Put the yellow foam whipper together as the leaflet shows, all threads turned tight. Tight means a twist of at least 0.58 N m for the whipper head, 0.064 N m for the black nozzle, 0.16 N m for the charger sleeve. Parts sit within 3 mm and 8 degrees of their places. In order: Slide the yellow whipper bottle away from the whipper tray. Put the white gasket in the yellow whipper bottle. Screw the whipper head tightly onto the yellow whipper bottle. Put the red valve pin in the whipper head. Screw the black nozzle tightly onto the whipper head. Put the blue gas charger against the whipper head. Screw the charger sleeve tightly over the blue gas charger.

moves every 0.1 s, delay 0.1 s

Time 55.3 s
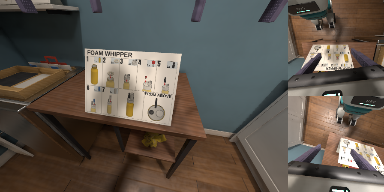C539 R546501313500600500400500504128e578469255 L461497314500600500400500504128e433466254 E503539

hold
R500498500 L500498500
R500493500e500493500 L500493500e500493500
R500487500e501486500 L500487500e499486499
R500482500e501481500 L500482500e500481500
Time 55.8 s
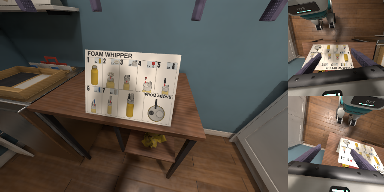C539 R546501312500600500400500504128e578470255 L461497314500600500400500504128e433467255 E503539

R500477500e498480501 L500477500e501480501
R500474500e494478499 L500474500e508478499
R500477500e497479499 L500477500e506478498
R500480500e500480500 L500480500e500480500
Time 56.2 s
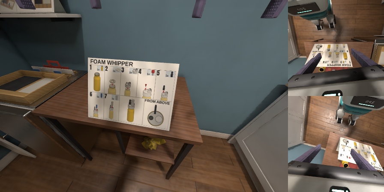C539 R546499313500600500400500504128e577470255 L461496314500600500400500504128e435467255 E503539

R500481500e501480500 L500481500e499480500
R500480500e500480500 L500480500e500480500
R500480500e500480500 L500480500e500480500
R500480500e500480500 L500480500e500480500
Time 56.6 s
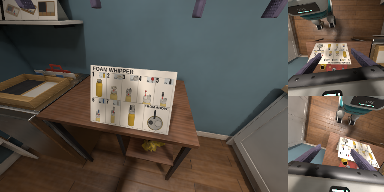C539 R546499312500600500400500504128e577470255 L461496314500600500400500504128e435467254 E503539

R500480500e499479499 L500480500e502479499
R500481500e501480500 L500481500e499480500
R500480500e500480500 L500480500e501480500
R500480500e500480500 L500480500e500480500
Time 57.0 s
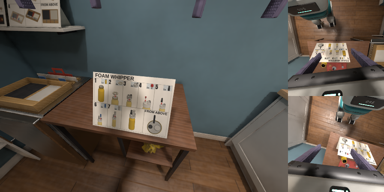C539 R546499313500600500400500504128e577470255 L461496314500600500400500504128e435467254 E503539

R500481500e501480501 L500481500e497480501
R500484500e505481501 L500484500e493481502
R500489500e505484499 L500489500e493484500
hold
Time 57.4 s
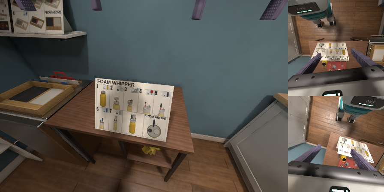C539 R546500312500600500400500504128e577470255 L461497314500600500400500504128e434467255 E503539

L500499500
hold
hold
hold
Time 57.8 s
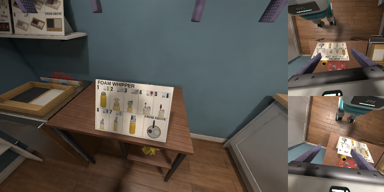C539 R546501312500600500400500504128e578469255 L461497314500600500400500504128e433466254 E503539

hold
B500500504
B500500512
B500500520
B500500528
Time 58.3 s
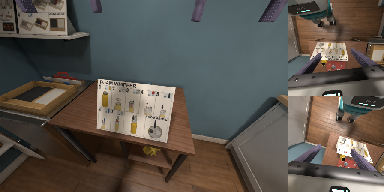C539 R546501312500600500400500504128e578469254 L461497314500600500400500504128e433466255 E503539

R499500500 L499500500 B500500536
B500500544
R499500501 B500500550
L499500499 B500500556
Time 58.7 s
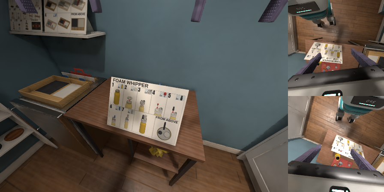C539 R546501313500600500400500504128e579469253 L461497314500600500400500504128e434466256 E503539

R499500500 B500500562
B500500567
B500500571
L499500500 B500500574
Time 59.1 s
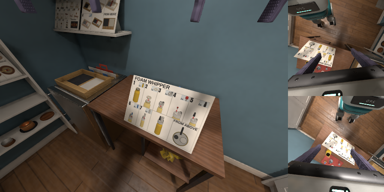C539 R545501313500600500400500504128e579469253 L461497314500600500400500503128e434466256 E503539

B500500577
B500500579
B500500580
B500500580
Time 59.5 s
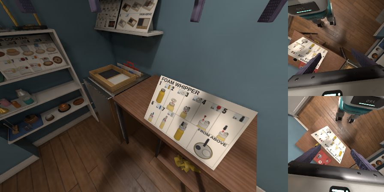C539 R545501313500600500400500504128e579469252 L461497314500600500400500504128e434466256 E503539

B500500580
B500500578
B500500575
B500500572
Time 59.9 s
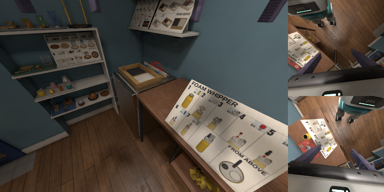C539 R545501313500600500400500504128e579469253 L461497314500600500400500504128e434466256 E503539

B500500568
B500500563
B500500557
B500500551
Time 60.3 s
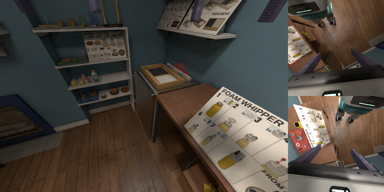C539 R545501313500600500400500504128e579469253 L461497314500600500400500504128e434466256 E503539

L501499500 B500500545
B500500538
L501500500 B500500530
B500500522
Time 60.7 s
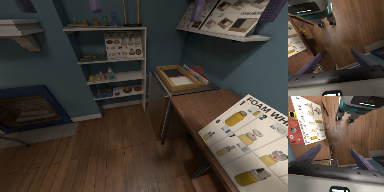C539 R545501313500600500400500504128e578469254 L461497314500600500400500504128e434466255 E503539

R501499500 L501500500 B500500514
R502499499
B507500501
L501500500 B520500501
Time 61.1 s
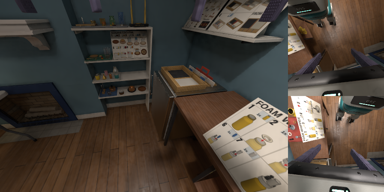C539 R546501312500600500400500504128e578469255 L461497314500600500400500504128e433466254 E503539

B535500502
B546500503
R500502504 B554500504
R500501501 B557500504
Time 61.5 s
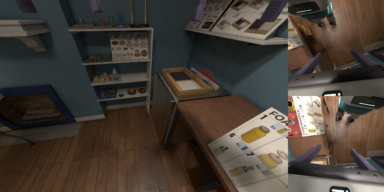C539 R546501312500600500400500504128e578469251 L461497314500600500400500504128e433466251 E503539

B556500504
B550501503
B540501502
B527500502
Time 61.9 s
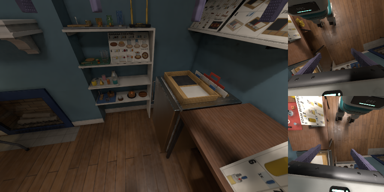C539 R546501313500600500400500504128e578469252 L461497314500600500400500504128e433466252 E503539

B513499501
B505500496
B506500486
B513500474
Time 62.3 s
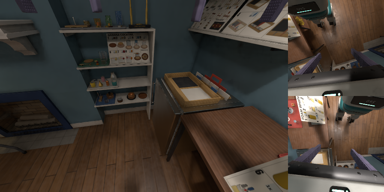C539 R546501312500600500400500504128e578469255 L461497314500600500400500504128e433466254 E503539

L501501504 B520499462
B527499452
R502501501 B532499443
L501500500 B536498435
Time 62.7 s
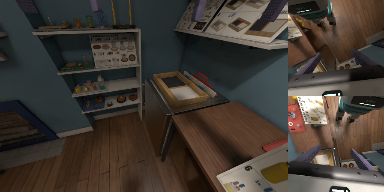C539 R546501313500600500400500504128e577469255 L461497314500600500400500504128e432466251 E503539

R501500500 B538497430
B539497427
L502500500 B540497425
B540497426
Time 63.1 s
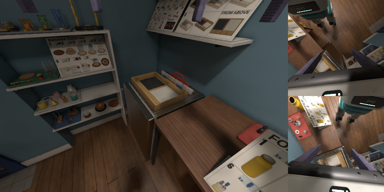C539 R546501312500600500400500504128e577469254 L462497314500600500400500504128e432466250 E503539

B538498429
B536498434
B532498440
B527498449
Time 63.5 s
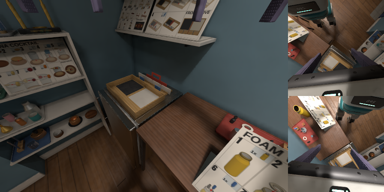C539 R546501312499600500400499504128e577469254 L462497314500600500400500504128e433466251 E503539

B522499459
B516500470
L498500499 B510500481
R498499499
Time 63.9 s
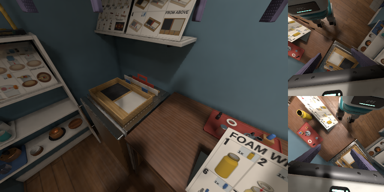C539 R546501312499600500400499504128e578469254 L462497314500600500400500504128e433466254 E503539

L499499498
hold
L499500500
hold
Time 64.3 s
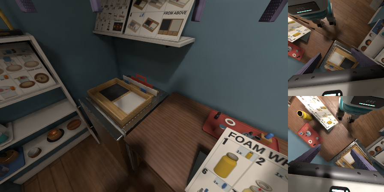C539 R546501312500600500400500504128e578469255 L461497314500600500400500504128e433466255 E503539

hold
hold
hold
E490498
E466494
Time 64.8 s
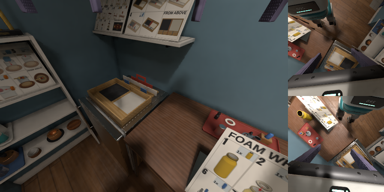C539 R546501313500600500400500504128e578469255 L461497314500600500400500503128e433466255 E502539

E433489
E403483
E385480
E384480
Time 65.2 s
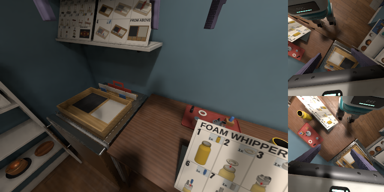C536 R519502321500600500403500474128e567471276 L438498297500600500404500473128e429467232 E485536

E400483
E431488
hold
hold
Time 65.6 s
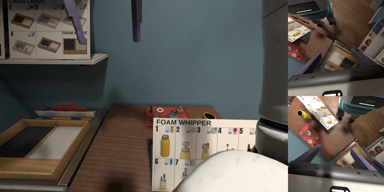C532 R481503319500600500422500437128e543472297 L416500265500600500422500437128e433469202 E462532

hold
hold
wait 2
R500500501500500500460 L501501501500499500500
R502500504500500500460 L504508504502496498500
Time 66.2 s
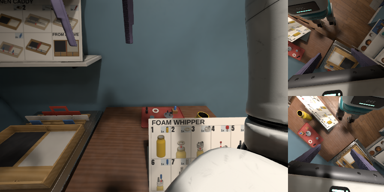C532 R478504319500600500424500435128e541472298 L415500263500600500424500435128e434469200 E460532

R506502511500500500460 L509516509505491496500e488502487
R513509524 L515528517509483492500e477506478
R519517535500500500460e518513525 L521539524512477489500e470510473
R525524543500500500479e524518533 L525544528513474487500e465515472
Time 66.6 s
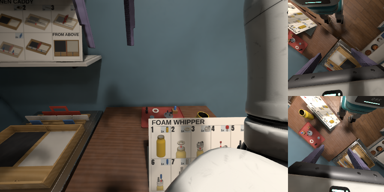C532 R482506327500600500424500435090e543473301 L420510268507599511439513422128e429470194 E460532

R530529546e527521532 L526546529513473486500e462520476
R533531544501501500500 L526547528513474485500e461526482
R534532540502503500500 L525546528512475483500e461530488
R536532536503505501500e538524520 L524546527511476480500e464531494
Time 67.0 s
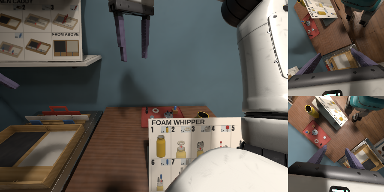C532 R495519346499600500423500436080e555482314 L431531281518592534479538410128e414478184 E460532

R539534534503508502500 L524546527510476479500e469530497
R542536530504510503500e546531513 L524546527509477479500
R544535524505511503500e548536510 L524547526509479479500
R547535518505511503500e548541506 L524547525508481477500
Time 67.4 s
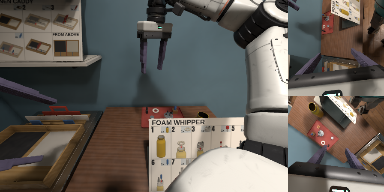C532 R513535360496600506415500447080e573494321 L441551293529578556525550417128e402490183 E460532

R548536513505511502500e547546501 L523548524507483476500
R549537506504511502500e544551497 L522548524506484476500
R550536501504510502500e541556493 L521546523506485476500
R551535495505510501500e537560488 L519544521505487477500
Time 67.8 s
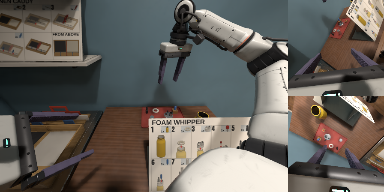C532 R535551365493599514408499462080e595515322 L452572304537559571562542433128e402490195 E460532

R547532490504510501500 L516541518504489479500e488537546
R533523490502507500500 L510530513503492485500e484540529
R520513492501504499500e511521489 L505519508502496491500e491520511
R515509493501503499500e510509488 L503513505501498494500e490526507
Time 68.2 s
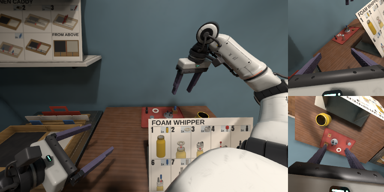C532 R552563362493597521404499473080e608539316 L458586311540544580580525446128e398503213 E460532

R518509493 L504512505501498494500e486530504
R518508493501503500500 L504512505501497494500e489528505
R515509494501503500500 L505512505501497494500
R515510493501503500500 L506513506501498493500
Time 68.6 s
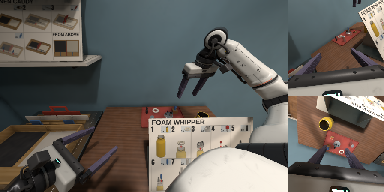C532 R559567359494597523403500477080e613544311 L460592313541539582584519449128e394514216 E460532

R525516487501503500500e517515472 L509521510502496489500e489551505
R535522480501503500500e524516455 L512529515503494485500
R535521479501502500500e522512452 L513526517503495487500
R529518481e518505454 L512518518502497492500
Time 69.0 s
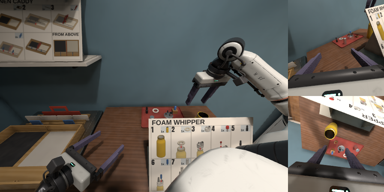C532 R571575352495597525402500482080e621551298 L464602318542529586589504455128e390535219 E460532

R521515486500501500500e512500464 L510511517501499496500
R514513490e508497472 L508506514
R507510495e505493482 L504503509
R502506498e503495491 L502502505
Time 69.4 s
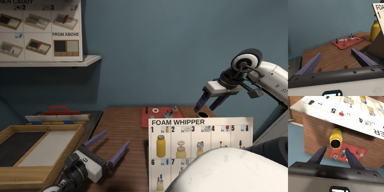C532 R579581347496596526402500483080e626551281 L468606325542525587590500456128e393546225 E460532

R500503500e500497499 L501501502
hold
hold
hold
R501503500
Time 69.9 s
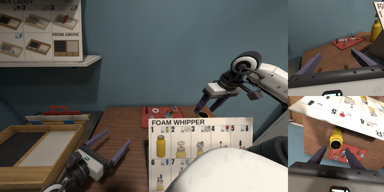C532 R580582347496597526402500483080e627550279 L469606326542526587590500456128e394547226 E460532

R501508500e502496493
R502514500e503490488
R501518500
R500518500
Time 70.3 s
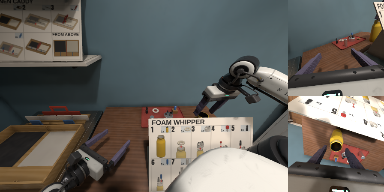C532 R580587347496597526402500483080e628548276 L469606326542526587590500456128e394547226 E460532

R500516500
R500511500
R501506500
R500503500
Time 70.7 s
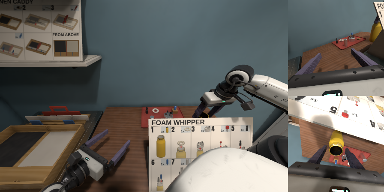C532 R580593347496597526402500483080e628548273 L469606326542526587590500456128e394547226 E460532

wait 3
R500500500500500500460
R500500500500500500460
R500500500500500500460
hold
hold
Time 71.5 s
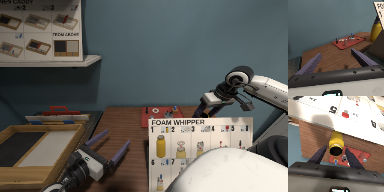C532 R580594347496597526402500483080e628548273 L469606326542526587590500456128e394547226 E460532

R500500500500500500460
R500500500500500500490
R500500500500500500490
R500500500500500500490
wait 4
R495497500500499500500
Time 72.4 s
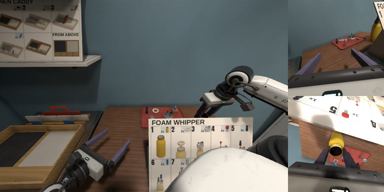C532 R580594347496597526402500483054e628548273 L469606326542526587590500456128e394547226 E460532

R488495500500497500500
R472494500500493500500
R457494499500489500500e494499532
R447495498500486500500
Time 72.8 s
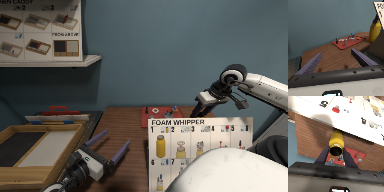C532 R571592347494597525403500475054e628546277 L469606326542526587590500456128e394547226 E460532

R441497498500484501500
R439498498500484501500
R439499498500485500500
R440499498500485500500
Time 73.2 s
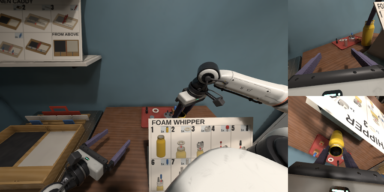C532 R545591346488597522412500453054e621543297 L469606326542526587590500456128e394546226 E460532

R440498498500484501500
R440498498501484501500
R440498498501484501500
R440498498500484501500e453491536
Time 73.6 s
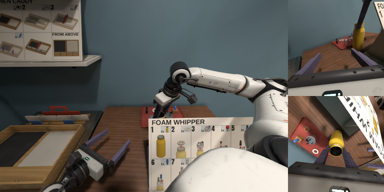C532 R518591345484597519426501433054e605539319 L469606326542526587590500456128e394546226 E460532

R440498498500485501500e451491532
R443498498500486501500e452492526
R446498498500486501500
R453497499501487501500
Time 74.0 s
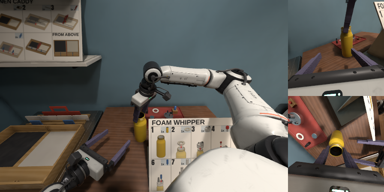C532 R492592344479597514443500418054e583536334 L469607326542526587590500456128e394546226 E460532

R461499498501489501500
R473501499500493501500
R484503500500496500500
R493504500
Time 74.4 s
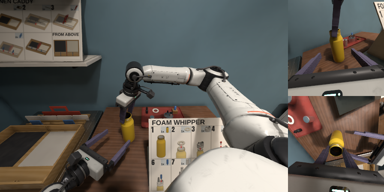C532 R477592343477597511455500411054e568535339 L469606326542526587590500456128e394546226 E460532

R498503500
R500501500
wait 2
R500501500500500500516
hold
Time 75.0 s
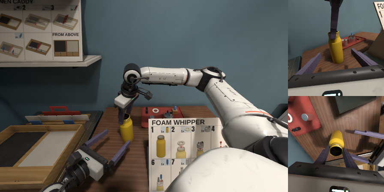C532 R475594343477597511456500410054e565536339 L469606326542526587590500456128e394546226 E460532

hold
hold
hold
R501500500
hold
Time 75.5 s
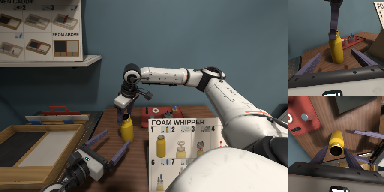C532 R475594343477597511456500410070e565536339 L469606326542526587590500456128e394547226 E460532

hold
hold
R500494500
R500487500
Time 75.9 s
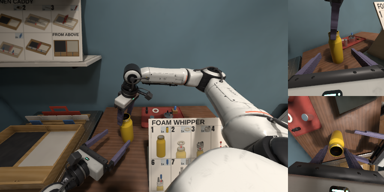C532 R476594343477597511456500410070e566536339 L469606326542526587590500456128e394547226 E460532

R500479501
R503475503500501500500
R510477513499506499500
R520484525498512497500
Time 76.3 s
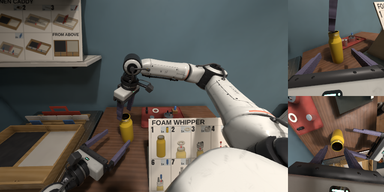C532 R477584344477597512454500411070e566533339 L469606326542526587590500456128e394547226 E460532

R529494537498518496500
R536505544497523496500
R538516545496524496500e513503497
R537525544496522496500e512504497
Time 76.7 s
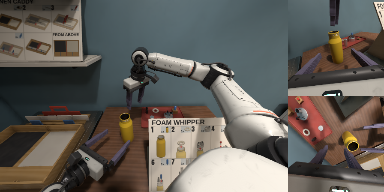C532 R490583361486598512430499428070e570533338 L469606326542526587590500456128e394547226 E460532

R535530543497522496500
R534532542496522497500
R534533542496521497500
R534533541496521497500
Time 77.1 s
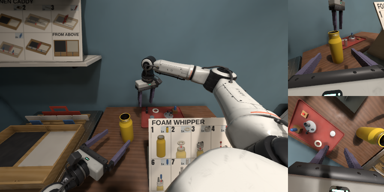C532 R506597381495600508410499456070e574536337 L469606326542526587590500456128e394546226 E460532

R533533540496521498500
R531532538497520499500
R526530533498517499500
R520528526498513499500
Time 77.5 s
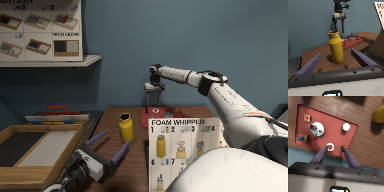C532 R520611398499600502401500486070e570541339 L469606326542526587590500456128e394546226 E460532

R511526516499508500500
R504522508500503500500
R500515503
R499508501501500500500
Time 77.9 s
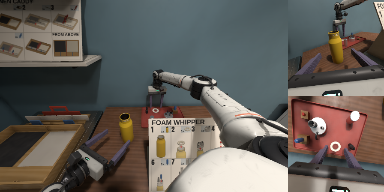C532 R525622404500600499400500496070e563546340 L469606326542526587590500456128e394546226 E460532

hold
hold
hold
R500505501500500500494 L502501504
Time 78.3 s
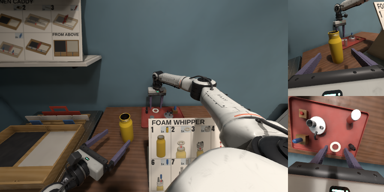C532 R525623404500600500400500496070e563546340 L469606326542526587590500456128e394546226 E460532

R501511501 L505503510
R501518501 L509506517
R501521501 L511507522
R500516500 L513508525
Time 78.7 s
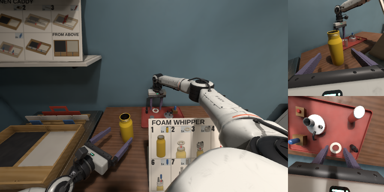C532 R525629404500600500400500496064e562549340 L472608332542526587590500456128e397548230 E460532

R500509500 L513508527
L513508526
R500501500 L512507524
L510506519
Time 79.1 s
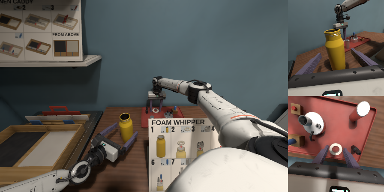C532 R525632404500600500400500496064e560551340 L477612343542526587590500456128e404554238 E460532

L507505515
L504503510
L502501506
hold
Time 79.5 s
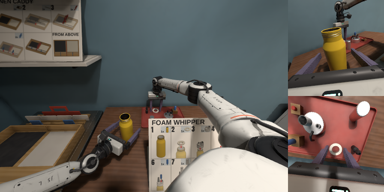C532 R525632404500600500400500496064e560551340 L480613350542526587590500456128e410557242 E460532

L501500500
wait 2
R500500500500500500478 L500500500500500500460
L500500500500500500460
L500500500500500500460
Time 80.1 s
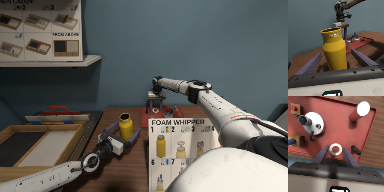C532 R525632404500600500400500496064e560551340 L480614350542526587590500456128e410557242 E460532

hold
L500500500500500500460
L500500500500500500460
L500500500500500500460
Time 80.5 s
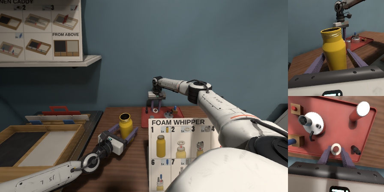C532 R525632404500600500400500496042e561551340 L480614350542526587590500456088e410557242 E460532

L500500500499500500460
L500500500499500500490
L500500500500500500490
L500500500500500500490
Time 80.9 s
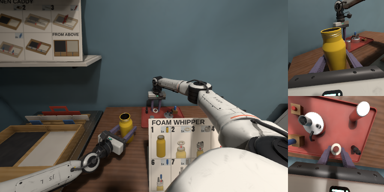C532 R525632404500600500400500496043e561551340 L480614350542526587590500456071e410557243 E460532

hold
hold
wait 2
R500495500
R500488500
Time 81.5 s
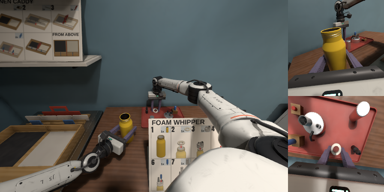C532 R525632404500600500400500496043e561551340 L480614350542526587590500456071e410557243 E460532

R497477499500499500500
R493467496500497500500
R484461491500494500500
R474459485500490500500
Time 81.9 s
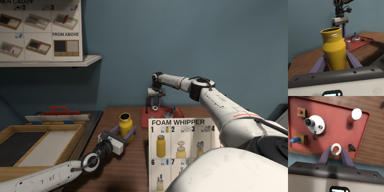C532 R524623404500600500400500494043e563546340 L480614350542526587590500456071e410557243 E460532

R464462478500485500500
R458467473499482500500e490484501 Le500500500
R457470468499480500500 Le501496502
R459470465500480500500
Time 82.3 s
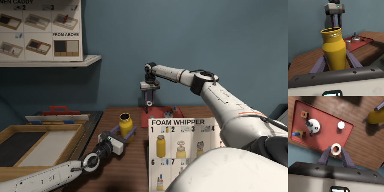C532 R509606394500600500404500473043e561539340 L480614350542526587590500456071e410557242 E460532

R463470462500480500500
R465470459499480500500
R468471456499479500500
R471471454499479500500
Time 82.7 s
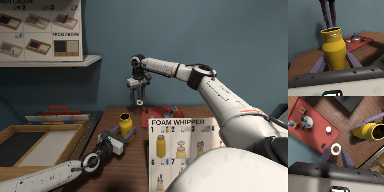C532 R492592377500600501417500445043e557534340 L480614350542526587590500456071e411556243 E460532

R476473453499480500500
R479477452499481500500
R483483455499483500500e490490499
R487489460499485500500e491492499
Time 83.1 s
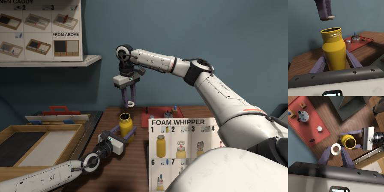C532 R481580356500600501438501421043e552529340 L480614350542526587590500456071e411556243 E460532

R492496471499489500500e495495499
R495501481499494500500e495500500
R497504490499497500500e498501500
R499505497e501501500
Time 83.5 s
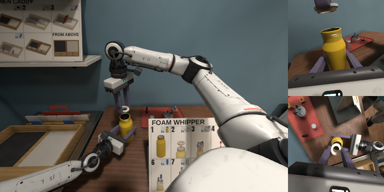C532 R477578343500600501452501412043e550527340 L480614350542526587590500456071e411556243 E460532

Re502501500
hold
hold
hold
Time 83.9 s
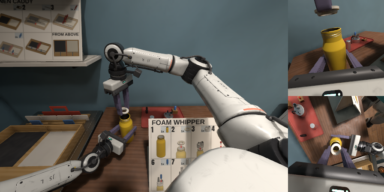C532 R476579342500600500453500412043e550527340 L480613350542526587590500456071e411556243 E460532

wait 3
R500504500
R500508500
R501512501
R501514501
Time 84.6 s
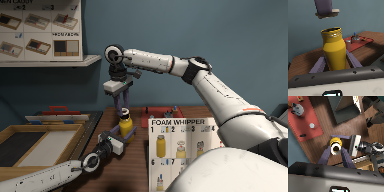C532 R476581342500600500453500412043e550528340 L480613350542526587590500456071e411556243 E460532

R501514501
R500512500
R500508500
R500505500
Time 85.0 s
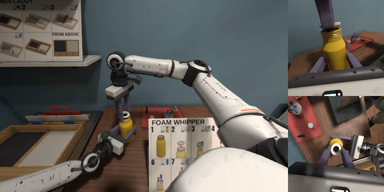C532 R477587342500600500453500412043e551531340 L480613350542526587590500456071e411556243 E460532

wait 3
R500500500500500500540
R500500500500500500540
R500500500500500500540
R500500500500500500540
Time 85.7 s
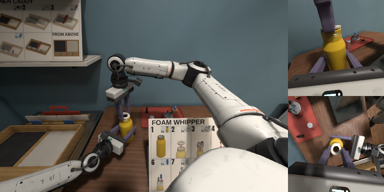C532 R477588343500600500453500412043e551531340 L480613350542526587590500456071e411556243 E460532

R500500500500500500531
hold
hold
hold
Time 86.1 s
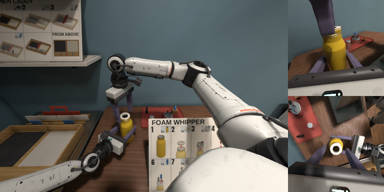C532 R477588343500600500453500412084e551531340 L480613350542526587590500456071e411556243 E460532

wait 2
R500495500
R501489501500501500500
R509485505500508500500
R521485512500516500500
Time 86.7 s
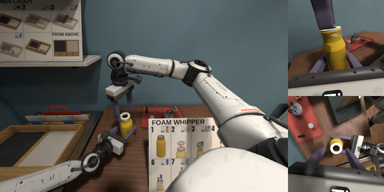C532 R477585343500600500451500413084e551530340 L481613350542526587590500456071e411556243 E460532

R536491521500527500500
R547500527500535500500
R550510529500539500500
R550518529500539500500
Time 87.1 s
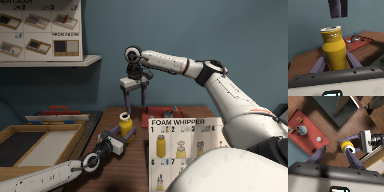C532 R494582353499600500418500443084e564530339 L480613350542526587590500456071e410556243 E460532

R549524528500538499500
R549527528500537499500
R548529528500537500500e531507487
R548529528500537500500
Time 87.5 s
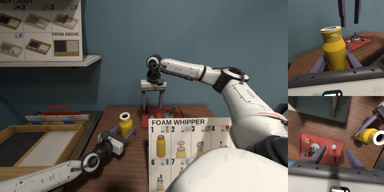C532 R516593366500600500400500498084e582536335 L480613350542526587590500456071e411556243 E460532

R547527527500536500500
R545527526500534500500
R540524523501531499500
R534521520501526499500
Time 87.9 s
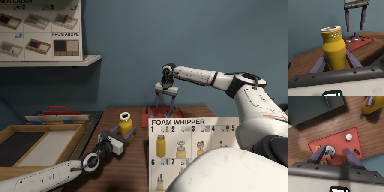C532 R537606378500600499414500551084e593539329 L480613350542526587590500456071e410556243 E460532

R525517515501519500500
R516514509500512500500
R508510504500506500500
R502506502
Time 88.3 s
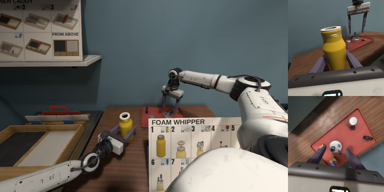C532 R546613383500600499430500571084e596541327 L480613350542526587590500456071e410556243 E460532

R500503500
hold
hold
hold
R501505500
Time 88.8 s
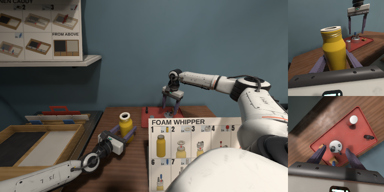C532 R547614384500600500430500572084e596541327 L480613350542526587590500456071e411556243 E460532

R502511501
R502518501
R500523501
R500525500
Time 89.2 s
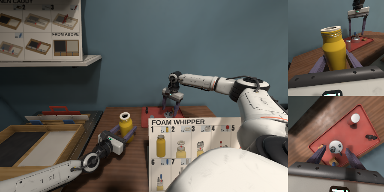C532 R547619384500600500430500572084e596542327 L480613350542526587590500456071e410556243 E460532

R500523500
R500517500
R500509500
R500503500
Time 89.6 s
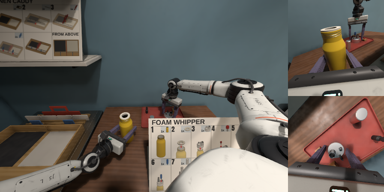C532 R547629384500600500430500572084e594544328 L480613350542526587590500456071e410556243 E460532

R500501500
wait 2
R500500500500500500460
R500500500500500500460
R500500500500500500460
hold
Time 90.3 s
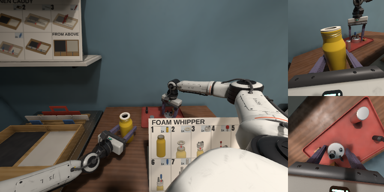C532 R547629384500600500430500572084e594544328 L480613350542526587590500456071e411556243 E460532

R500500500500500500460
R500500500500500500460
R500500500500500500490
R500500500500500500490
R500500500500500500490
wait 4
R500495500
R499488500
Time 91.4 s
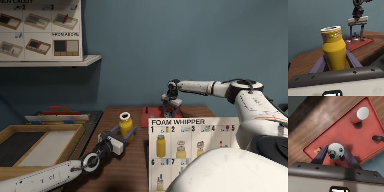C532 R547629384500600500430500572067e594544328 L480613350542526587590500456071e411556243 E460532

R495479498500496500500
R490471494500491500500
R479466487500482500500
R467466481500472499500e493492506
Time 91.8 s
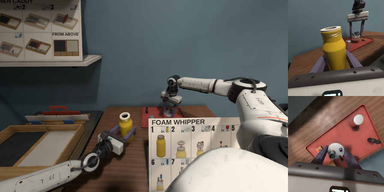C532 R545621383500600500426500567067e595543327 L480613350542526587590500456071e410556243 E460532

R460466477500466499500e488491507
R457465475499464500500e483490509
R457466474499464500500
R457465475499463500500
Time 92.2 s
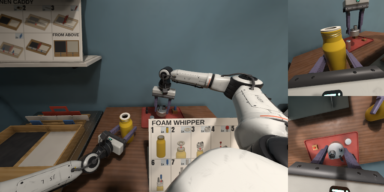C532 R528606373500600500403500524067e590539330 L480614350542526587590500456071e411556243 E460532

R456465475499463500500
R456466475500463500500
R457466474500463500500
R456467474500463500500
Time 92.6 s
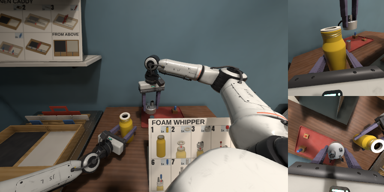C532 R509590361500600500406501467067e578535336 L480613350542526587590500456071e411556243 E460532

R456473474499463500500e461485508
R456480475499463500500e463486505
R459488477500465501500
R464496479500470501500
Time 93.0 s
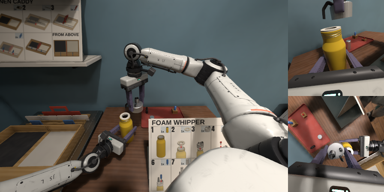C532 R490578350501600500440500420067e561528339 L480614350542526587590500456071e411556243 E460532

R474502485500478501500
R484505491500486501500
R493505495
R498504498500498500500
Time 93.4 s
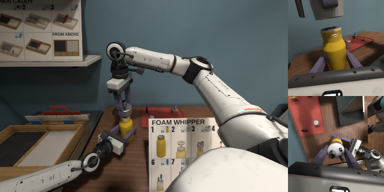C532 R478579343500600500471500404067e551528340 L481613350542526587590500456071e411556243 E460532

hold
hold
hold
R500503500500499500500
R500506500500498500500
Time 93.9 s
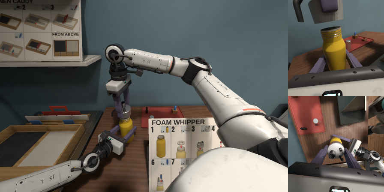C532 R477580342500600500473500404067e550528340 L480613350542526587590500456071e411556243 E460532

R500509500500497500500
R500510500
R500510500500499500500
R500508500
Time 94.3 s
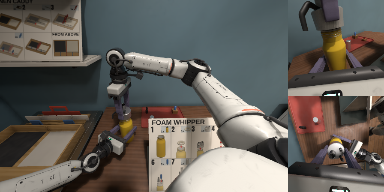C532 R477584342500600500476500403067e551530340 L480613350542526587590500456071e411556243 E460532

R500506500
R500504500
R500502500
hold
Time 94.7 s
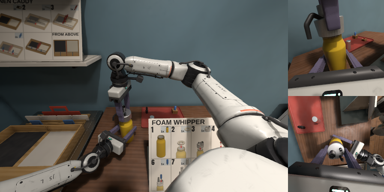C532 R477587342500600500477500403067e551531340 L480613350542526587590500456071e411556243 E460532

hold
R500501500500525500500
R500501500500549500500e501497500
R499501500500557500500
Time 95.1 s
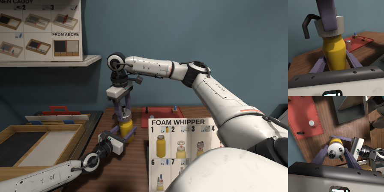C532 R477587342500600500452500412067e551532340 L480614350542526587590500456071e411556243 E460532

R499501500500558500500
R499501500500558500500e501496499
R499501500500558500500
R499501500500558500500
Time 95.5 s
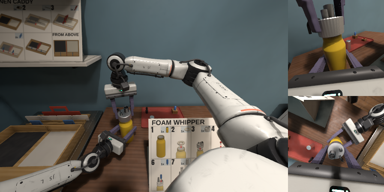C532 R477587342500600500402500482067e551530340 L480613350542526587590500456071e410556243 E460532

R500501501500558500500
R500501501500558500500
R500501501500558500500e501494499
R500501501500558500500
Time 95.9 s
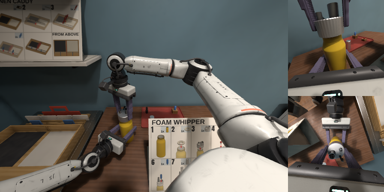C532 R477587342500600500424500565067e551529340 L480613350542526587590500456071e411556243 E460532

R500501501500558500500
R500501501500558500500
R500501501500558500500
R500501501500558500500
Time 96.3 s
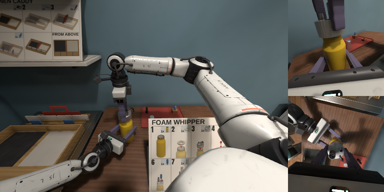C532 R477587343500600500503500600067e551527340 L480613350542526587590500456071e411556243 E460532

R500501501500558500500e501494499
R500501500500558500500
R500501500500558500500
R500501500500558500500
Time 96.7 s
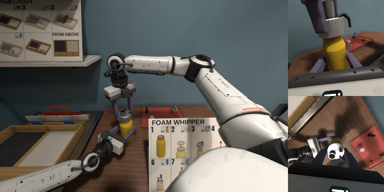C532 R477587343500600500580500560067e551525339 L480614350542526587590500456071e411556243 E460532

R501501500500558500500
R501501500500558500500
R500501500500558500500e500495499
R500501500500558500500
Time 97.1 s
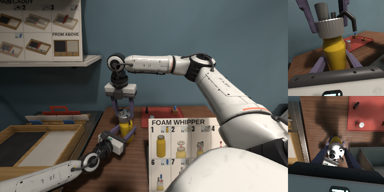C532 R477587343500600500597500476067e552524339 L480614350542526587590500456071e411556243 E460532

R500501500500558500500
R500501500500558500500e501493498
R500501500500554500500
R500501500500534500500
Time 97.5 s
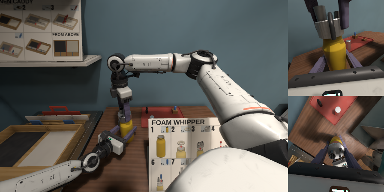C532 R477588343500600500543500410067e552522338 L480613350542526587590500456071e411556243 E460532

hold
hold
hold
R500500500500500500500
hold
hold
hold
R500499500
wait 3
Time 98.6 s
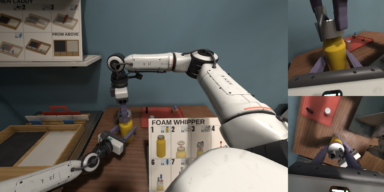C532 R477588342500600500524500403067e552521338 L480613350542526587590500456071e411556243 E460532

R500500500500500500517
hold
hold
hold
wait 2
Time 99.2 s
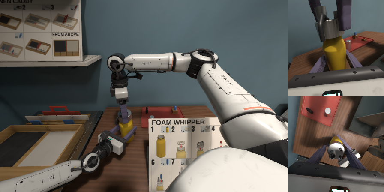C532 R477588342500600500524500403084e552521338 L480613350542526587590500456071e411556243 E460532

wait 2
R500492500500484500500
R500484500500466500500
R500479500500455500500
R500478500500449500500
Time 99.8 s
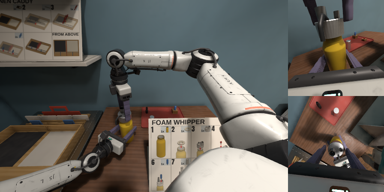C532 R477583342500600500556500417084e552520338 L480613350542526587590500456071e411556243 E460532

R500485500500446500500
R500494499500445500500
R499499500500445500500e500501500
R499500500500445500500
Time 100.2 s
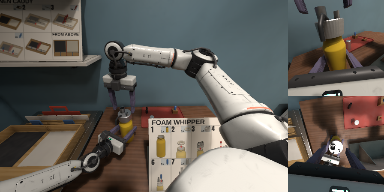C532 R477577342500600500599500485084e551520338 L480613350542526587590500456071e411556243 E460532

R500500500500446500500
R500500500500446500500
R500500500500445500500
R500500500500445500500
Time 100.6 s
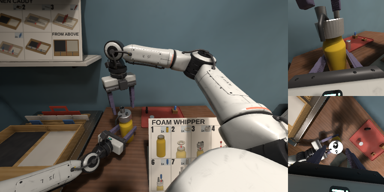C532 R477577342500600500577500564084e551522338 L480613350542526587590500456071e411556243 E460532

R500500500500445500500
R500500500500445500500e500503501
R500501499500446500500
R500503500500446500500
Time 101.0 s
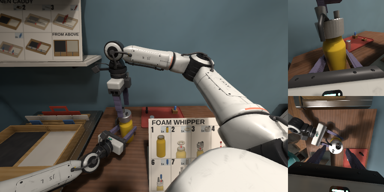C532 R477578342500600500503500600084e550524339 L480614350542526587590500456071e411556243 E460532

R500512500500445500500
R500521500500446500500e502511502
R500522500500453500500e504508501
R500519500500462500500
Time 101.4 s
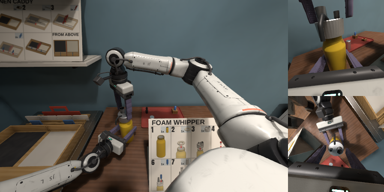C532 R477584342500600500429500570084e551528340 L480614350542526587590500456071e411556243 E460532

R500511500500478500500
R500503500500493500500
hold
hold
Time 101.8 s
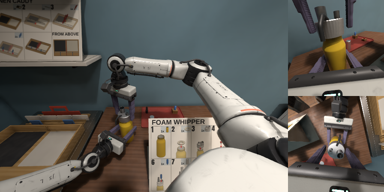C532 R477588342500600500412500548084e551530340 L480613350542526587590500456071e411556243 E460532

R500500500500500500460
R500500500500500500460
R500500500500500500460
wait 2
R500500500500500500460
R500500500500500500490
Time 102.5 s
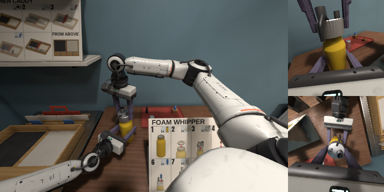C532 R477588342500600500412500548067e551530340 L480613350542526587590500456071e411556243 E460532

R500500500500500500490
R500500500500500500490
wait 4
R500500500500524500500
R500500500500549500500
R500500500500556500500
R500500500500556500500
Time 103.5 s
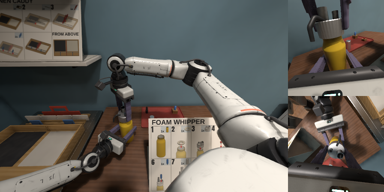C532 R477588342500600500444500583067e551530340 L480613350542526587590500456071e411556243 E460532

R500500500500557500500e502494499
R500500500500557500500
R500500500500556500500
R500500500500556500500
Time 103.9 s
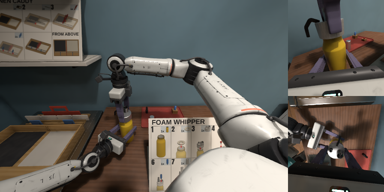C532 R477588342500600500527500596067e551528340 L480613350542526587590500456071e411556243 E460532

R500500500500557500500
R500500500500557500500
R500500500501556500500
R500500500501556500500e501494499
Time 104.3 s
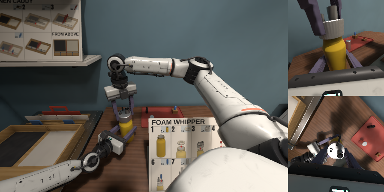C532 R477588342500600500591500542067e551528340 L480613350542526587590500456071e411556243 E460532

R500500500500556500500
R500500500500557500500
R500500500500557500500
R500500500500556500500
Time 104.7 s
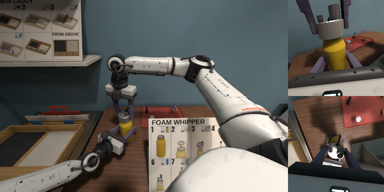C532 R477588342500600500590500457067e552526339 L480613350542526587590500456071e411556243 E460532

R500500500500556500500e499494499
R500500500500553500500
R500500500500533500500
hold
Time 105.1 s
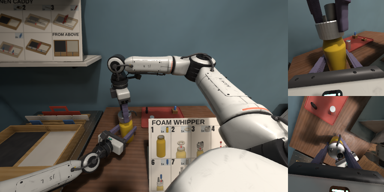C532 R477589342500600500533500406067e552524339 L480614350542526587590500456071e411556243 E460532

hold
hold
R500500500500500500517
hold
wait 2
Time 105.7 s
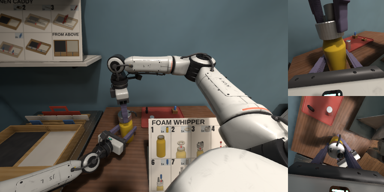C532 R477589342500600500530500404075e552524339 L480614350542526587590500456071e411556243 E460532

hold
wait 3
R500491500500485500500
R500482500500468500500
R500477500500458500500
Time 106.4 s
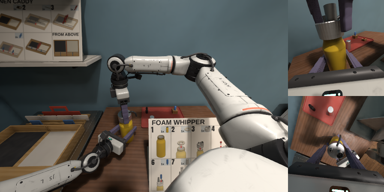C532 R477587342500600500538500408084e552524339 L480614350542526587590500456071e411556243 E460532

R500477500500452500500
R500484500500447500500e497496499
R500493500501445500500e499500500
R500499500500445500500e501501500
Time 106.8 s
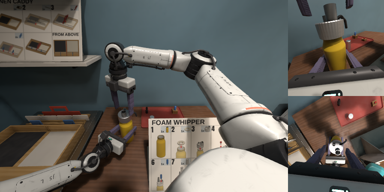C532 R477578342500600500590500456084e551522339 L480613350542526587590500456071e411556243 E460532

R501501500500445500500
R500500500500445500500
R500500500500445500500
R500500500500445500500
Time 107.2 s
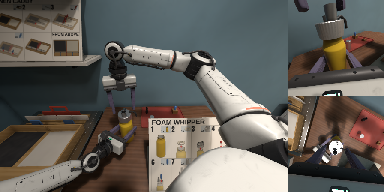C532 R477578342500600500592500539084e551523339 L480613350542526587590500456071e411556243 E460532

R500500500500444500500
R500501500500444500500
R500503500500445500500
R500512500500445500500e502506501
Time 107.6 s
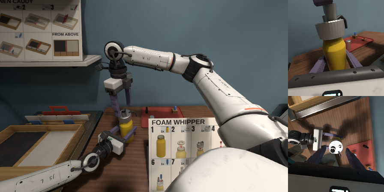C532 R477578342500600500531500595084e550526339 L480613350542526587590500456071e411556243 E460532

R500520500500446500500
R500522500500452500500
R500519500500461500500
R500511500500477500500
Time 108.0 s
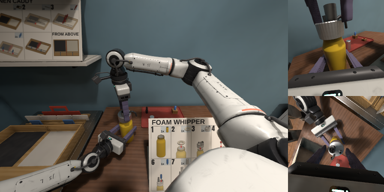C532 R477585342500600500453500588084e551530340 L480613350542526587590500456071e411556243 E460532

hold
hold
hold
R500500500500500500460
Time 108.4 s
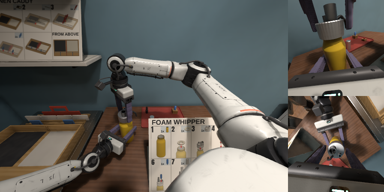C532 R477588343500600500436500577084e551531340 L480613350542526587590500456071e411556243 E460532

R500500500500500500460
R500500500500500500460
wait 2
R500500500500500500460
R500500500500500500490
R500500500500500500490
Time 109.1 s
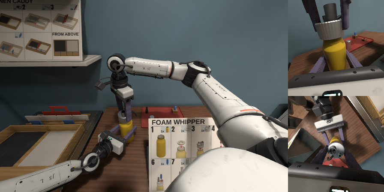C532 R477588342500600500436500577067e551531340 L480613350542526587590500456071e411556243 E460532

R500500500500500500490
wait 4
R500500500500522500500
R500500500500544500500
R500500500500551500500
R500500500500551500500e502494499
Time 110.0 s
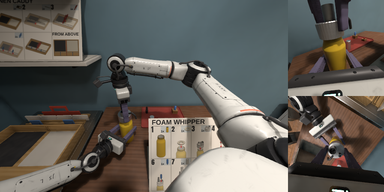C532 R477588342500600500474500596067e551531340 L480613350542526587590500456071e411556243 E460532

R500500500500551500500
R500500500500551500500
R500500500500551500500
R500500500501551500500
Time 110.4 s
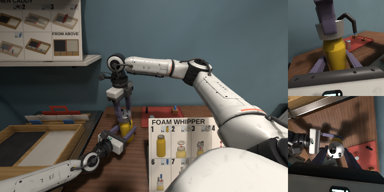C532 R477588342500600500550500587067e551529340 L480613350542526587590500456071e410555243 E460532

R500500500501551500500
R500500501500551500500
R500500501500551500500
R500500501501551500500e502493499
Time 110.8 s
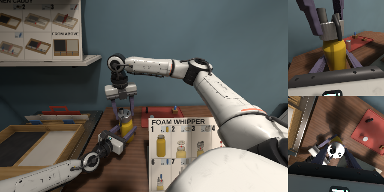C532 R477588342500600499596500526067e551529340 L480613350542526587590500456071e411555243 E460532

R500500500501551500500
R500500500500549500500
R500500501500540500500
R500500501500529500500
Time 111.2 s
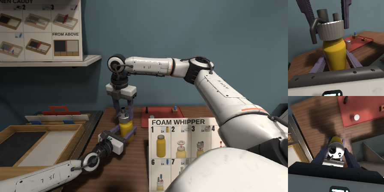C532 R477588342500600500589500454067e552527340 L480613350542526587590500456071e411556243 E460532

R500500500500520500500
R500500500500514500500
R500500500500511500500
R500500500500509500500
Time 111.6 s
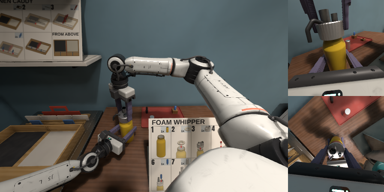C532 R477588342500600500573500432067e552527340 L481613350544526586589500455071e410557242 E460532

hold
hold
R499500499500505500500
R499500499500507500500
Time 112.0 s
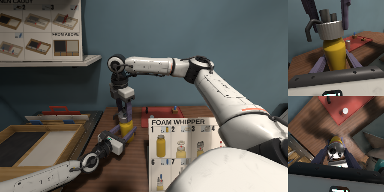C532 R477588343500600500569500428067e552527340 L480613349543526586589500455071e410556242 E460532

hold
hold
R499500499
hold
R499500499500502501500
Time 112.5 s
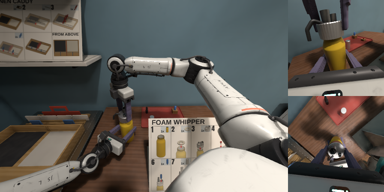C532 R477588343500600500566500425067e551527340 L480613349543526586589500455070e410556242 E460532

R499500499500506501500
R499500499500508500500
R499500499499506500500
R499500499499504501500
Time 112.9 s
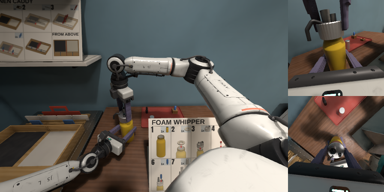C532 R477588343501600501562500421067e551527340 L481613349544526586589500454070e410557242 E460532

L499500503
hold
R498500499499503501517
hold
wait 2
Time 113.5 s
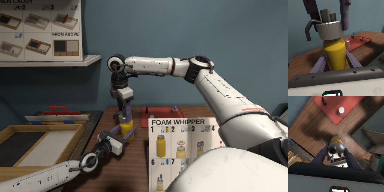C532 R477588343500600500561500421067e552527340 L481613349544526586589500454070e410557242 E460532

hold
R500500500500502500500
hold
hold
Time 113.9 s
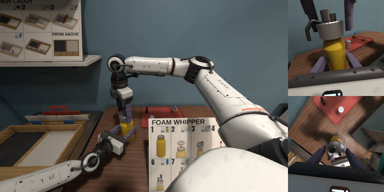C532 R477588342500600500559500419084e552527340 L480613350542526587590500456070e411556243 E460532

hold
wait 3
R500495500
R500489500
R500481500
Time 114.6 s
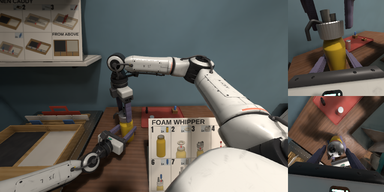C532 R477587342500600500559500419084e552526339 L480613350542526587590500456070e410556243 E460532

R501474500
R505471502500499500500
R511474504500498500500
R524485509499496500500
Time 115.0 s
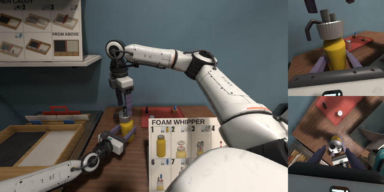C532 R478575343500600500560500420084e552522339 L480613350542526587590500456070e411556243 E460532

R537499513499494501500
R545513516499493501500e546510496
R548523518499492501500
R549528518499492501500
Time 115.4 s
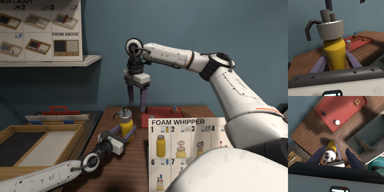C532 R495577349498600499567500426084e566524338 L480613350542526587590500456070e410556243 E460532

R549530517498492501500
R549530517498492501500
R548530517499492500500
R548530517499492500500
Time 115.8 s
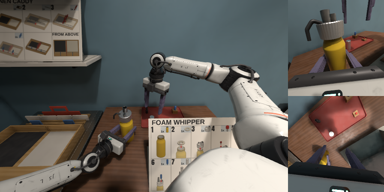C532 R517590357496600496576500435084e586533332 L480613350542526587590500456070e410556243 E460532

R548530517499492501500
R549530518499492501500
R549529517499492500500
R547528517499493500500
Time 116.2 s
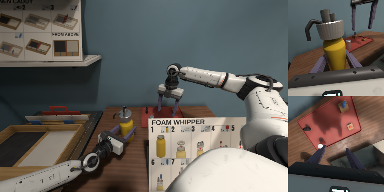C532 R539604365496600493583500445084e599539324 L480613350542526587590500456070e410556243 E460532

R544527516499493501500
R538524514500494501500
R532520511500495500500
R523517508500496500500
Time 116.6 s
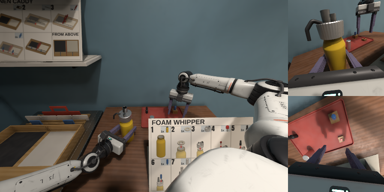C532 R557615372495599491588500453084e606541319 L480613350542526587590500456070e410556243 E460532

R515514505500498500500
R507509503
R502506501
hold
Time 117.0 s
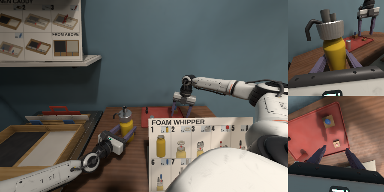C532 R563621374495599490590500456084e607542318 L480614350542526587590500456070e410556243 E460532

hold
hold
R500503501500500500460
R502508501500500500460
R502513501500500500460
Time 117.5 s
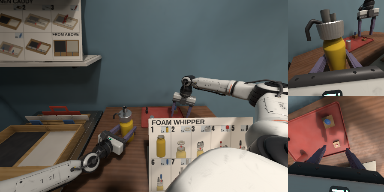C532 R563621374495599491590500456084e606542318 L480614350542526587590500456070e411556243 E460532

R501515501
R500512500500499500460
R500507500500499500481
hold
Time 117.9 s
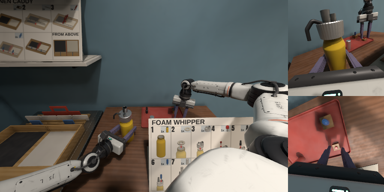C532 R563627374495599490590500457044e606542319 L480613350542526587590500456070e411556243 E460532

hold
hold
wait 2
R500500500500501500474
hold
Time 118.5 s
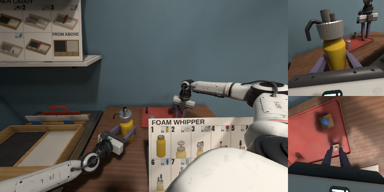C532 R564628374495599490590500457027e605542319 L480614350542526587590500456070e411556243 E460532

hold
hold
hold
hold
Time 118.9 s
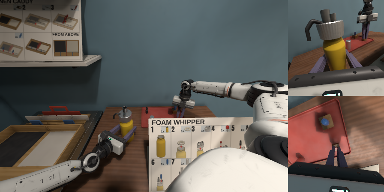C532 R564628374495599490590500456011e605542319 L480614350542526587590500456070e411556243 E460532

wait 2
R500495500
R499488500500499500500
R497479499
R492472497500497500500
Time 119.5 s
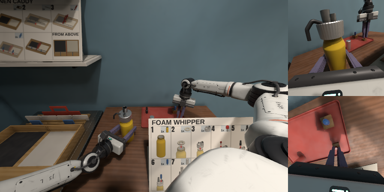C532 R563624374495599490590500457011e606542319 L480613350542526587590500456070e410556243 E460532

R480469491500492500500
R468469486500488500500
R458469482500485499500
R453469480499482500500e482493516
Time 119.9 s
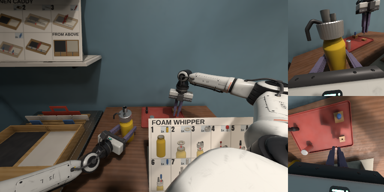C532 R553610369497600491595500469011e605541319 L480613350542526587590500456070e410556243 E460532

R451469479499481500500e478490518 Le500500499
R451470479499482500500e473488519
R451470479499482500500
R451469479499482500500
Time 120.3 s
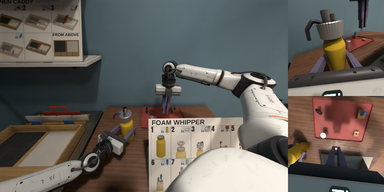C532 R531597360500599490600499498011e596537327 L480613350542526587590500456070e411556243 E460532

R451469479500481500500
R451469480500481501500
R451469480499482501500
R451470479499482500500
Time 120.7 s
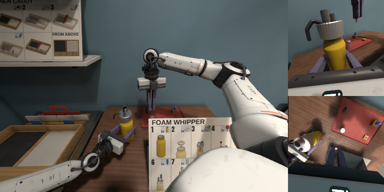C532 R509583351503599490596499527011e580531335 L480613350542526587590500456070e411556243 E460532

R452471480500482500500
R454472481500483501500e456476502
R459478483500485501500e462473497
R465487486500487501500
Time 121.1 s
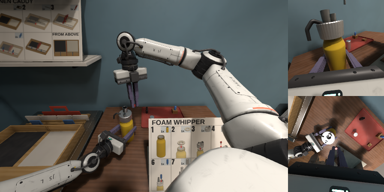C532 R488570342506599491586500551011e559522338 L480613350542526587590500456070e411556243 E460532

R475498490500491501500
R485507494500495500500
R494508497500497500500
R498506499500499501500
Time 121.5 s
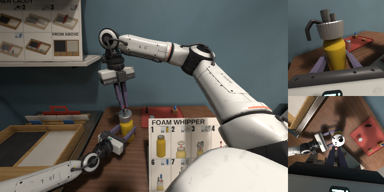C532 R478570338507599492579499562011e547518337 L480613350542526587590500456070e410556243 E460532

R500503501
hold
hold
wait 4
R500504499
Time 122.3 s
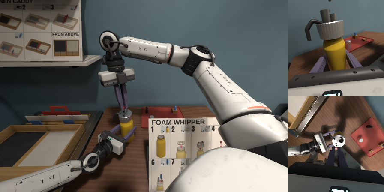C532 R478571338506599492579500562011e547519337 L480613350542526587590500456070e410556243 E460532

R500508499
R500511500
R500511500
R500511500
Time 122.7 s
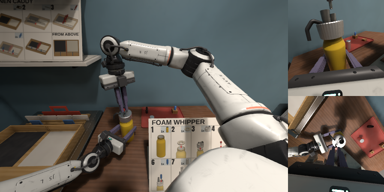C532 R478574338506599492579500562011e548520338 L480613350542526587590500456070e410556243 E460532

R501510500
R500508500
R500506500
hold
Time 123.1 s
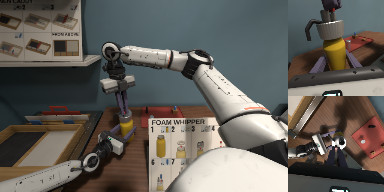C532 R478578338506599492579500562011e548522338 L480613350542526587590500456070e410556243 E460532

R500501500
hold
hold
R500500500500500500514
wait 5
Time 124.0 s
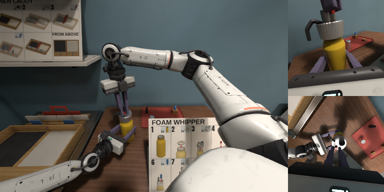C532 R478579338506599492579500562025e548522338 L480613350542526587590500456070e410556243 E460532

hold
hold
R500495500500500500510
R501490501
R504484509500501500500
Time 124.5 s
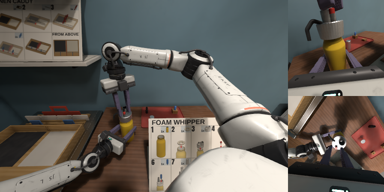C532 R478577338506599492579500562035e548522338 L480613350542526587590500456070e410556243 E460532

R509482520501503500500
R516489533502505501500
R521500544502506501500
R522514547501506501500
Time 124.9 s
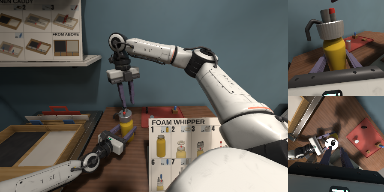C532 R484572349505600493582500557035e551520338 L480613350542526587590500456070e411556243 E460532

R521526546502505501500
R520534544503505501500
R519538542503506501500e509512502
R519539541503506501500
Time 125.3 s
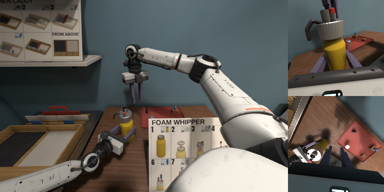C532 R493584369503600495587500550035e557526339 L480613350542526587590500456070e410556243 E460532

R519538541503505501500
R518538540502505501500
R516536538502505501500
R514531534503504501500
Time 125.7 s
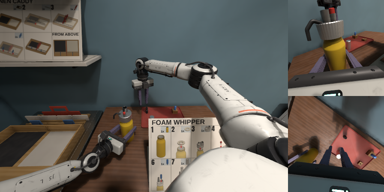C532 R501601387501600497591500542035e558532340 L480613350542526587590500456070e410556243 E460532

R512527528503503501500
R508522520502503501500
R504516512
R502510506
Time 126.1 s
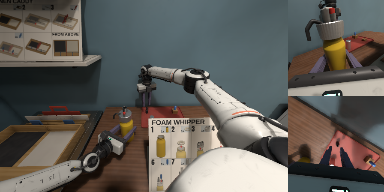C532 R506612398500600499593500538035e554538341 L480613350542526587590500456070e410556243 E460532

R500506502
R500503500501500500500
hold
hold
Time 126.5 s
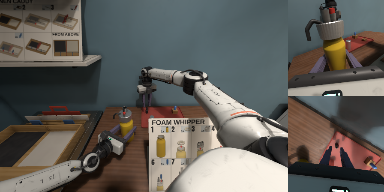C532 R507615399500600500593500538035e553540341 L480613350542526587590500456070e410556243 E460532

hold
R500504501
R501508502
R501515502
R501519502
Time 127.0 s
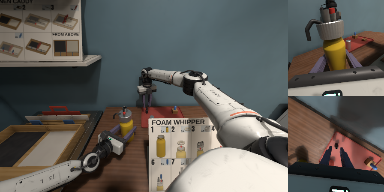C532 R507616399500600500593500538035e553541341 L480613350542526587590500456070e410556243 E460532

R501521501
R500518500
R500513499
R500507500
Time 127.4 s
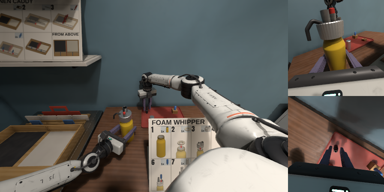C532 R507625400500600500593500538035e552545341 L480613350542526587590500456070e410556243 E460532

hold
R500501500
hold
hold
R500500500500500500466
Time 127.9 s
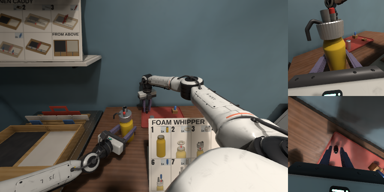C532 R507627400500600500593500538035e551546341 L480613350542526587590500456070e410556243 E460532

hold
hold
hold
hold
hold
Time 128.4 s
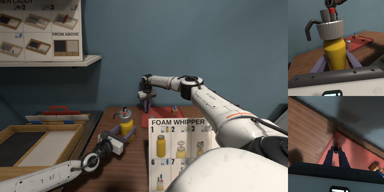C532 R507627400500600500593500538020e551546341 L480613350542526587590500456070e410556243 E460532

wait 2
R500495500
R499488498500498500500
R496478492500490500500
R493469484500480500500
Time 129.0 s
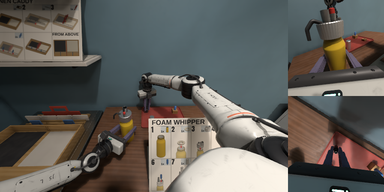C532 R507623399500600500591500541020e552544341 L480613350542526587590500456070e410556243 E460532

R488462475500469500500
R485459469499461500500
R483458466499458499500
R483458464499457499500
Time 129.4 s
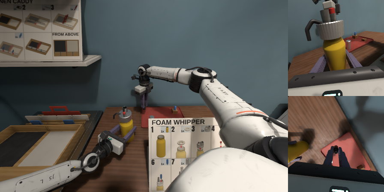C532 R501606387500600501560499580020e559537340 L480613350542526587590500456070e410556243 E460532

R483457464499456500500e502480498
R483457464498456500500
R483457464498455499500
R482458464499455499500
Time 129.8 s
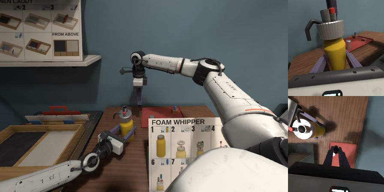C532 R494587372500600501496499600020e561529339 L480613350542526587590500456070e410556243 E460532

R482458464499456500500
R482460464499456500500
R482467464499455500500
R482477463500454499500e486482496
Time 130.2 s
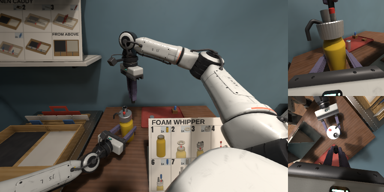C532 R486569356500600500433499574020e557522338 L480613350542526587590500456070e410556243 E460532

R483488465500456500500e487483496
R485497469499461500500e489492498
R489505477499472500500e492500500
R493508487499483500500
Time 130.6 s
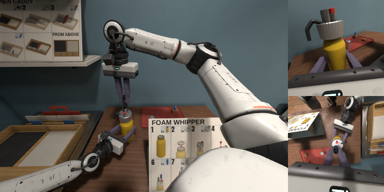C532 R479565341500600500402500521020e552517337 L480614350542526587590500456070e411556243 E460532

R497507494499492500500
R499505498
hold
hold
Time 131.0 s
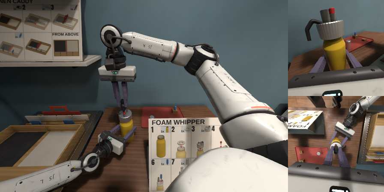C532 R478567338500600500400500510020e550518337 L480613350542526587590500456070e410556243 E460532

hold
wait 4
R500504500500496500500
R501508500500490500500
R501509500500475500500
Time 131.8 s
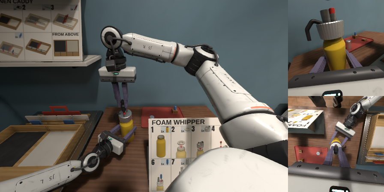C532 R478569338500600500400500505020e550518337 L480613350542526587590500456070e410556243 E460532

R500509500500461500500
R500509500500452500500
R501508500500448500500e502505501
R501509500500447500500
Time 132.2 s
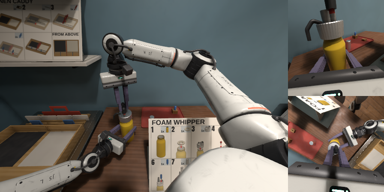C532 R478573338500600500416500446020e551522339 L480613350542526587590500456070e410556243 E460532

R500508500500448500500
R500507500500458500500
R500505500501471500500
R500503500500484500500
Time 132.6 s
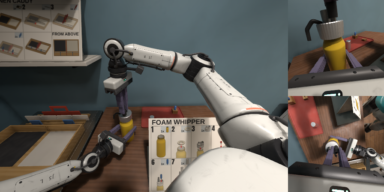C532 R478576338500600500470500405020e551525339 L480613350542526587590500456070e410556243 E460532

R500501500500495500500
hold
hold
R500501500500524500500
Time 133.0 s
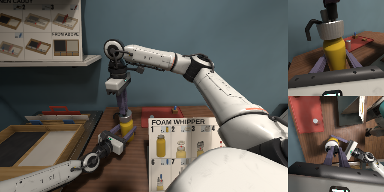C532 R478576338500600500478500402020e551526339 L480613350542526587590500456070e410556243 E460532

R500501500500549500500e502494499
R500501500500557500500
R500501500500558500500
R500501500500558500500
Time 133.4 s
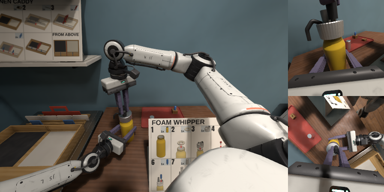C532 R478576338500600500420500439020e551524339 L480614350542526587590500456070e411556243 E460532

R500501500500558500500e501495499
R500501500500557500500
R500501500500557500500
R500501500500558500500e501494498
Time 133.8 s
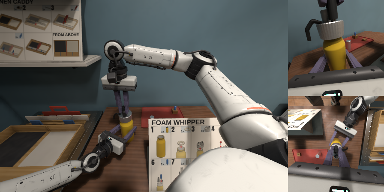C532 R478577338500600500403500523020e552522339 L480614350542526587590500456070e411556243 E460532

R500501500500558500500
R500501500500558500500
R500501500500558500500
R500501500500557500500e500492498
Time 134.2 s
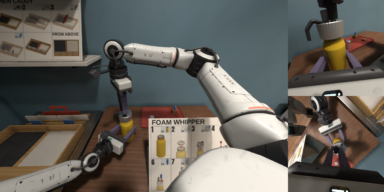C532 R478576338500600500457500590020e552520338 L480613350542526587590500456070e411556243 E460532

R500501501500557500500
R500501501500558500500
R500501501500558500500
R500501500500558500500e501492497
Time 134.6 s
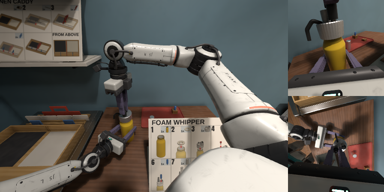C532 R478577339500600500543500590020e552517337 L480614350542526587590500456070e411556243 E460532

R500501500500558500500
R500501501500557500500
R500501501500557500500
R500501500500558500500e500492497
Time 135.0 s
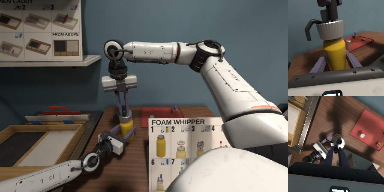C532 R478576339500600500597500524020e553514336 L480613350542526587590500456070e410556243 E460532

R500501500500558500500
R500501500500558500500
R500501500500558500500
R500501500500557500500e500490496
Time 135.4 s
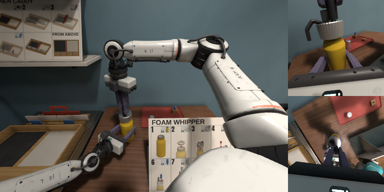C532 R478577339500600500579500439020e553511335 L480613350542526587590500456070e410556243 E460532

R500501500500553500500
R500501500500533500500
R500501500500511500500
hold
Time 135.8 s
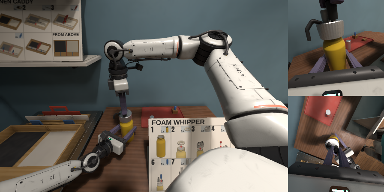C532 R478577339500600500529500404020e553508334 L480614350542526587590500456070e411556243 E460532

hold
R500501500500499500510
hold
hold
hold
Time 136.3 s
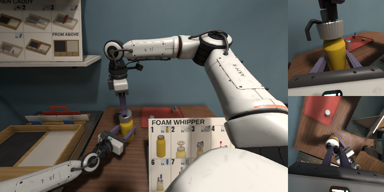C532 R478577339500600500529500404030e553508334 L480614350542526587590500456070e410556243 E460532

R500500500500500500500
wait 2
R500500500500477500500
R500500500500454500500
R500500500500446500500
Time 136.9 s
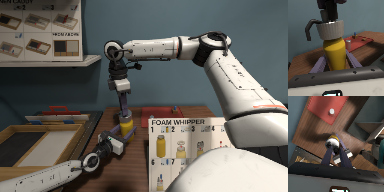C532 R478577338500600500551500414030e553509334 L480614350542526587590500456070e411556243 E460532

R500500500500446500500
R499500500500446500500e499505502
R499499500500446500500
R500499500500446500500
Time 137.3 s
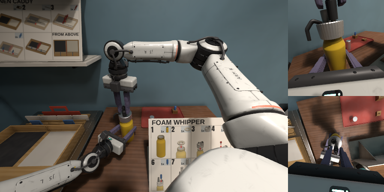C532 R478577339500600500598500480030e553512335 L480614350542526587590500456070e410556243 E460532

R501500500500446500500
R500500500500446500500
R500500500500447500500e500503501
R500499500500447500500
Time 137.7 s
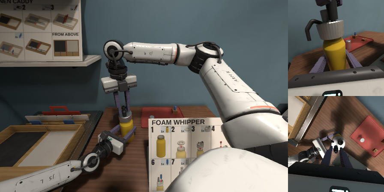C532 R478577338500600500581500559030e552516337 L480613350542526587590500456070e410556243 E460532

R500499500500446500500
R500500500500446500500
R500500500500446500500
R500500500500446500500e500504501
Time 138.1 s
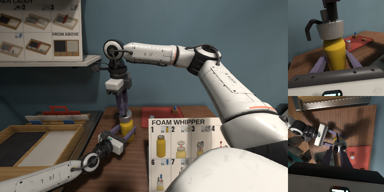C532 R478576338500600500511500599030e552518337 L480613350542526587590500456070e410556243 E460532

R500500500500446500500
R500499500500446500500
R500499500500447500500
R499500500500447500500e499503501
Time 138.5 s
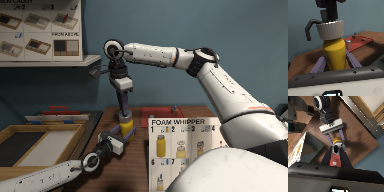C532 R478576339500600500434500575030e552520338 L480613350542526587590500456070e410556243 E460532

R500500500500446499500
R500499499500446500500
R500500499499446500500
R500500500500446500500e499504501
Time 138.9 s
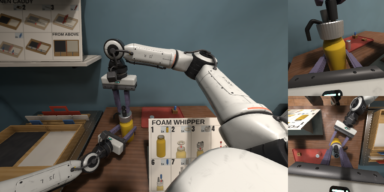C532 R478576338500600500400500502030e552522339 L480613350542526587590500456070e411556243 E460532

R500500500500446500500
R500499500500446500500
R500500500500446500500e498501500
R500500500501446500500
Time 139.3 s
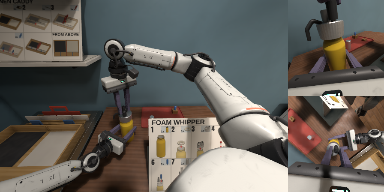C532 R478576339500600499431499428030e551525339 L480613350542526587590500456070e410556243 E460532

R500499500501450500500
R500500500500470500500
R500500500500490499500
hold
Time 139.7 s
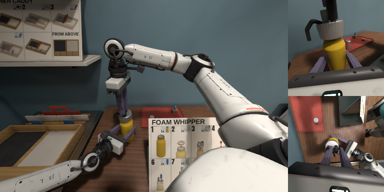C532 R478576339500600500482500402030e551525339 L480613350542526587590500456070e410556243 E460532

hold
R500500500500501500470
hold
hold
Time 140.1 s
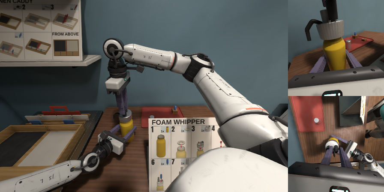C532 R478575338500600500482500402030e551525339 L480613350542526587590500456070e410556243 E460532

hold
hold
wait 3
R500500500500523501500
R500500500500546501500
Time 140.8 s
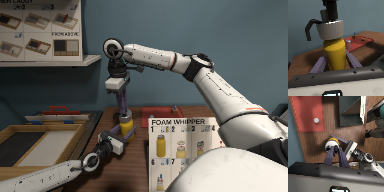C532 R478575338500600500482500402020e551525339 L480613350542526587590500456070e410556243 E460532

R500500500500553500500
R500500500500553500500e501494499
R500500500500554500500
R500500500500554500500
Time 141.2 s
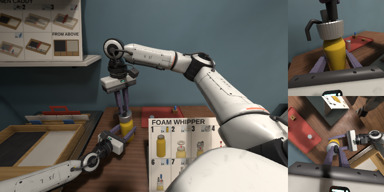C532 R478576338500600500419500441020e551524339 L480613350542526587590500456070e411556243 E460532

R500500500500554500500e501493498
R500500500500554500500
R500500500500554500500
R500500500500553500500
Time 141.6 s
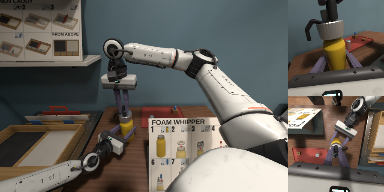C532 R478576338500600500402500520020e551521338 L480613350542526587590500456070e410556243 E460532

R500500500500553500500
R500500500500554500500e502493498
R500500500500554500500
R500500500500554500500
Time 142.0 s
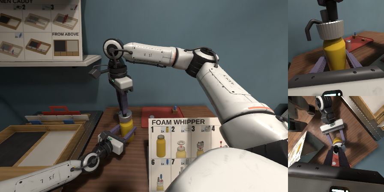C532 R478576338500600500448500586020e552519338 L480613350542526587590500456070e410556243 E460532

R500500500500554500500
R500500500501554500500
R500500500501554500500e502493498
R500500500500554500500
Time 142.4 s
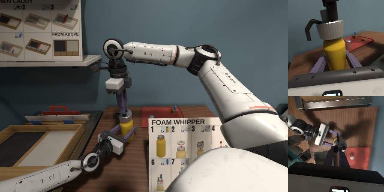C532 R478576338500600500528500596020e552517337 L480613350542526587590500456070e410556243 E460532

R500500500500554500500
R500500500500554500500e501492497
R500500500500554500500
R500500500500554500500
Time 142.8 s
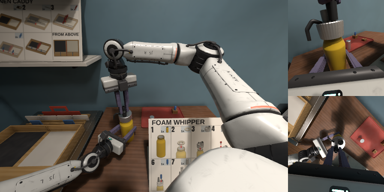C532 R478576338500600500590500543020e553514336 L480614350542526587590500456070e410556243 E460532

R500500500500553500500
R500500500500553500500e500491496
R500500500500554500500
R500500500500554500500
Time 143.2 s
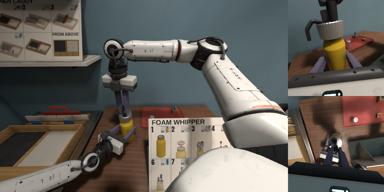C532 R478576338500600500593500463020e553511335 L480613350542526587590500456070e410556243 E460532

R500500500500554499500
R500500500500550500500
R500500500500531500500
hold
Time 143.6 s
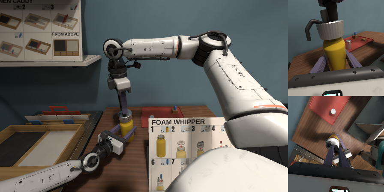C532 R478576338500600500538500407020e553508334 L480613350542526587590500456070e410556243 E460532

hold
R500500500500500500500
hold
R500500500500500500510
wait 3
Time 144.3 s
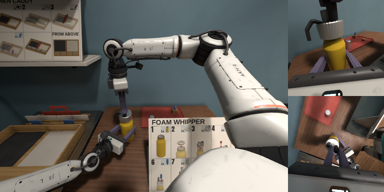C532 R478576338500600500529500404020e553508334 L480613350542526587590500456070e410556243 E460532

hold
hold
R500500500500477500500
R500500500500454500500e500504502
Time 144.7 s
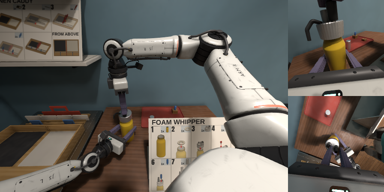C532 R478576338500600500534500406030e553508334 L480613350542526587590500456070e410556243 E460532

R500500500500447500500
R500500500500446500500
R500500500500446500500
R500500500500446500500
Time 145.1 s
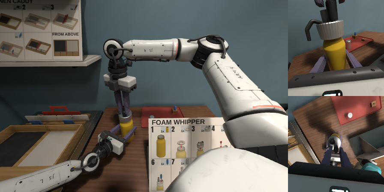C532 R478576338500600500592500460030e553511335 L480613350542526587590500456070e410556243 E460532

R500500500500446500500e500505502
R500500500500446500500
R500500500500447500500
R500501500500447500500
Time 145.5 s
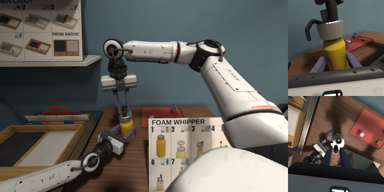C532 R478576339500600500591500541030e552514336 L480613350542526587590500456070e410556243 E460532

R500500500500446500500
R500500500500446500500e501503501
R500500500500446500500
R500500500500446500500
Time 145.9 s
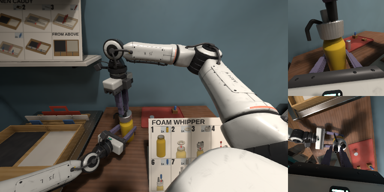C532 R478576339500600500532500595030e552517337 L480613350542526587590500456070e410556243 E460532

R500500500500446500500
R500500500500446500500
R500500499500446500500e500503501
R500500500500447500500
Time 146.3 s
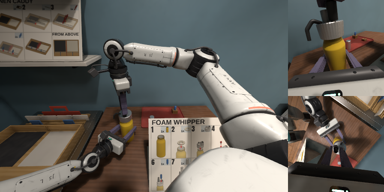C532 R478576338500600500451500587030e552520338 L480613350542526587590500456070e410556243 E460532

R500500500500447500500
R500500500500446499500
R500500500500446499500
R500500499499446500500e499504501
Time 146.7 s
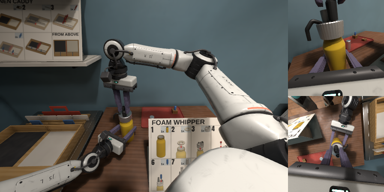C532 R478576339500600500403500523030e552522338 L480614350542526587590500456070e410556243 E460532

R500500500500446500500
R500500500500446500500
R500500500500446500500e500501500
R500500500500446500500
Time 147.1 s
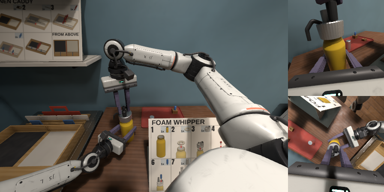C532 R478576338500600500418500443030e551524339 L480613350542526587590500456070e410556243 E460532

R500500500500446500500
R500500500500450500500
R500500500501470500500
R500500500501490500500
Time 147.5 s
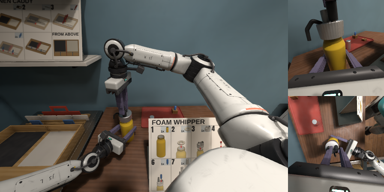C532 R478576338500600500479500402030e551525339 L480613350542526587590500456070e410556243 E460532

hold
hold
R500500500500500500470
hold
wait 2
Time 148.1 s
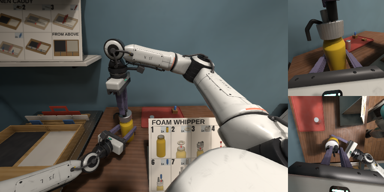C532 R478576339500600500483500401030e551526339 L480613350542526587590500456070e410556243 E460532

hold
hold
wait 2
R500500500500523500500
R500500500500547500500
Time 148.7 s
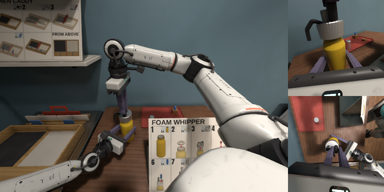C532 R478576339500600500483500402020e551526339 L480613350542526587590500456070e410556243 E460532

R500500500500554500500e500494499
R500500500500553500500
R500500500500553500500
R500500500500554500500e501493498
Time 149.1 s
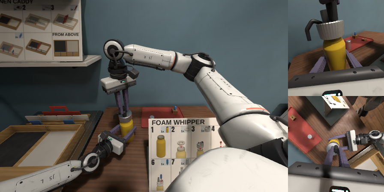C532 R478576339500600500419500441020e551524339 L480614350542526587590500456070e411556243 E460532

R500500500500554500500
R500500500500554500500
R500500500500554500500
R500500500500554501500
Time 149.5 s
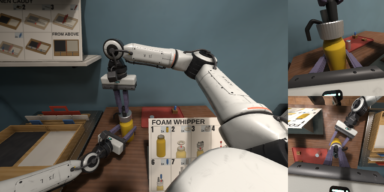C532 R478576338500600500402500520020e551522338 L480613350542526587590500456070e410556243 E460532

R500500500500554501500e502495499
R500500500500554500500
R500500500500554500500
R500500500500554500500e502493498
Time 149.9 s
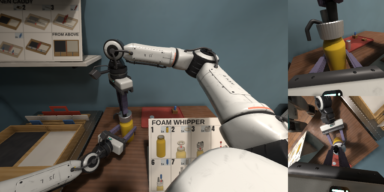C532 R478576338500600500449500586020e552520338 L480614350542526587590500456070e411556243 E460532

R500500500500554500500
R500500500501553500500
R500500500501553500500
R500500500500554500500e501492497
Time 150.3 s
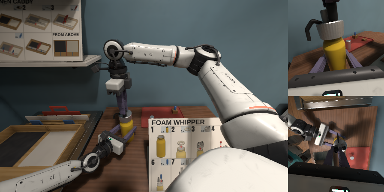C532 R478576338500600500528500596020e552518337 L480614350542526587590500456070e411556243 E460532

R500500500500554500500
R500500500500554500500
R500500500500554500500
R500500500500554500500
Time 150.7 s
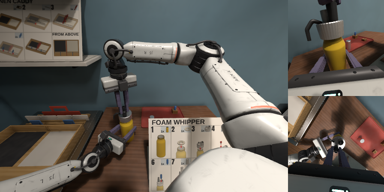C532 R478576338500600500590500544020e553515336 L480613350542526587590500456070e410556243 E460532

R500500500500554500500e500491497
R500500500500554500500
R500500500500554500500
R500500500500553500500
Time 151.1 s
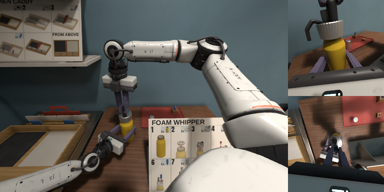C532 R478576339500600500593500463020e553512335 L480614350542526587590500456070e411556243 E460532

R500500500500553500500
R500500500500550500500e499491496
R500500500500531500500
R500500500500511500500
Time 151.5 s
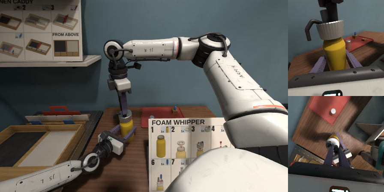C532 R478576338500600500538500407020e553509334 L480614350542526587590500456070e411556243 E460532

hold
hold
R500500500500500500510
hold
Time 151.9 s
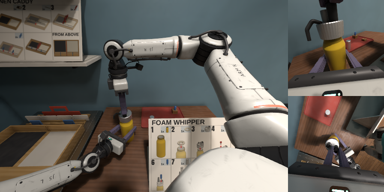C532 R478576338500600500529500404020e553508334 L480614350542526587590500456070e410556243 E460532

hold
hold
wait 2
R500500500500477500500
R500500500500454500500
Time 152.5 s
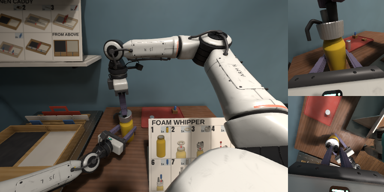C532 R478576338500600500529500404030e553508334 L480614350542526587590500456070e411556243 E460532

R500500500500448500500
R500500500500447500500
R500500500500447500500e499505502
R500500500500447500500
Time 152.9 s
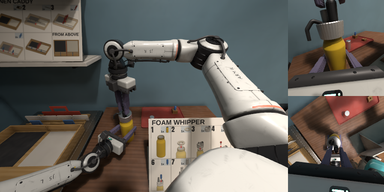C532 R478576338500600500586500450030e553512335 L480614350542526587590500456070e410556243 E460532

R500500499501447500500
R500501500500447500500
R500500500500447500500
R500500500500448500500e500504501
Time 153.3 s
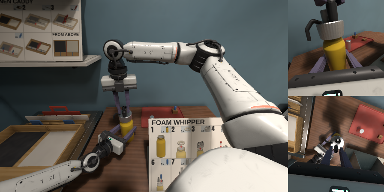C532 R478577338500600500596500529030e552515336 L480614350542526587590500456070e410556243 E460532

R500500500500448500500
R500500500500451500500
R500500500500470500500
R500500500500490500500
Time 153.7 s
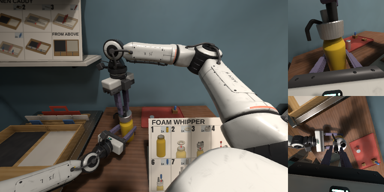C532 R478576338500600500547500588030e552517337 L480613350542526587590500456070e410556243 E460532

hold
R500500500500500500500
hold
R500500500500500500470
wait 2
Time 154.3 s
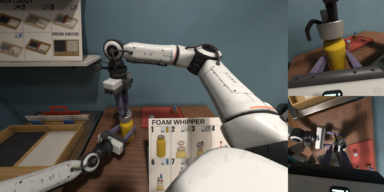C532 R478576338500600500539500592030e552517337 L480613350542526587590500456070e410556243 E460532

hold
hold
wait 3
R500500500500522500500
R500500500500543500500e501493498
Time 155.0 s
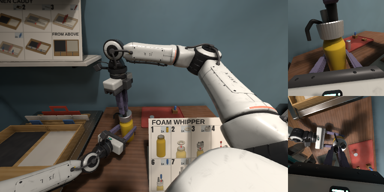C532 R478576338500600500539500592020e552517337 L480613350542526587590500456070e410556243 E460532

R500500500500549500500
R500500500500549500500
R500500500500550500500
R500500500500550500500
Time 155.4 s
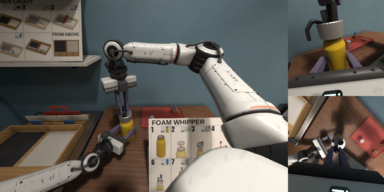C532 R478577339500600500589500545020e552515336 L480614350542526587590500456070e411556243 E460532

R500500500500550500500e501490496
R500500500500549500500
R500500500500544500500
R500500500501538500500
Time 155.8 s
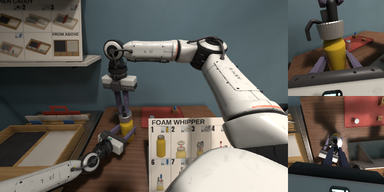C532 R478576339500600500596500470020e553512335 L480613350542526587590500456070e410556243 E460532

R500500500501530500500
R500500500500522500500
R500500500499513500500
hold
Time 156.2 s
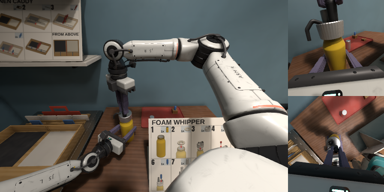C532 R478576338500600500572500431020e553510335 L480613350543526587590500456070e410556243 E460532

hold
R500500500500512500500
R500500500500522500500
R500500500500516500500
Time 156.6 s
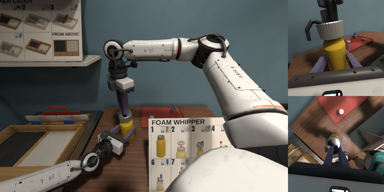C532 R478576339500600500564500423020e553510334 L480613350543526587590500456070e410556243 E460532

hold
hold
R500500500500500500510
hold
hold
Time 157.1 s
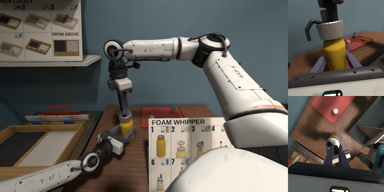C532 R478576338500600500553500415020e553510334 L480613350542526587590500456070e410556243 E460532

hold
hold
hold
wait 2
R500494500
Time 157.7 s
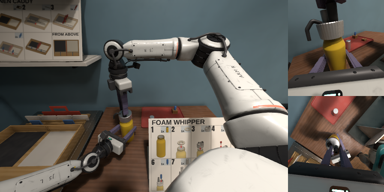C532 R478577339500600500553500415030e553510334 L480613350542526587590500456070e410556243 E460532

R500487500500500500503
R500479500
R502474501500501500500
R509478506500504500500
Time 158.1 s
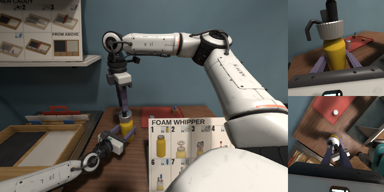C532 R478570339500600500553500415030e553508333 L480613350542526587590500456070e411556243 E460532

R518487513500507500500
R531503522500511500500
R541516529500515499500e535510500
R545524533500517499500
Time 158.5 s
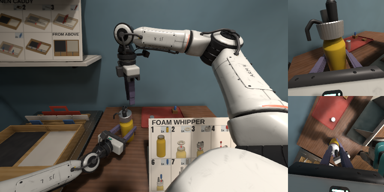C532 R488567346500600500541500409033e560508333 L480613350542526587590500456070e411556243 E460532

R546526534501517500500
R546527533500517500500
R546526533500517499500
R546526533500517499500
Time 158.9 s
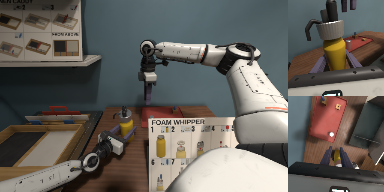C532 R509579361499600499515500401033e576516332 L480613350542526587590500456070e410556243 E460532

R546527533500517500500
R546527533501517500500
R546526533501517499500e517513494
R546526534501517499500e512509495
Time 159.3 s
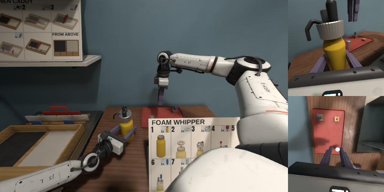C532 R529591376499600499489499401033e588525330 L480613350542526587590500456070e410556243 E460532

R545526534501517500500e509512497
R544526532500517500500e505516500
R543525531501516499500e501511501
R538521528501514499500
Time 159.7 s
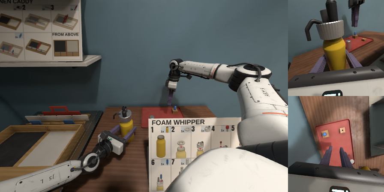C532 R549603391499600499463499407033e591531329 L480614350542526587590500456070e410556243 E460532

R531517524501512500500
R522516517501508500500
R514513511501505499500
R506509506501503499500
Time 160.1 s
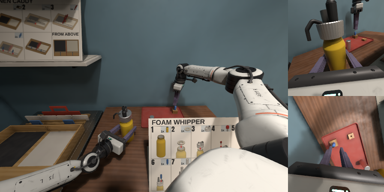C532 R562610400500600499449499414033e589533331 L480613350542526587590500456070e410556243 E460532

R501506502
hold
hold
R500500500
hold
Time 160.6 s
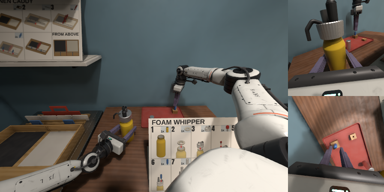C532 R563613401500600500447500415033e588534331 L480613350542526587590500456070e410556243 E460532

R500501500
R501505501
R502511501
R502519501
R501522501
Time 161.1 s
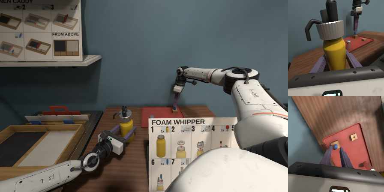C532 R563615401500600500447500415033e588535331 L480613350542526587590500456070e410556243 E460532

R501518500
R500511500
hold
hold
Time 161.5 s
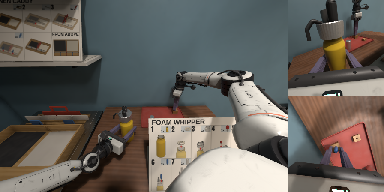C532 R564623401500600500447500415033e587537332 L480613350542526587590500456070e410556243 E460532

hold
R500500500500500500467
hold
hold
hold
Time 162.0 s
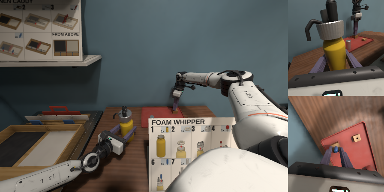C532 R564623401500600500447500415032e587537332 L480613350542526587590500456070e410556243 E460532

hold
hold
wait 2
R500495500
R500489500
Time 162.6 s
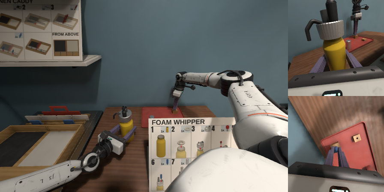C532 R564623401500600500447500415017e587537332 L480613350542526587590500456070e410556243 E460532

R500480500
R499473499500499500500
R493470495500494500500
R484469490499487500500
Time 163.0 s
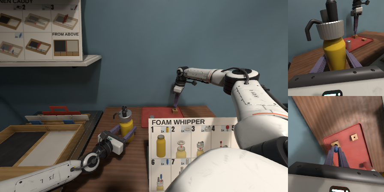C532 R563613401500600501449501414017e588535331 L480613350542526587590500456070e410556243 E460532

R471470482499477500500
R461471476500469500500
R457471473500465500500e499488499
R456471472499464500500
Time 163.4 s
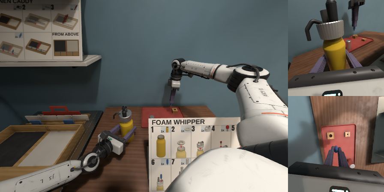C532 R549600393500600501485501401017e591532330 L480613350542526587590500456070e410556243 E460532

R455471472499464500500
R454472472499464500500
R455472472499464500500
R455471472499464500500
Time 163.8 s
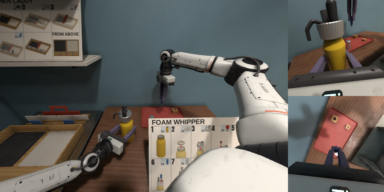C532 R529587380500600501541500409017e587526331 L480613350542526587590500456070e410556243 E460532

R455471472499464501500e477481506
R455472472499464501500
R455472472500464500500
R455472473500464500500
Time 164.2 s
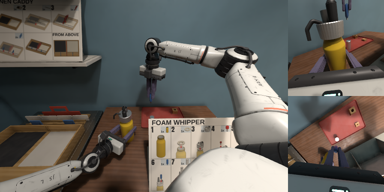C532 R509574367500600500583500445017e577519333 L480614350542526587590500456070e410556243 E460532

R455471473499464500500
R455471472499465500500
R457473473500466501500
R460477476500468501500e466484495
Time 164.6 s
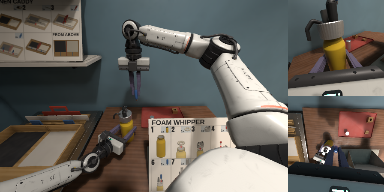C532 R489561355501600500600499497017e561511334 L480614350542526587590500456070e411556243 E460532

R469489481500475500500
R479501488500483500500
R490512494500492501500
R497517498500498501500
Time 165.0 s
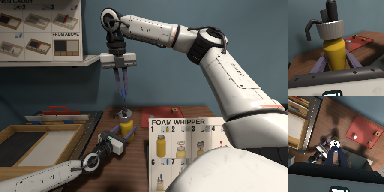C532 R477558347501600500595499530017e549507333 L480613350542526587590500456070e411556243 E460532

R500514500
R500508500
hold
hold
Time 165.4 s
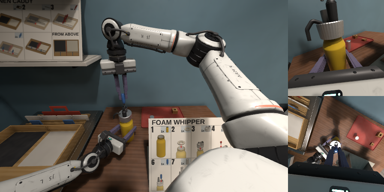C532 R477563347500600500595500531016e549509334 L480613350542526587590500456070e410556243 E460532

hold
R501503501
R501506501
R501509500
R500511500
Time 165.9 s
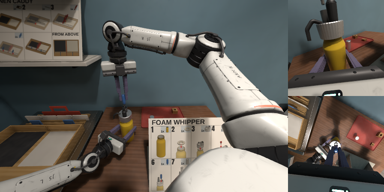C532 R477565347500600500595500531016e550510334 L480613350542526587590500456070e410556243 E460532

R500512500
R500512500
R500512500
R500511500
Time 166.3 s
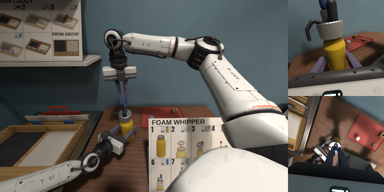C532 R477570347500600500595500531016e550512335 L480613350542526587590500456070e410556243 E460532

R500508500
R500505500
R500503500
hold
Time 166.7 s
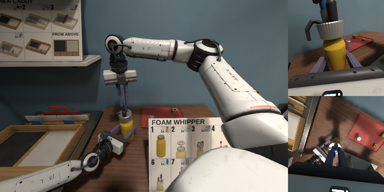C532 R477573347500600500595500531016e551514336 L480613350542526587590500456070e410556243 E460532

hold
hold
R500500501500500500512
hold
hold
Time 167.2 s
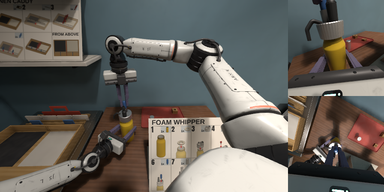C532 R477573347500600500595500531016e551514336 L480613350542526587590500456070e410556243 E460532

R500500500
hold
hold
hold
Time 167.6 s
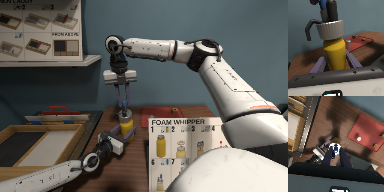C532 R477573347500600500595500531028e551514336 L480613350542526587590500456070e410556243 E460532

hold
R500495500500500500518
R500489500
R501480500500499500500
R503475502500497500500
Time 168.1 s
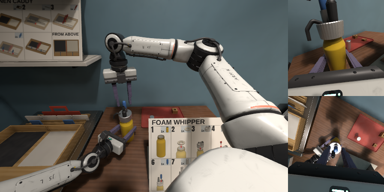C532 R477571347500600500595500531046e551513336 L480613350542526587590500456070e410556243 E460532

R512476507500490500500
R522484513500482500500
R531502519500476500500
R536520521500472500500e531514503
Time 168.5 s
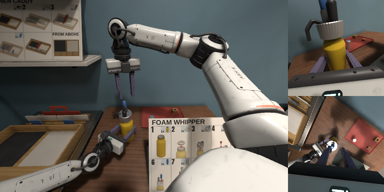C532 R482562351500600500589500545046e554511335 L480613350542526587590500456070e411556243 E460532

R534536520500474499500
R529546518500476500500
R527550517500478500500
R527550516500479500500
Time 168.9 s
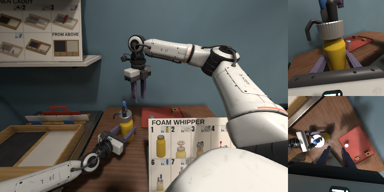C532 R497576359500600500565500576046e567520336 L480614350542526587590500456070e410556243 E460532

R526548515500479500500
R524546514500480500500
R521541513501483500500
R518535511501486500500e511509497
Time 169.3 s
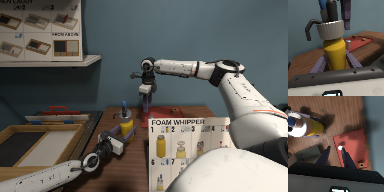C532 R508598366500600499537501593046e577530336 L480614350542526587590500456070e410556243 E460532

R513527507500490500500
R508519505500494500500
R504512503500497500500
R501506501
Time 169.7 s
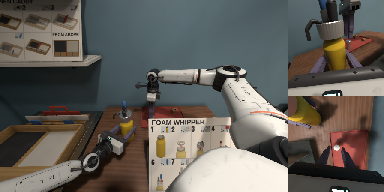C532 R514611370500600500521500598046e580534335 L480614350542526587590500456070e410556243 E460532

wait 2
R500500500
hold
R500501500
R501504500
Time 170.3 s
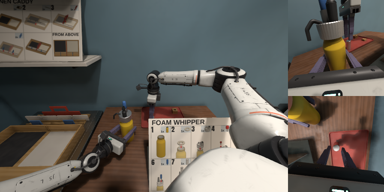C532 R515612370500600500521500598046e580534335 L480614350542526587590500456070e410556243 E460532

R501508501
R501514501
R501517500
R501513500
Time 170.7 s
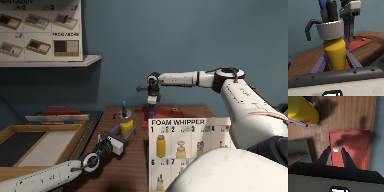C532 R515616371500600500521500598046e580536335 L480614350542526587590500456070e410556243 E460532

R500507500
R500503500
hold
hold
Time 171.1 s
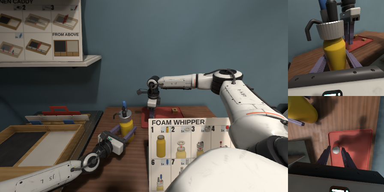C532 R515620371500600500521500598046e579537336 L480614350542526587590500456070e410556243 E460532

R500500500500500500460
R500500500500500500460
R500500500500500500460
R500500500500500500460
R500500500500500500490
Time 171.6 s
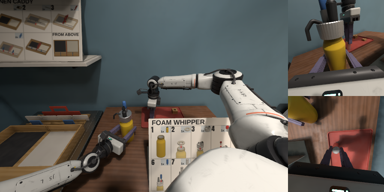C532 R515620371500600500521500598032e580537336 L480614350542526587590500456070e410556243 E460532

R500500500500500500490
R500500500500500500490
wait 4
R499495500
R499488499500499500500
R496476497500495500500
R492465495500490500500
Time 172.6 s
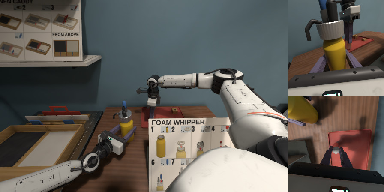C532 R515618370500600500520500598031e580536335 L480614350542526587590500456070e411556243 E460532

R484455491500483500500
R479449487500477500500e488481502
R476447486500475499500
R476447485500474499500
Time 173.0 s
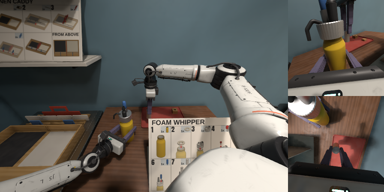C532 R509598367499600500495500600031e577530336 L480613350542526587590500456070e410556243 E460532

R475447485500473500500
R475446485499473500500
R475446485499473500500
R475447485500473500500e472474497
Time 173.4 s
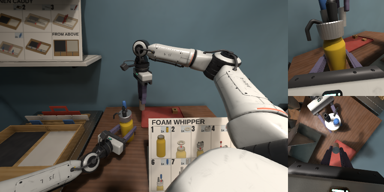C532 R498574360500600500455500590031e568521337 L480613350542526587590500456070e410556243 E460532

R475450485500472500500e471469493
R474455484500471500500e471465488
R473468484500470500500e473471488
R473482485501471500500
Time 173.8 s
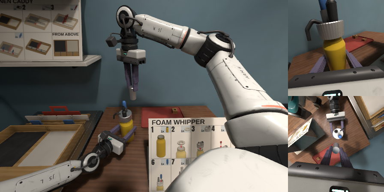C532 R486552353500600499422500562031e555508333 L480613350542526587590500456070e410556243 E460532

R479498488501478500500
R487508493500486500500
R495509497
R499506499499499501500
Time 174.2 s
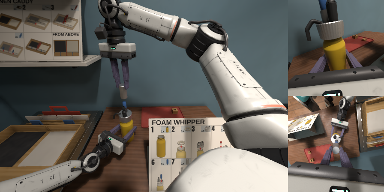C532 R477549347501600500405501532031e547504332 L480613350542526587590500456070e411556243 E460532

hold
R500501500
hold
hold
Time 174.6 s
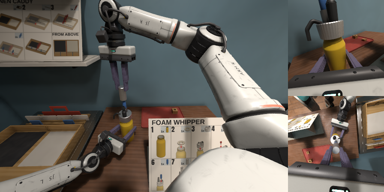C532 R477551347500600499405500531031e547505332 L480613350542526587590500456070e410556243 E460532

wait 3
R500503500501496500500
R500507500501493500500
R500512500500494500500
R500516499499496500500
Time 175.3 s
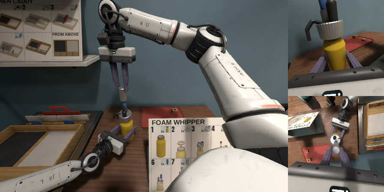C532 R477553347500600501403500526031e547506333 L480613350542526587590500456070e410556243 E460532

R501519499500494500500
R501519500500488500500
R500515500500472500500
R499510500500456500500e501507503
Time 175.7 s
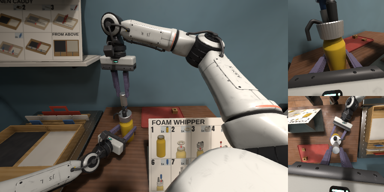C532 R477561347500600500401500514031e549510334 L480613350542526587590500456070e410556243 E460532

R500508501500448500500e500505502
R500507500500446500500
R500508499500449500500
R500508500500455500500
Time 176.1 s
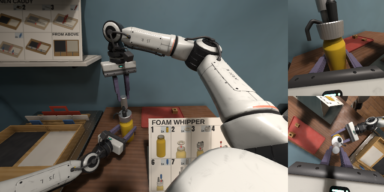C532 R477565347500600500418500443031e549514336 L480613350542526587590500456070e410556243 E460532

R500507500500467500500
R500506500500479500500
R500503500500490500500
hold
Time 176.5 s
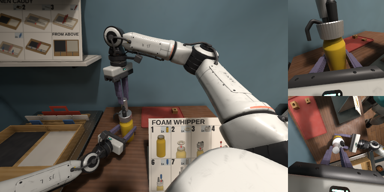C532 R477568347500600500458500409031e549517337 L480613350542526587590500456070e410556243 E460532

hold
R500500500500524500500e500496499
R500501500500549500500
R500501500500557500500e501494498
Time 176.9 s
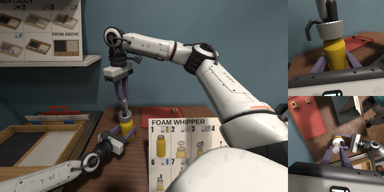C532 R477568347500600500447500415031e549517337 L480613350542526587590500456070e410556243 E460532

R500501500500557500500
R500501500500557500500
R500501500500557500500e501492497
R500501500500557500500
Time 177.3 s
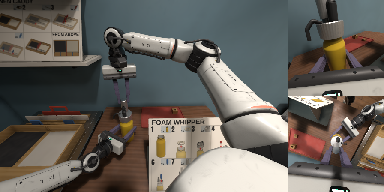C532 R477568347500600500401500487031e550514336 L480613350542526587590500456070e410556243 E460532

R500501499500557500500
R500501499500557500500
R500501499500558500500e501492497
R500501499500558500500
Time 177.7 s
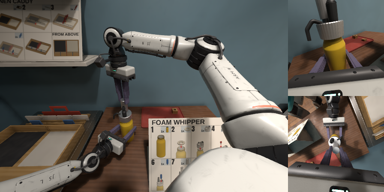C532 R477568347500600500427500568031e550511335 L480613350542526587590500456070e410556243 E460532

R500501499500557500500
R500501500500557500500e500492496
R500501500500557500500
R500501500500557500500
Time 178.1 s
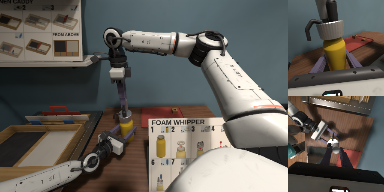C532 R477568347500600500506500600031e550508333 L480614350542526587590500456070e410556243 E460532

R500501500500557500500e500491495
R500501500500558500500
R499501500500558500500
R499501500500557500500
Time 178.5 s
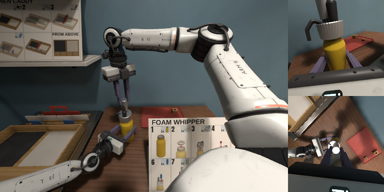C532 R477568347500600500581500559031e550504332 L480613350542526587590500456070e410556243 E460532

R500501500500557500500e499489494
R500501500500557500500
R500501500500557500500
R500501500500558500500e499497498
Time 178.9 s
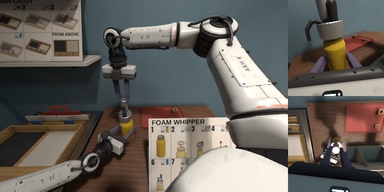C532 R477568347500600500597500475031e550500329 L480614350542526587590500456070e410556243 E460532

R500501500500558500500
R500501500500557500500
R500501500500553500500
R500500500500533500500
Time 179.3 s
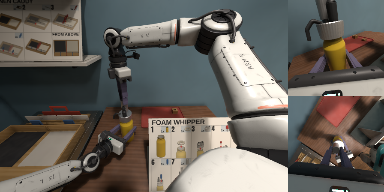C532 R477568347500600500542500409031e549497327 L480613350542526587590500456070e410556243 E460532

hold
hold
hold
R500501500500500500510
hold
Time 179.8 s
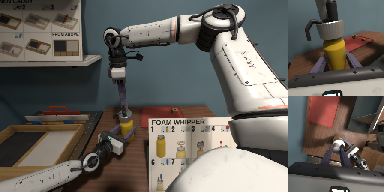C532 R477568347500600500514500401031e549496326 L480613350542526587590500456070e410556243 E460532

hold
hold
hold
hold
R500499501500477500500
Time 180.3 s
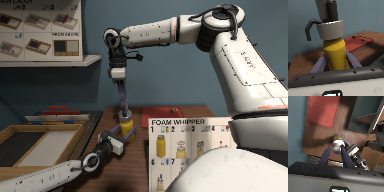C532 R477569347500600500514500401041e549496327 L480613350542526587590500456070e410556243 E460532

R500499501500454500500
R500499500500447500500
R500500500501446500500
R500500500500446500500
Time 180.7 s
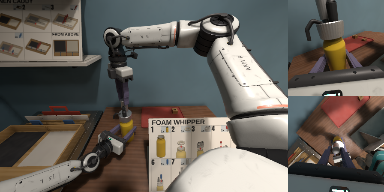C532 R477568347500600500572500430041e550499329 L480613350542526587590500456070e410556243 E460532

R500499500500446500500e500507504
R500499500500446500500
R500500499500447500500
R500500500500447500500
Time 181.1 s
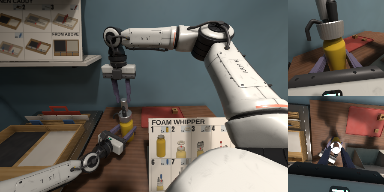C532 R477568347500600500600500506041e550503331 L480613350542526587590500456070e410556243 E460532

R500499500500446500500e500506503
R500499500500446500500
R500500500500446500500
R500500500500446500500
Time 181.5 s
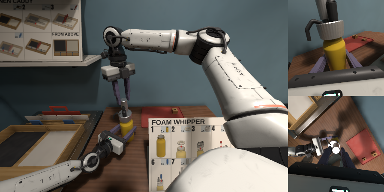C532 R477568347500600500563500578041e550506333 L480613350542526587590500456070e410556243 E460532

R500499500500446500500e500505503
R500499500500447500500
R500500500500447500500
R500501500500446500500
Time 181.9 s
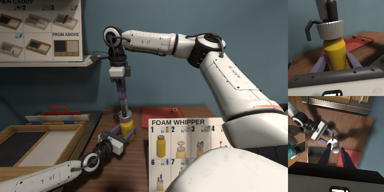C532 R477568347500600500486500599041e550510334 L480614350542526587590500456070e410556243 E460532

R500499500500446500500e499503501
R500499500500446500500
R500499500500446500500
R500500500500446500500
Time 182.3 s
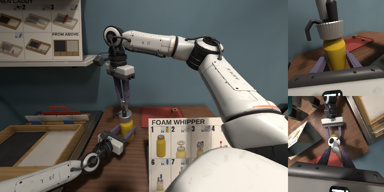C532 R477567347500600500417500556041e550512335 L480613350542526587590500456070e410556243 E460532

R500500500500446499500
R500499500500447499500e498503501
R500500499500447500500
R500499499500446500500
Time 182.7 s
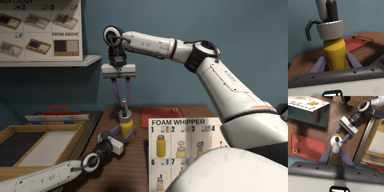C532 R477567347500600500403500477041e549515336 L480613350542526587590500456070e411556243 E460532

R500499500500446500500
R500500501500446500500e499502501
R500500500500450499500
R500499500500469500500
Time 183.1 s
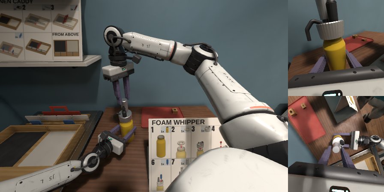C532 R477567347500600500451500413041e549517337 L480614350542526587590500456070e410556243 E460532

R500500500
hold
hold
R500500500500500500460
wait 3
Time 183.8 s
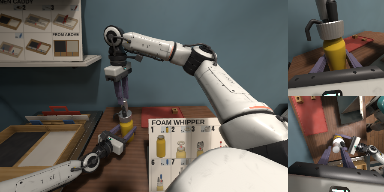C532 R477567347500600500468500405041e549518337 L480614350542526587590500456070e410556243 E460532

hold
hold
hold
hold
R500500500500523500500
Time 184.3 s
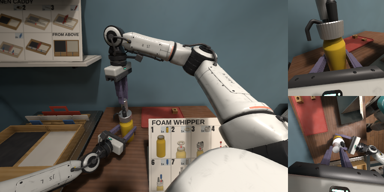C532 R477567347500600500467500405031e549518337 L480614350542526587590500456070e411556243 E460532

R500500500500546500500
R500500500500553500500
R500500500500554500500e500494498
R500500500500554500500
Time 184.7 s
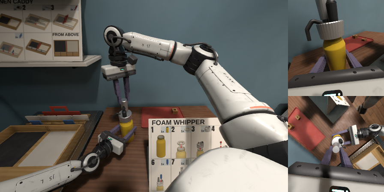C532 R477567347500600500416500445031e549517337 L480614350542526587590500456070e410556243 E460532

R500500500500554500500
R500500500500554500500e500492497
R500500500500554500500
R500500500500554500500
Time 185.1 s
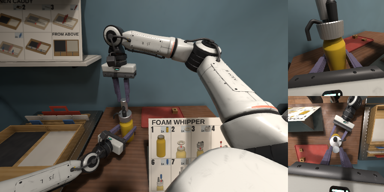C532 R477567347500600500403500525031e550514336 L480613350542526587590500456070e410556243 E460532

R499500500500554500500
R499500500500554500500e500492497
R500500500500554500500
R500500500500554500500
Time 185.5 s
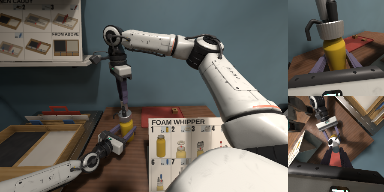C532 R477567347500600500453500588031e550511335 L480613350542526587590500456070e410556243 E460532

R500500500500553500500
R500500500500553500500e501493497
R500500500500554500500
R500500500500554500500
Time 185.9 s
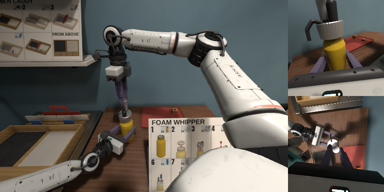C532 R477567347500600500533500594031e550509334 L480613350542526587590500456070e410556243 E460532

R500500500500554500500e500491496
R500500500500554500500
R499500500501554500500
R499500500501554500500
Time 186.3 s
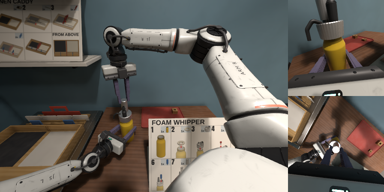C532 R477567347500600500592500539031e550505332 L480614350542526587590500456070e411556243 E460532

R500500501500554500500e500491494
R500500501500554500500
R500500500500554500500
R500500500501554500500
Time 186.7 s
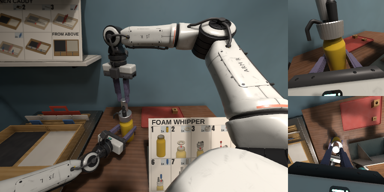C532 R477567347500600499591500458031e550501330 L480613350542526587590500456070e410556243 E460532

R500500500501554500500
R500500501500554500500e498488493
R500500501500550500500
R500500500501530500500
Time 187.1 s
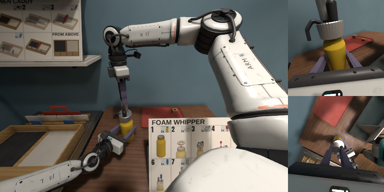C532 R477567347500600499531500405031e549498328 L480614350542526587590500456070e411556243 E460532

R500500500501510500500
hold
R500500501500500500500
hold
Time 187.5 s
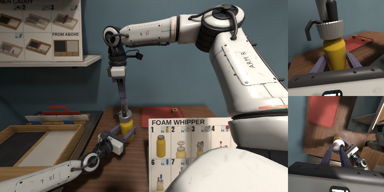C532 R477568347500600500514500401031e549496327 L480614350542526587590500456070e410556243 E460532

hold
R500500500501500500510
hold
R500500501500500500500
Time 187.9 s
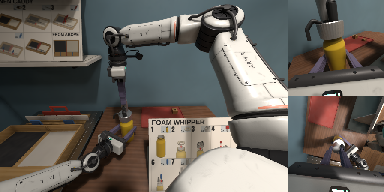C532 R477568347500600500514500401031e549496327 L480614350542526587590500456070e410556243 E460532

hold
hold
hold
hold
hold
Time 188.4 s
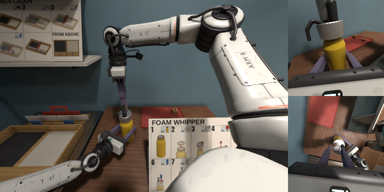C532 R477568347500600500514500401041e549496327 L480614350542526587590500456070e410556243 E460532

R500500499500477500500
R500500499500454500500
R501501499500447500500
R501501499500446500500
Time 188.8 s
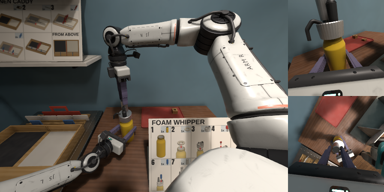C532 R477568347500600500555500417041e549498328 L480614350542526587590500456070e410556243 E460532

R500500500500446500500e501507504
R500500500500446500500
R500500499500446500500
R500500499500446500500
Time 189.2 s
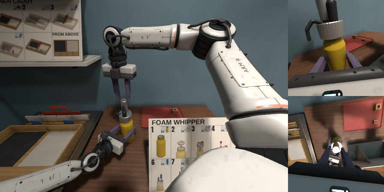C532 R477568347500600500599500485041e550502330 L480613350542526587590500456070e410556243 E460532

R500500500500446500500
R500500500500447500500e500506503
R500500500500447500500
R500500500500446500500
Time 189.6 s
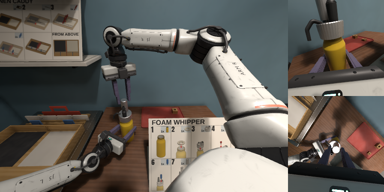C532 R477567347500600500578500563041e550506332 L480613350542526587590500456070e410556243 E460532

R500501500500446500500
R500500500500446500500e500504502
R500500500500446500500
R500500500500446500500
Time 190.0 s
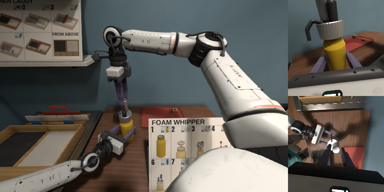C532 R477567347500600500506500600041e550509334 L480613350542526587590500456070e410556243 E460532

R500501500500447500500
R500500500500447500500
R500500500500446500500e499504502
R500500500500446500500
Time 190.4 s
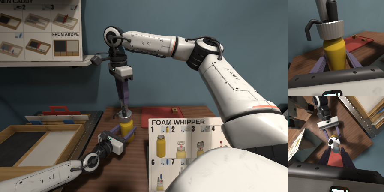C532 R477568347500600500431500572041e550512335 L480613350542526587590500456070e410556243 E460532

R500500499500446499500
R500500500500446499500
R500500500500446500500
R500500500500446500500e500503501
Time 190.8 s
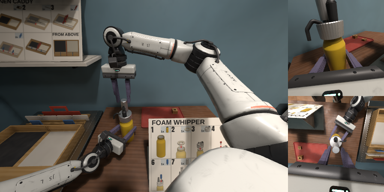C532 R477568347500600500400500497041e550515336 L480614350542526587590500456070e411556243 E460532

R500500500500447500500
R500500500500447500500
R500501500500446500500
R500500500500450500500
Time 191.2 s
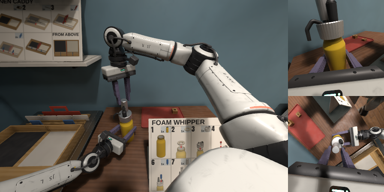C532 R477568347500600500435500424041e550517337 L480614350542526587590500456070e411556243 E460532

R500500500500469499500
hold
hold
hold
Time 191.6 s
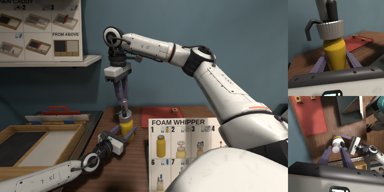C532 R477568347500600500467500405041e549519338 L480614350542526587590500456070e411556243 E460532

R500500500500500500460
hold
hold
hold
hold
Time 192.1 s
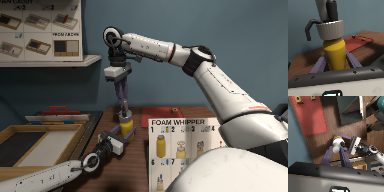C532 R477568347500600500467500405031e549519338 L480614350542526587590500456070e410556243 E460532

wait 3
R500500500500523500500e503494498
R500500500500546500500
R500500500500553500500
R500500500500554500500
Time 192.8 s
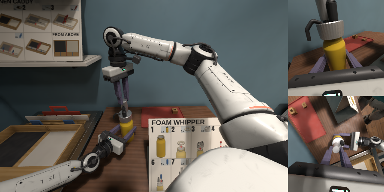C532 R477568347500600500437500422031e549517337 L480614350542526587590500456070e410556243 E460532

R500500499501554500500
R500500499501554500500e502493497
R500500500500554500500
R500500500500554500500
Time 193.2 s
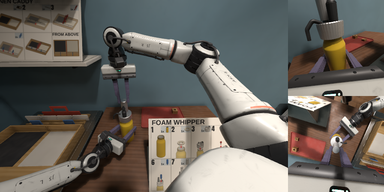C532 R477568347500600500400500494031e550515336 L480613350542526587590500456070e410556243 E460532

R500500500500554500500
R500500499500554500500e501492497
R500500500500554500500
R500500500500553500500
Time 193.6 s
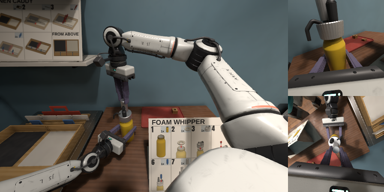C532 R477568347500600500428500570031e550512335 L480613350542526587590500456070e410556243 E460532

R500500500500553500500
R500500499500554500500e501492497
R500500499500554500500
R500500500500554500500
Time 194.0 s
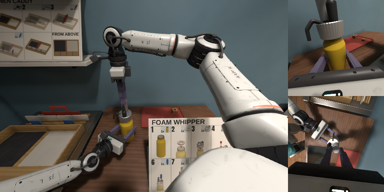C532 R477568347500600500503500600031e550510334 L480613350542526587590500456070e410556243 E460532

R500500500500554500500
R500500500500554500500e500492496
R500500500500554500500
R500500500501554500500
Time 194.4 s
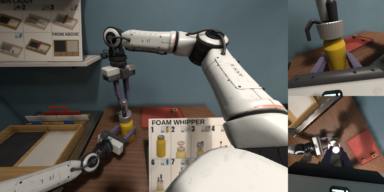C532 R477568347500600500576500565031e550507333 L480613350542526587590500456070e410556243 E460532

R500500500501554500500e500490495
R500500500500554500500
R500500500500554500500
R500500500500554500500
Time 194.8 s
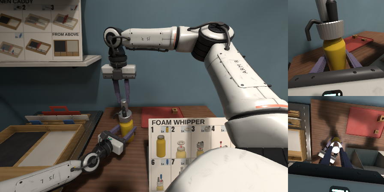C532 R477568347500600500599500488031e550503331 L480614350542526587590500456070e410556243 E460532

R500500500500554500500e498489493
R500500500500554500500
R500500500500553500500
R500500500500550500500
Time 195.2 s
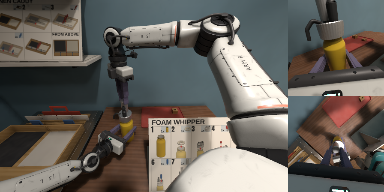C532 R477568347500600500558500419031e550499329 L480613350542526587590500456070e410556243 E460532

R500500500500531499500
R500500500500510499500
hold
hold
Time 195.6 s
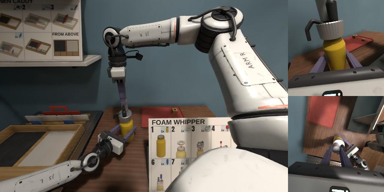C532 R477568347500600500514500401031e549497327 L480613350542526587590500456070e410556243 E460532

R500500500500500500510
hold
hold
hold
hold
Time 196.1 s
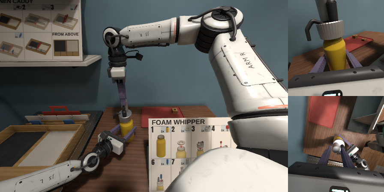C532 R477568347500600500514500401041e549497327 L480613350542526587590500456070e410556243 E460532

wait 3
R500500500500478500500
R500500500500455500500
R501500500500447500500
R501500500500447500500e502507505
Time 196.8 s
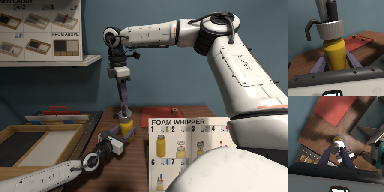C532 R477568347500600500555500416041e549499328 L480613350542526587590500456070e410556243 E460532

R500500500500447500500
R499499499500447500500
R500500500500447500500
R501500500500447500500
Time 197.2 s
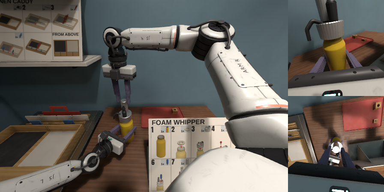C532 R477568347500600500599500483041e550503331 L480614350542526587590500456070e410556243 E460532

R500500500500447500500e500506503
R500500500500447500500
R499500500500448500500
R500500500500451500500
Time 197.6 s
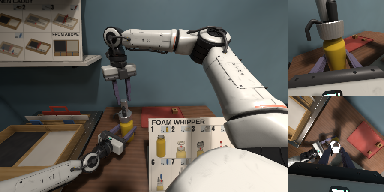C532 R477568347500600500580500560041e550506333 L480613350542526587590500456070e410556243 E460532

R500500500500470500500
R500500500500490500500
hold
hold
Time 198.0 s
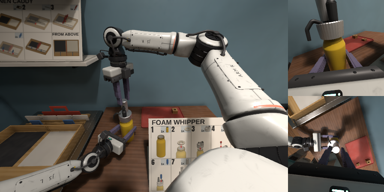C532 R477568347500600500552500585041e550508334 L480613350542526587590500456070e410556243 E460532

R500500500500500500460
hold
hold
hold
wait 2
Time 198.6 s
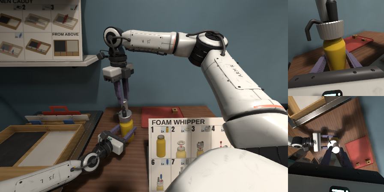C532 R477568347500600500552500585031e550508334 L480613350542526587590500456070e410556243 E460532

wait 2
R500500500500522500500e500494497
R500500500500543500500
R500500500500549500500
R500500500500550500500
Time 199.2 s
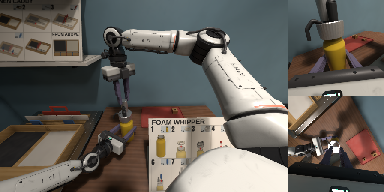C532 R477568347500600500577500564031e550507333 L480613350542526587590500456070e410556243 E460532

R500500500500550500500
R500500500500550500500e499490495
R500500500500550500500
R500500500500549500500
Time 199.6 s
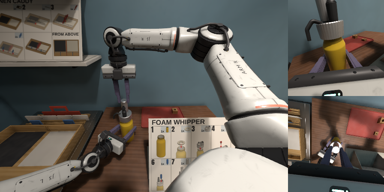C532 R477568347500600500600500493031e550503331 L480613350542526587590500456070e410556243 E460532

R500500500500544500500
R500500500500538500500
R500500500500531500500
R500500500500523500500
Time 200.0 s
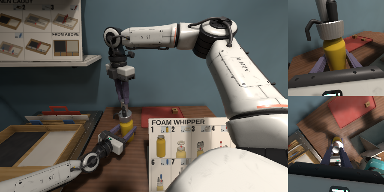C532 R477568347500600500574500433032e550501330 L480613350543526586590500456070e410556243 E460532

R500500500500513500500
R500500500500505500500
hold
hold
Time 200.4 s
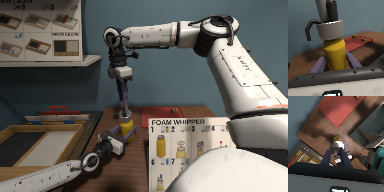C532 R477568347500600500557500418031e550500329 L480613350543526587590500456070e410556243 E460532

R500500500500512500500e499494496
R500500500500522500500
R500500500500515500500
R500500500500506500500
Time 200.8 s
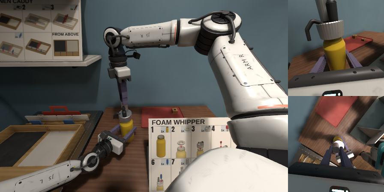C532 R477568347500600500544500410032e550498328 L480613350543526586589500455070e410556243 E460532

hold
hold
R500500500500501500510
hold
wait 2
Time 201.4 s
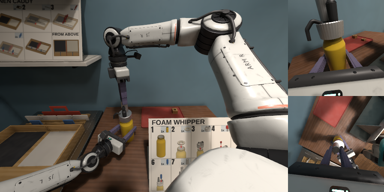C532 R477568347500600500540500408031e550498328 L480613350543526586589500455070e410556243 E460532

hold
hold
hold
hold
R500495500 L500500500500500500540
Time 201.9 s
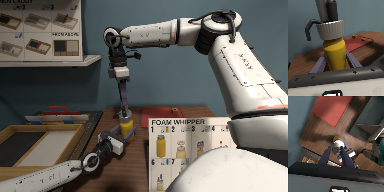C532 R477568347500600500539500408041e549498328 L480613350542526587590500456070e410556243 E460532

R500489500
R500483500
R500481500
R500483499
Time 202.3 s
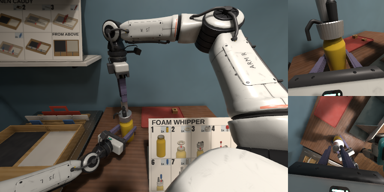C532 R477563347500600500539500408041e549497327 L480613350542526587590500456080e410556243 E460532

R500487500
R500493500
hold
hold
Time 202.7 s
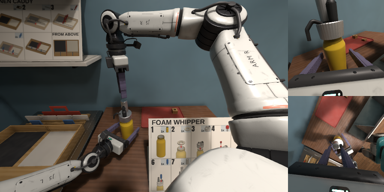C532 R477558347500600500539500408041e549495326 L480613350542526587590500456110e410556243 E460532

R504499500 L498499496
R508498500 L496497491
R513495499 L493495485
R518492498 L490494480
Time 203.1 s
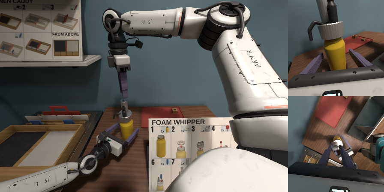C532 R479557347500600500539500408041e551495326 L479612347542526587590500456110e409555242 E460532

R521490498 L488493476
R522491498 L487492474
R522491498 L487492474
R520491498 L487492475e484489482
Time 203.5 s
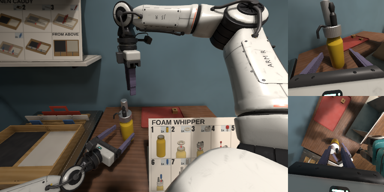C532 R489553346500600500539500408041e559495325 L474609336542526587590500457110e401551235 E460532

R515494498 L489493475
R509496499 L490493478
R504498500 L492495484
L494497490
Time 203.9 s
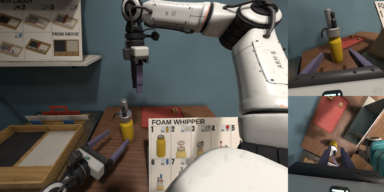C532 R494550346500600500539500408041e565495324 L469606326542526587590500457110e395546227 E460532

L498499495
hold
hold
hold
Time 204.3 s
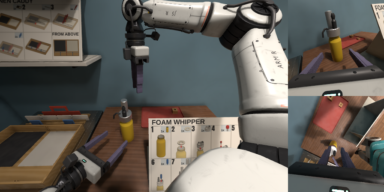C532 R494550346500600500539500408041e565495324 L468605324542526587590500456110e393545224 E460532

hold
hold
hold
hold
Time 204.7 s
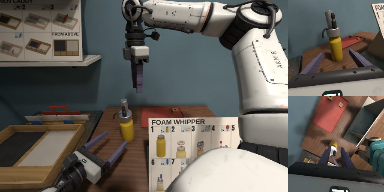C532 R494550346500600500539500408041e565495324 L468605324542526587590500456110e393545224 E460532

hold
hold
hold
hold
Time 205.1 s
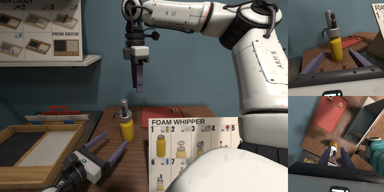C532 R494550346500600500539500408041e565495324 L468605324542526587590500456110e393545224 E460532

done
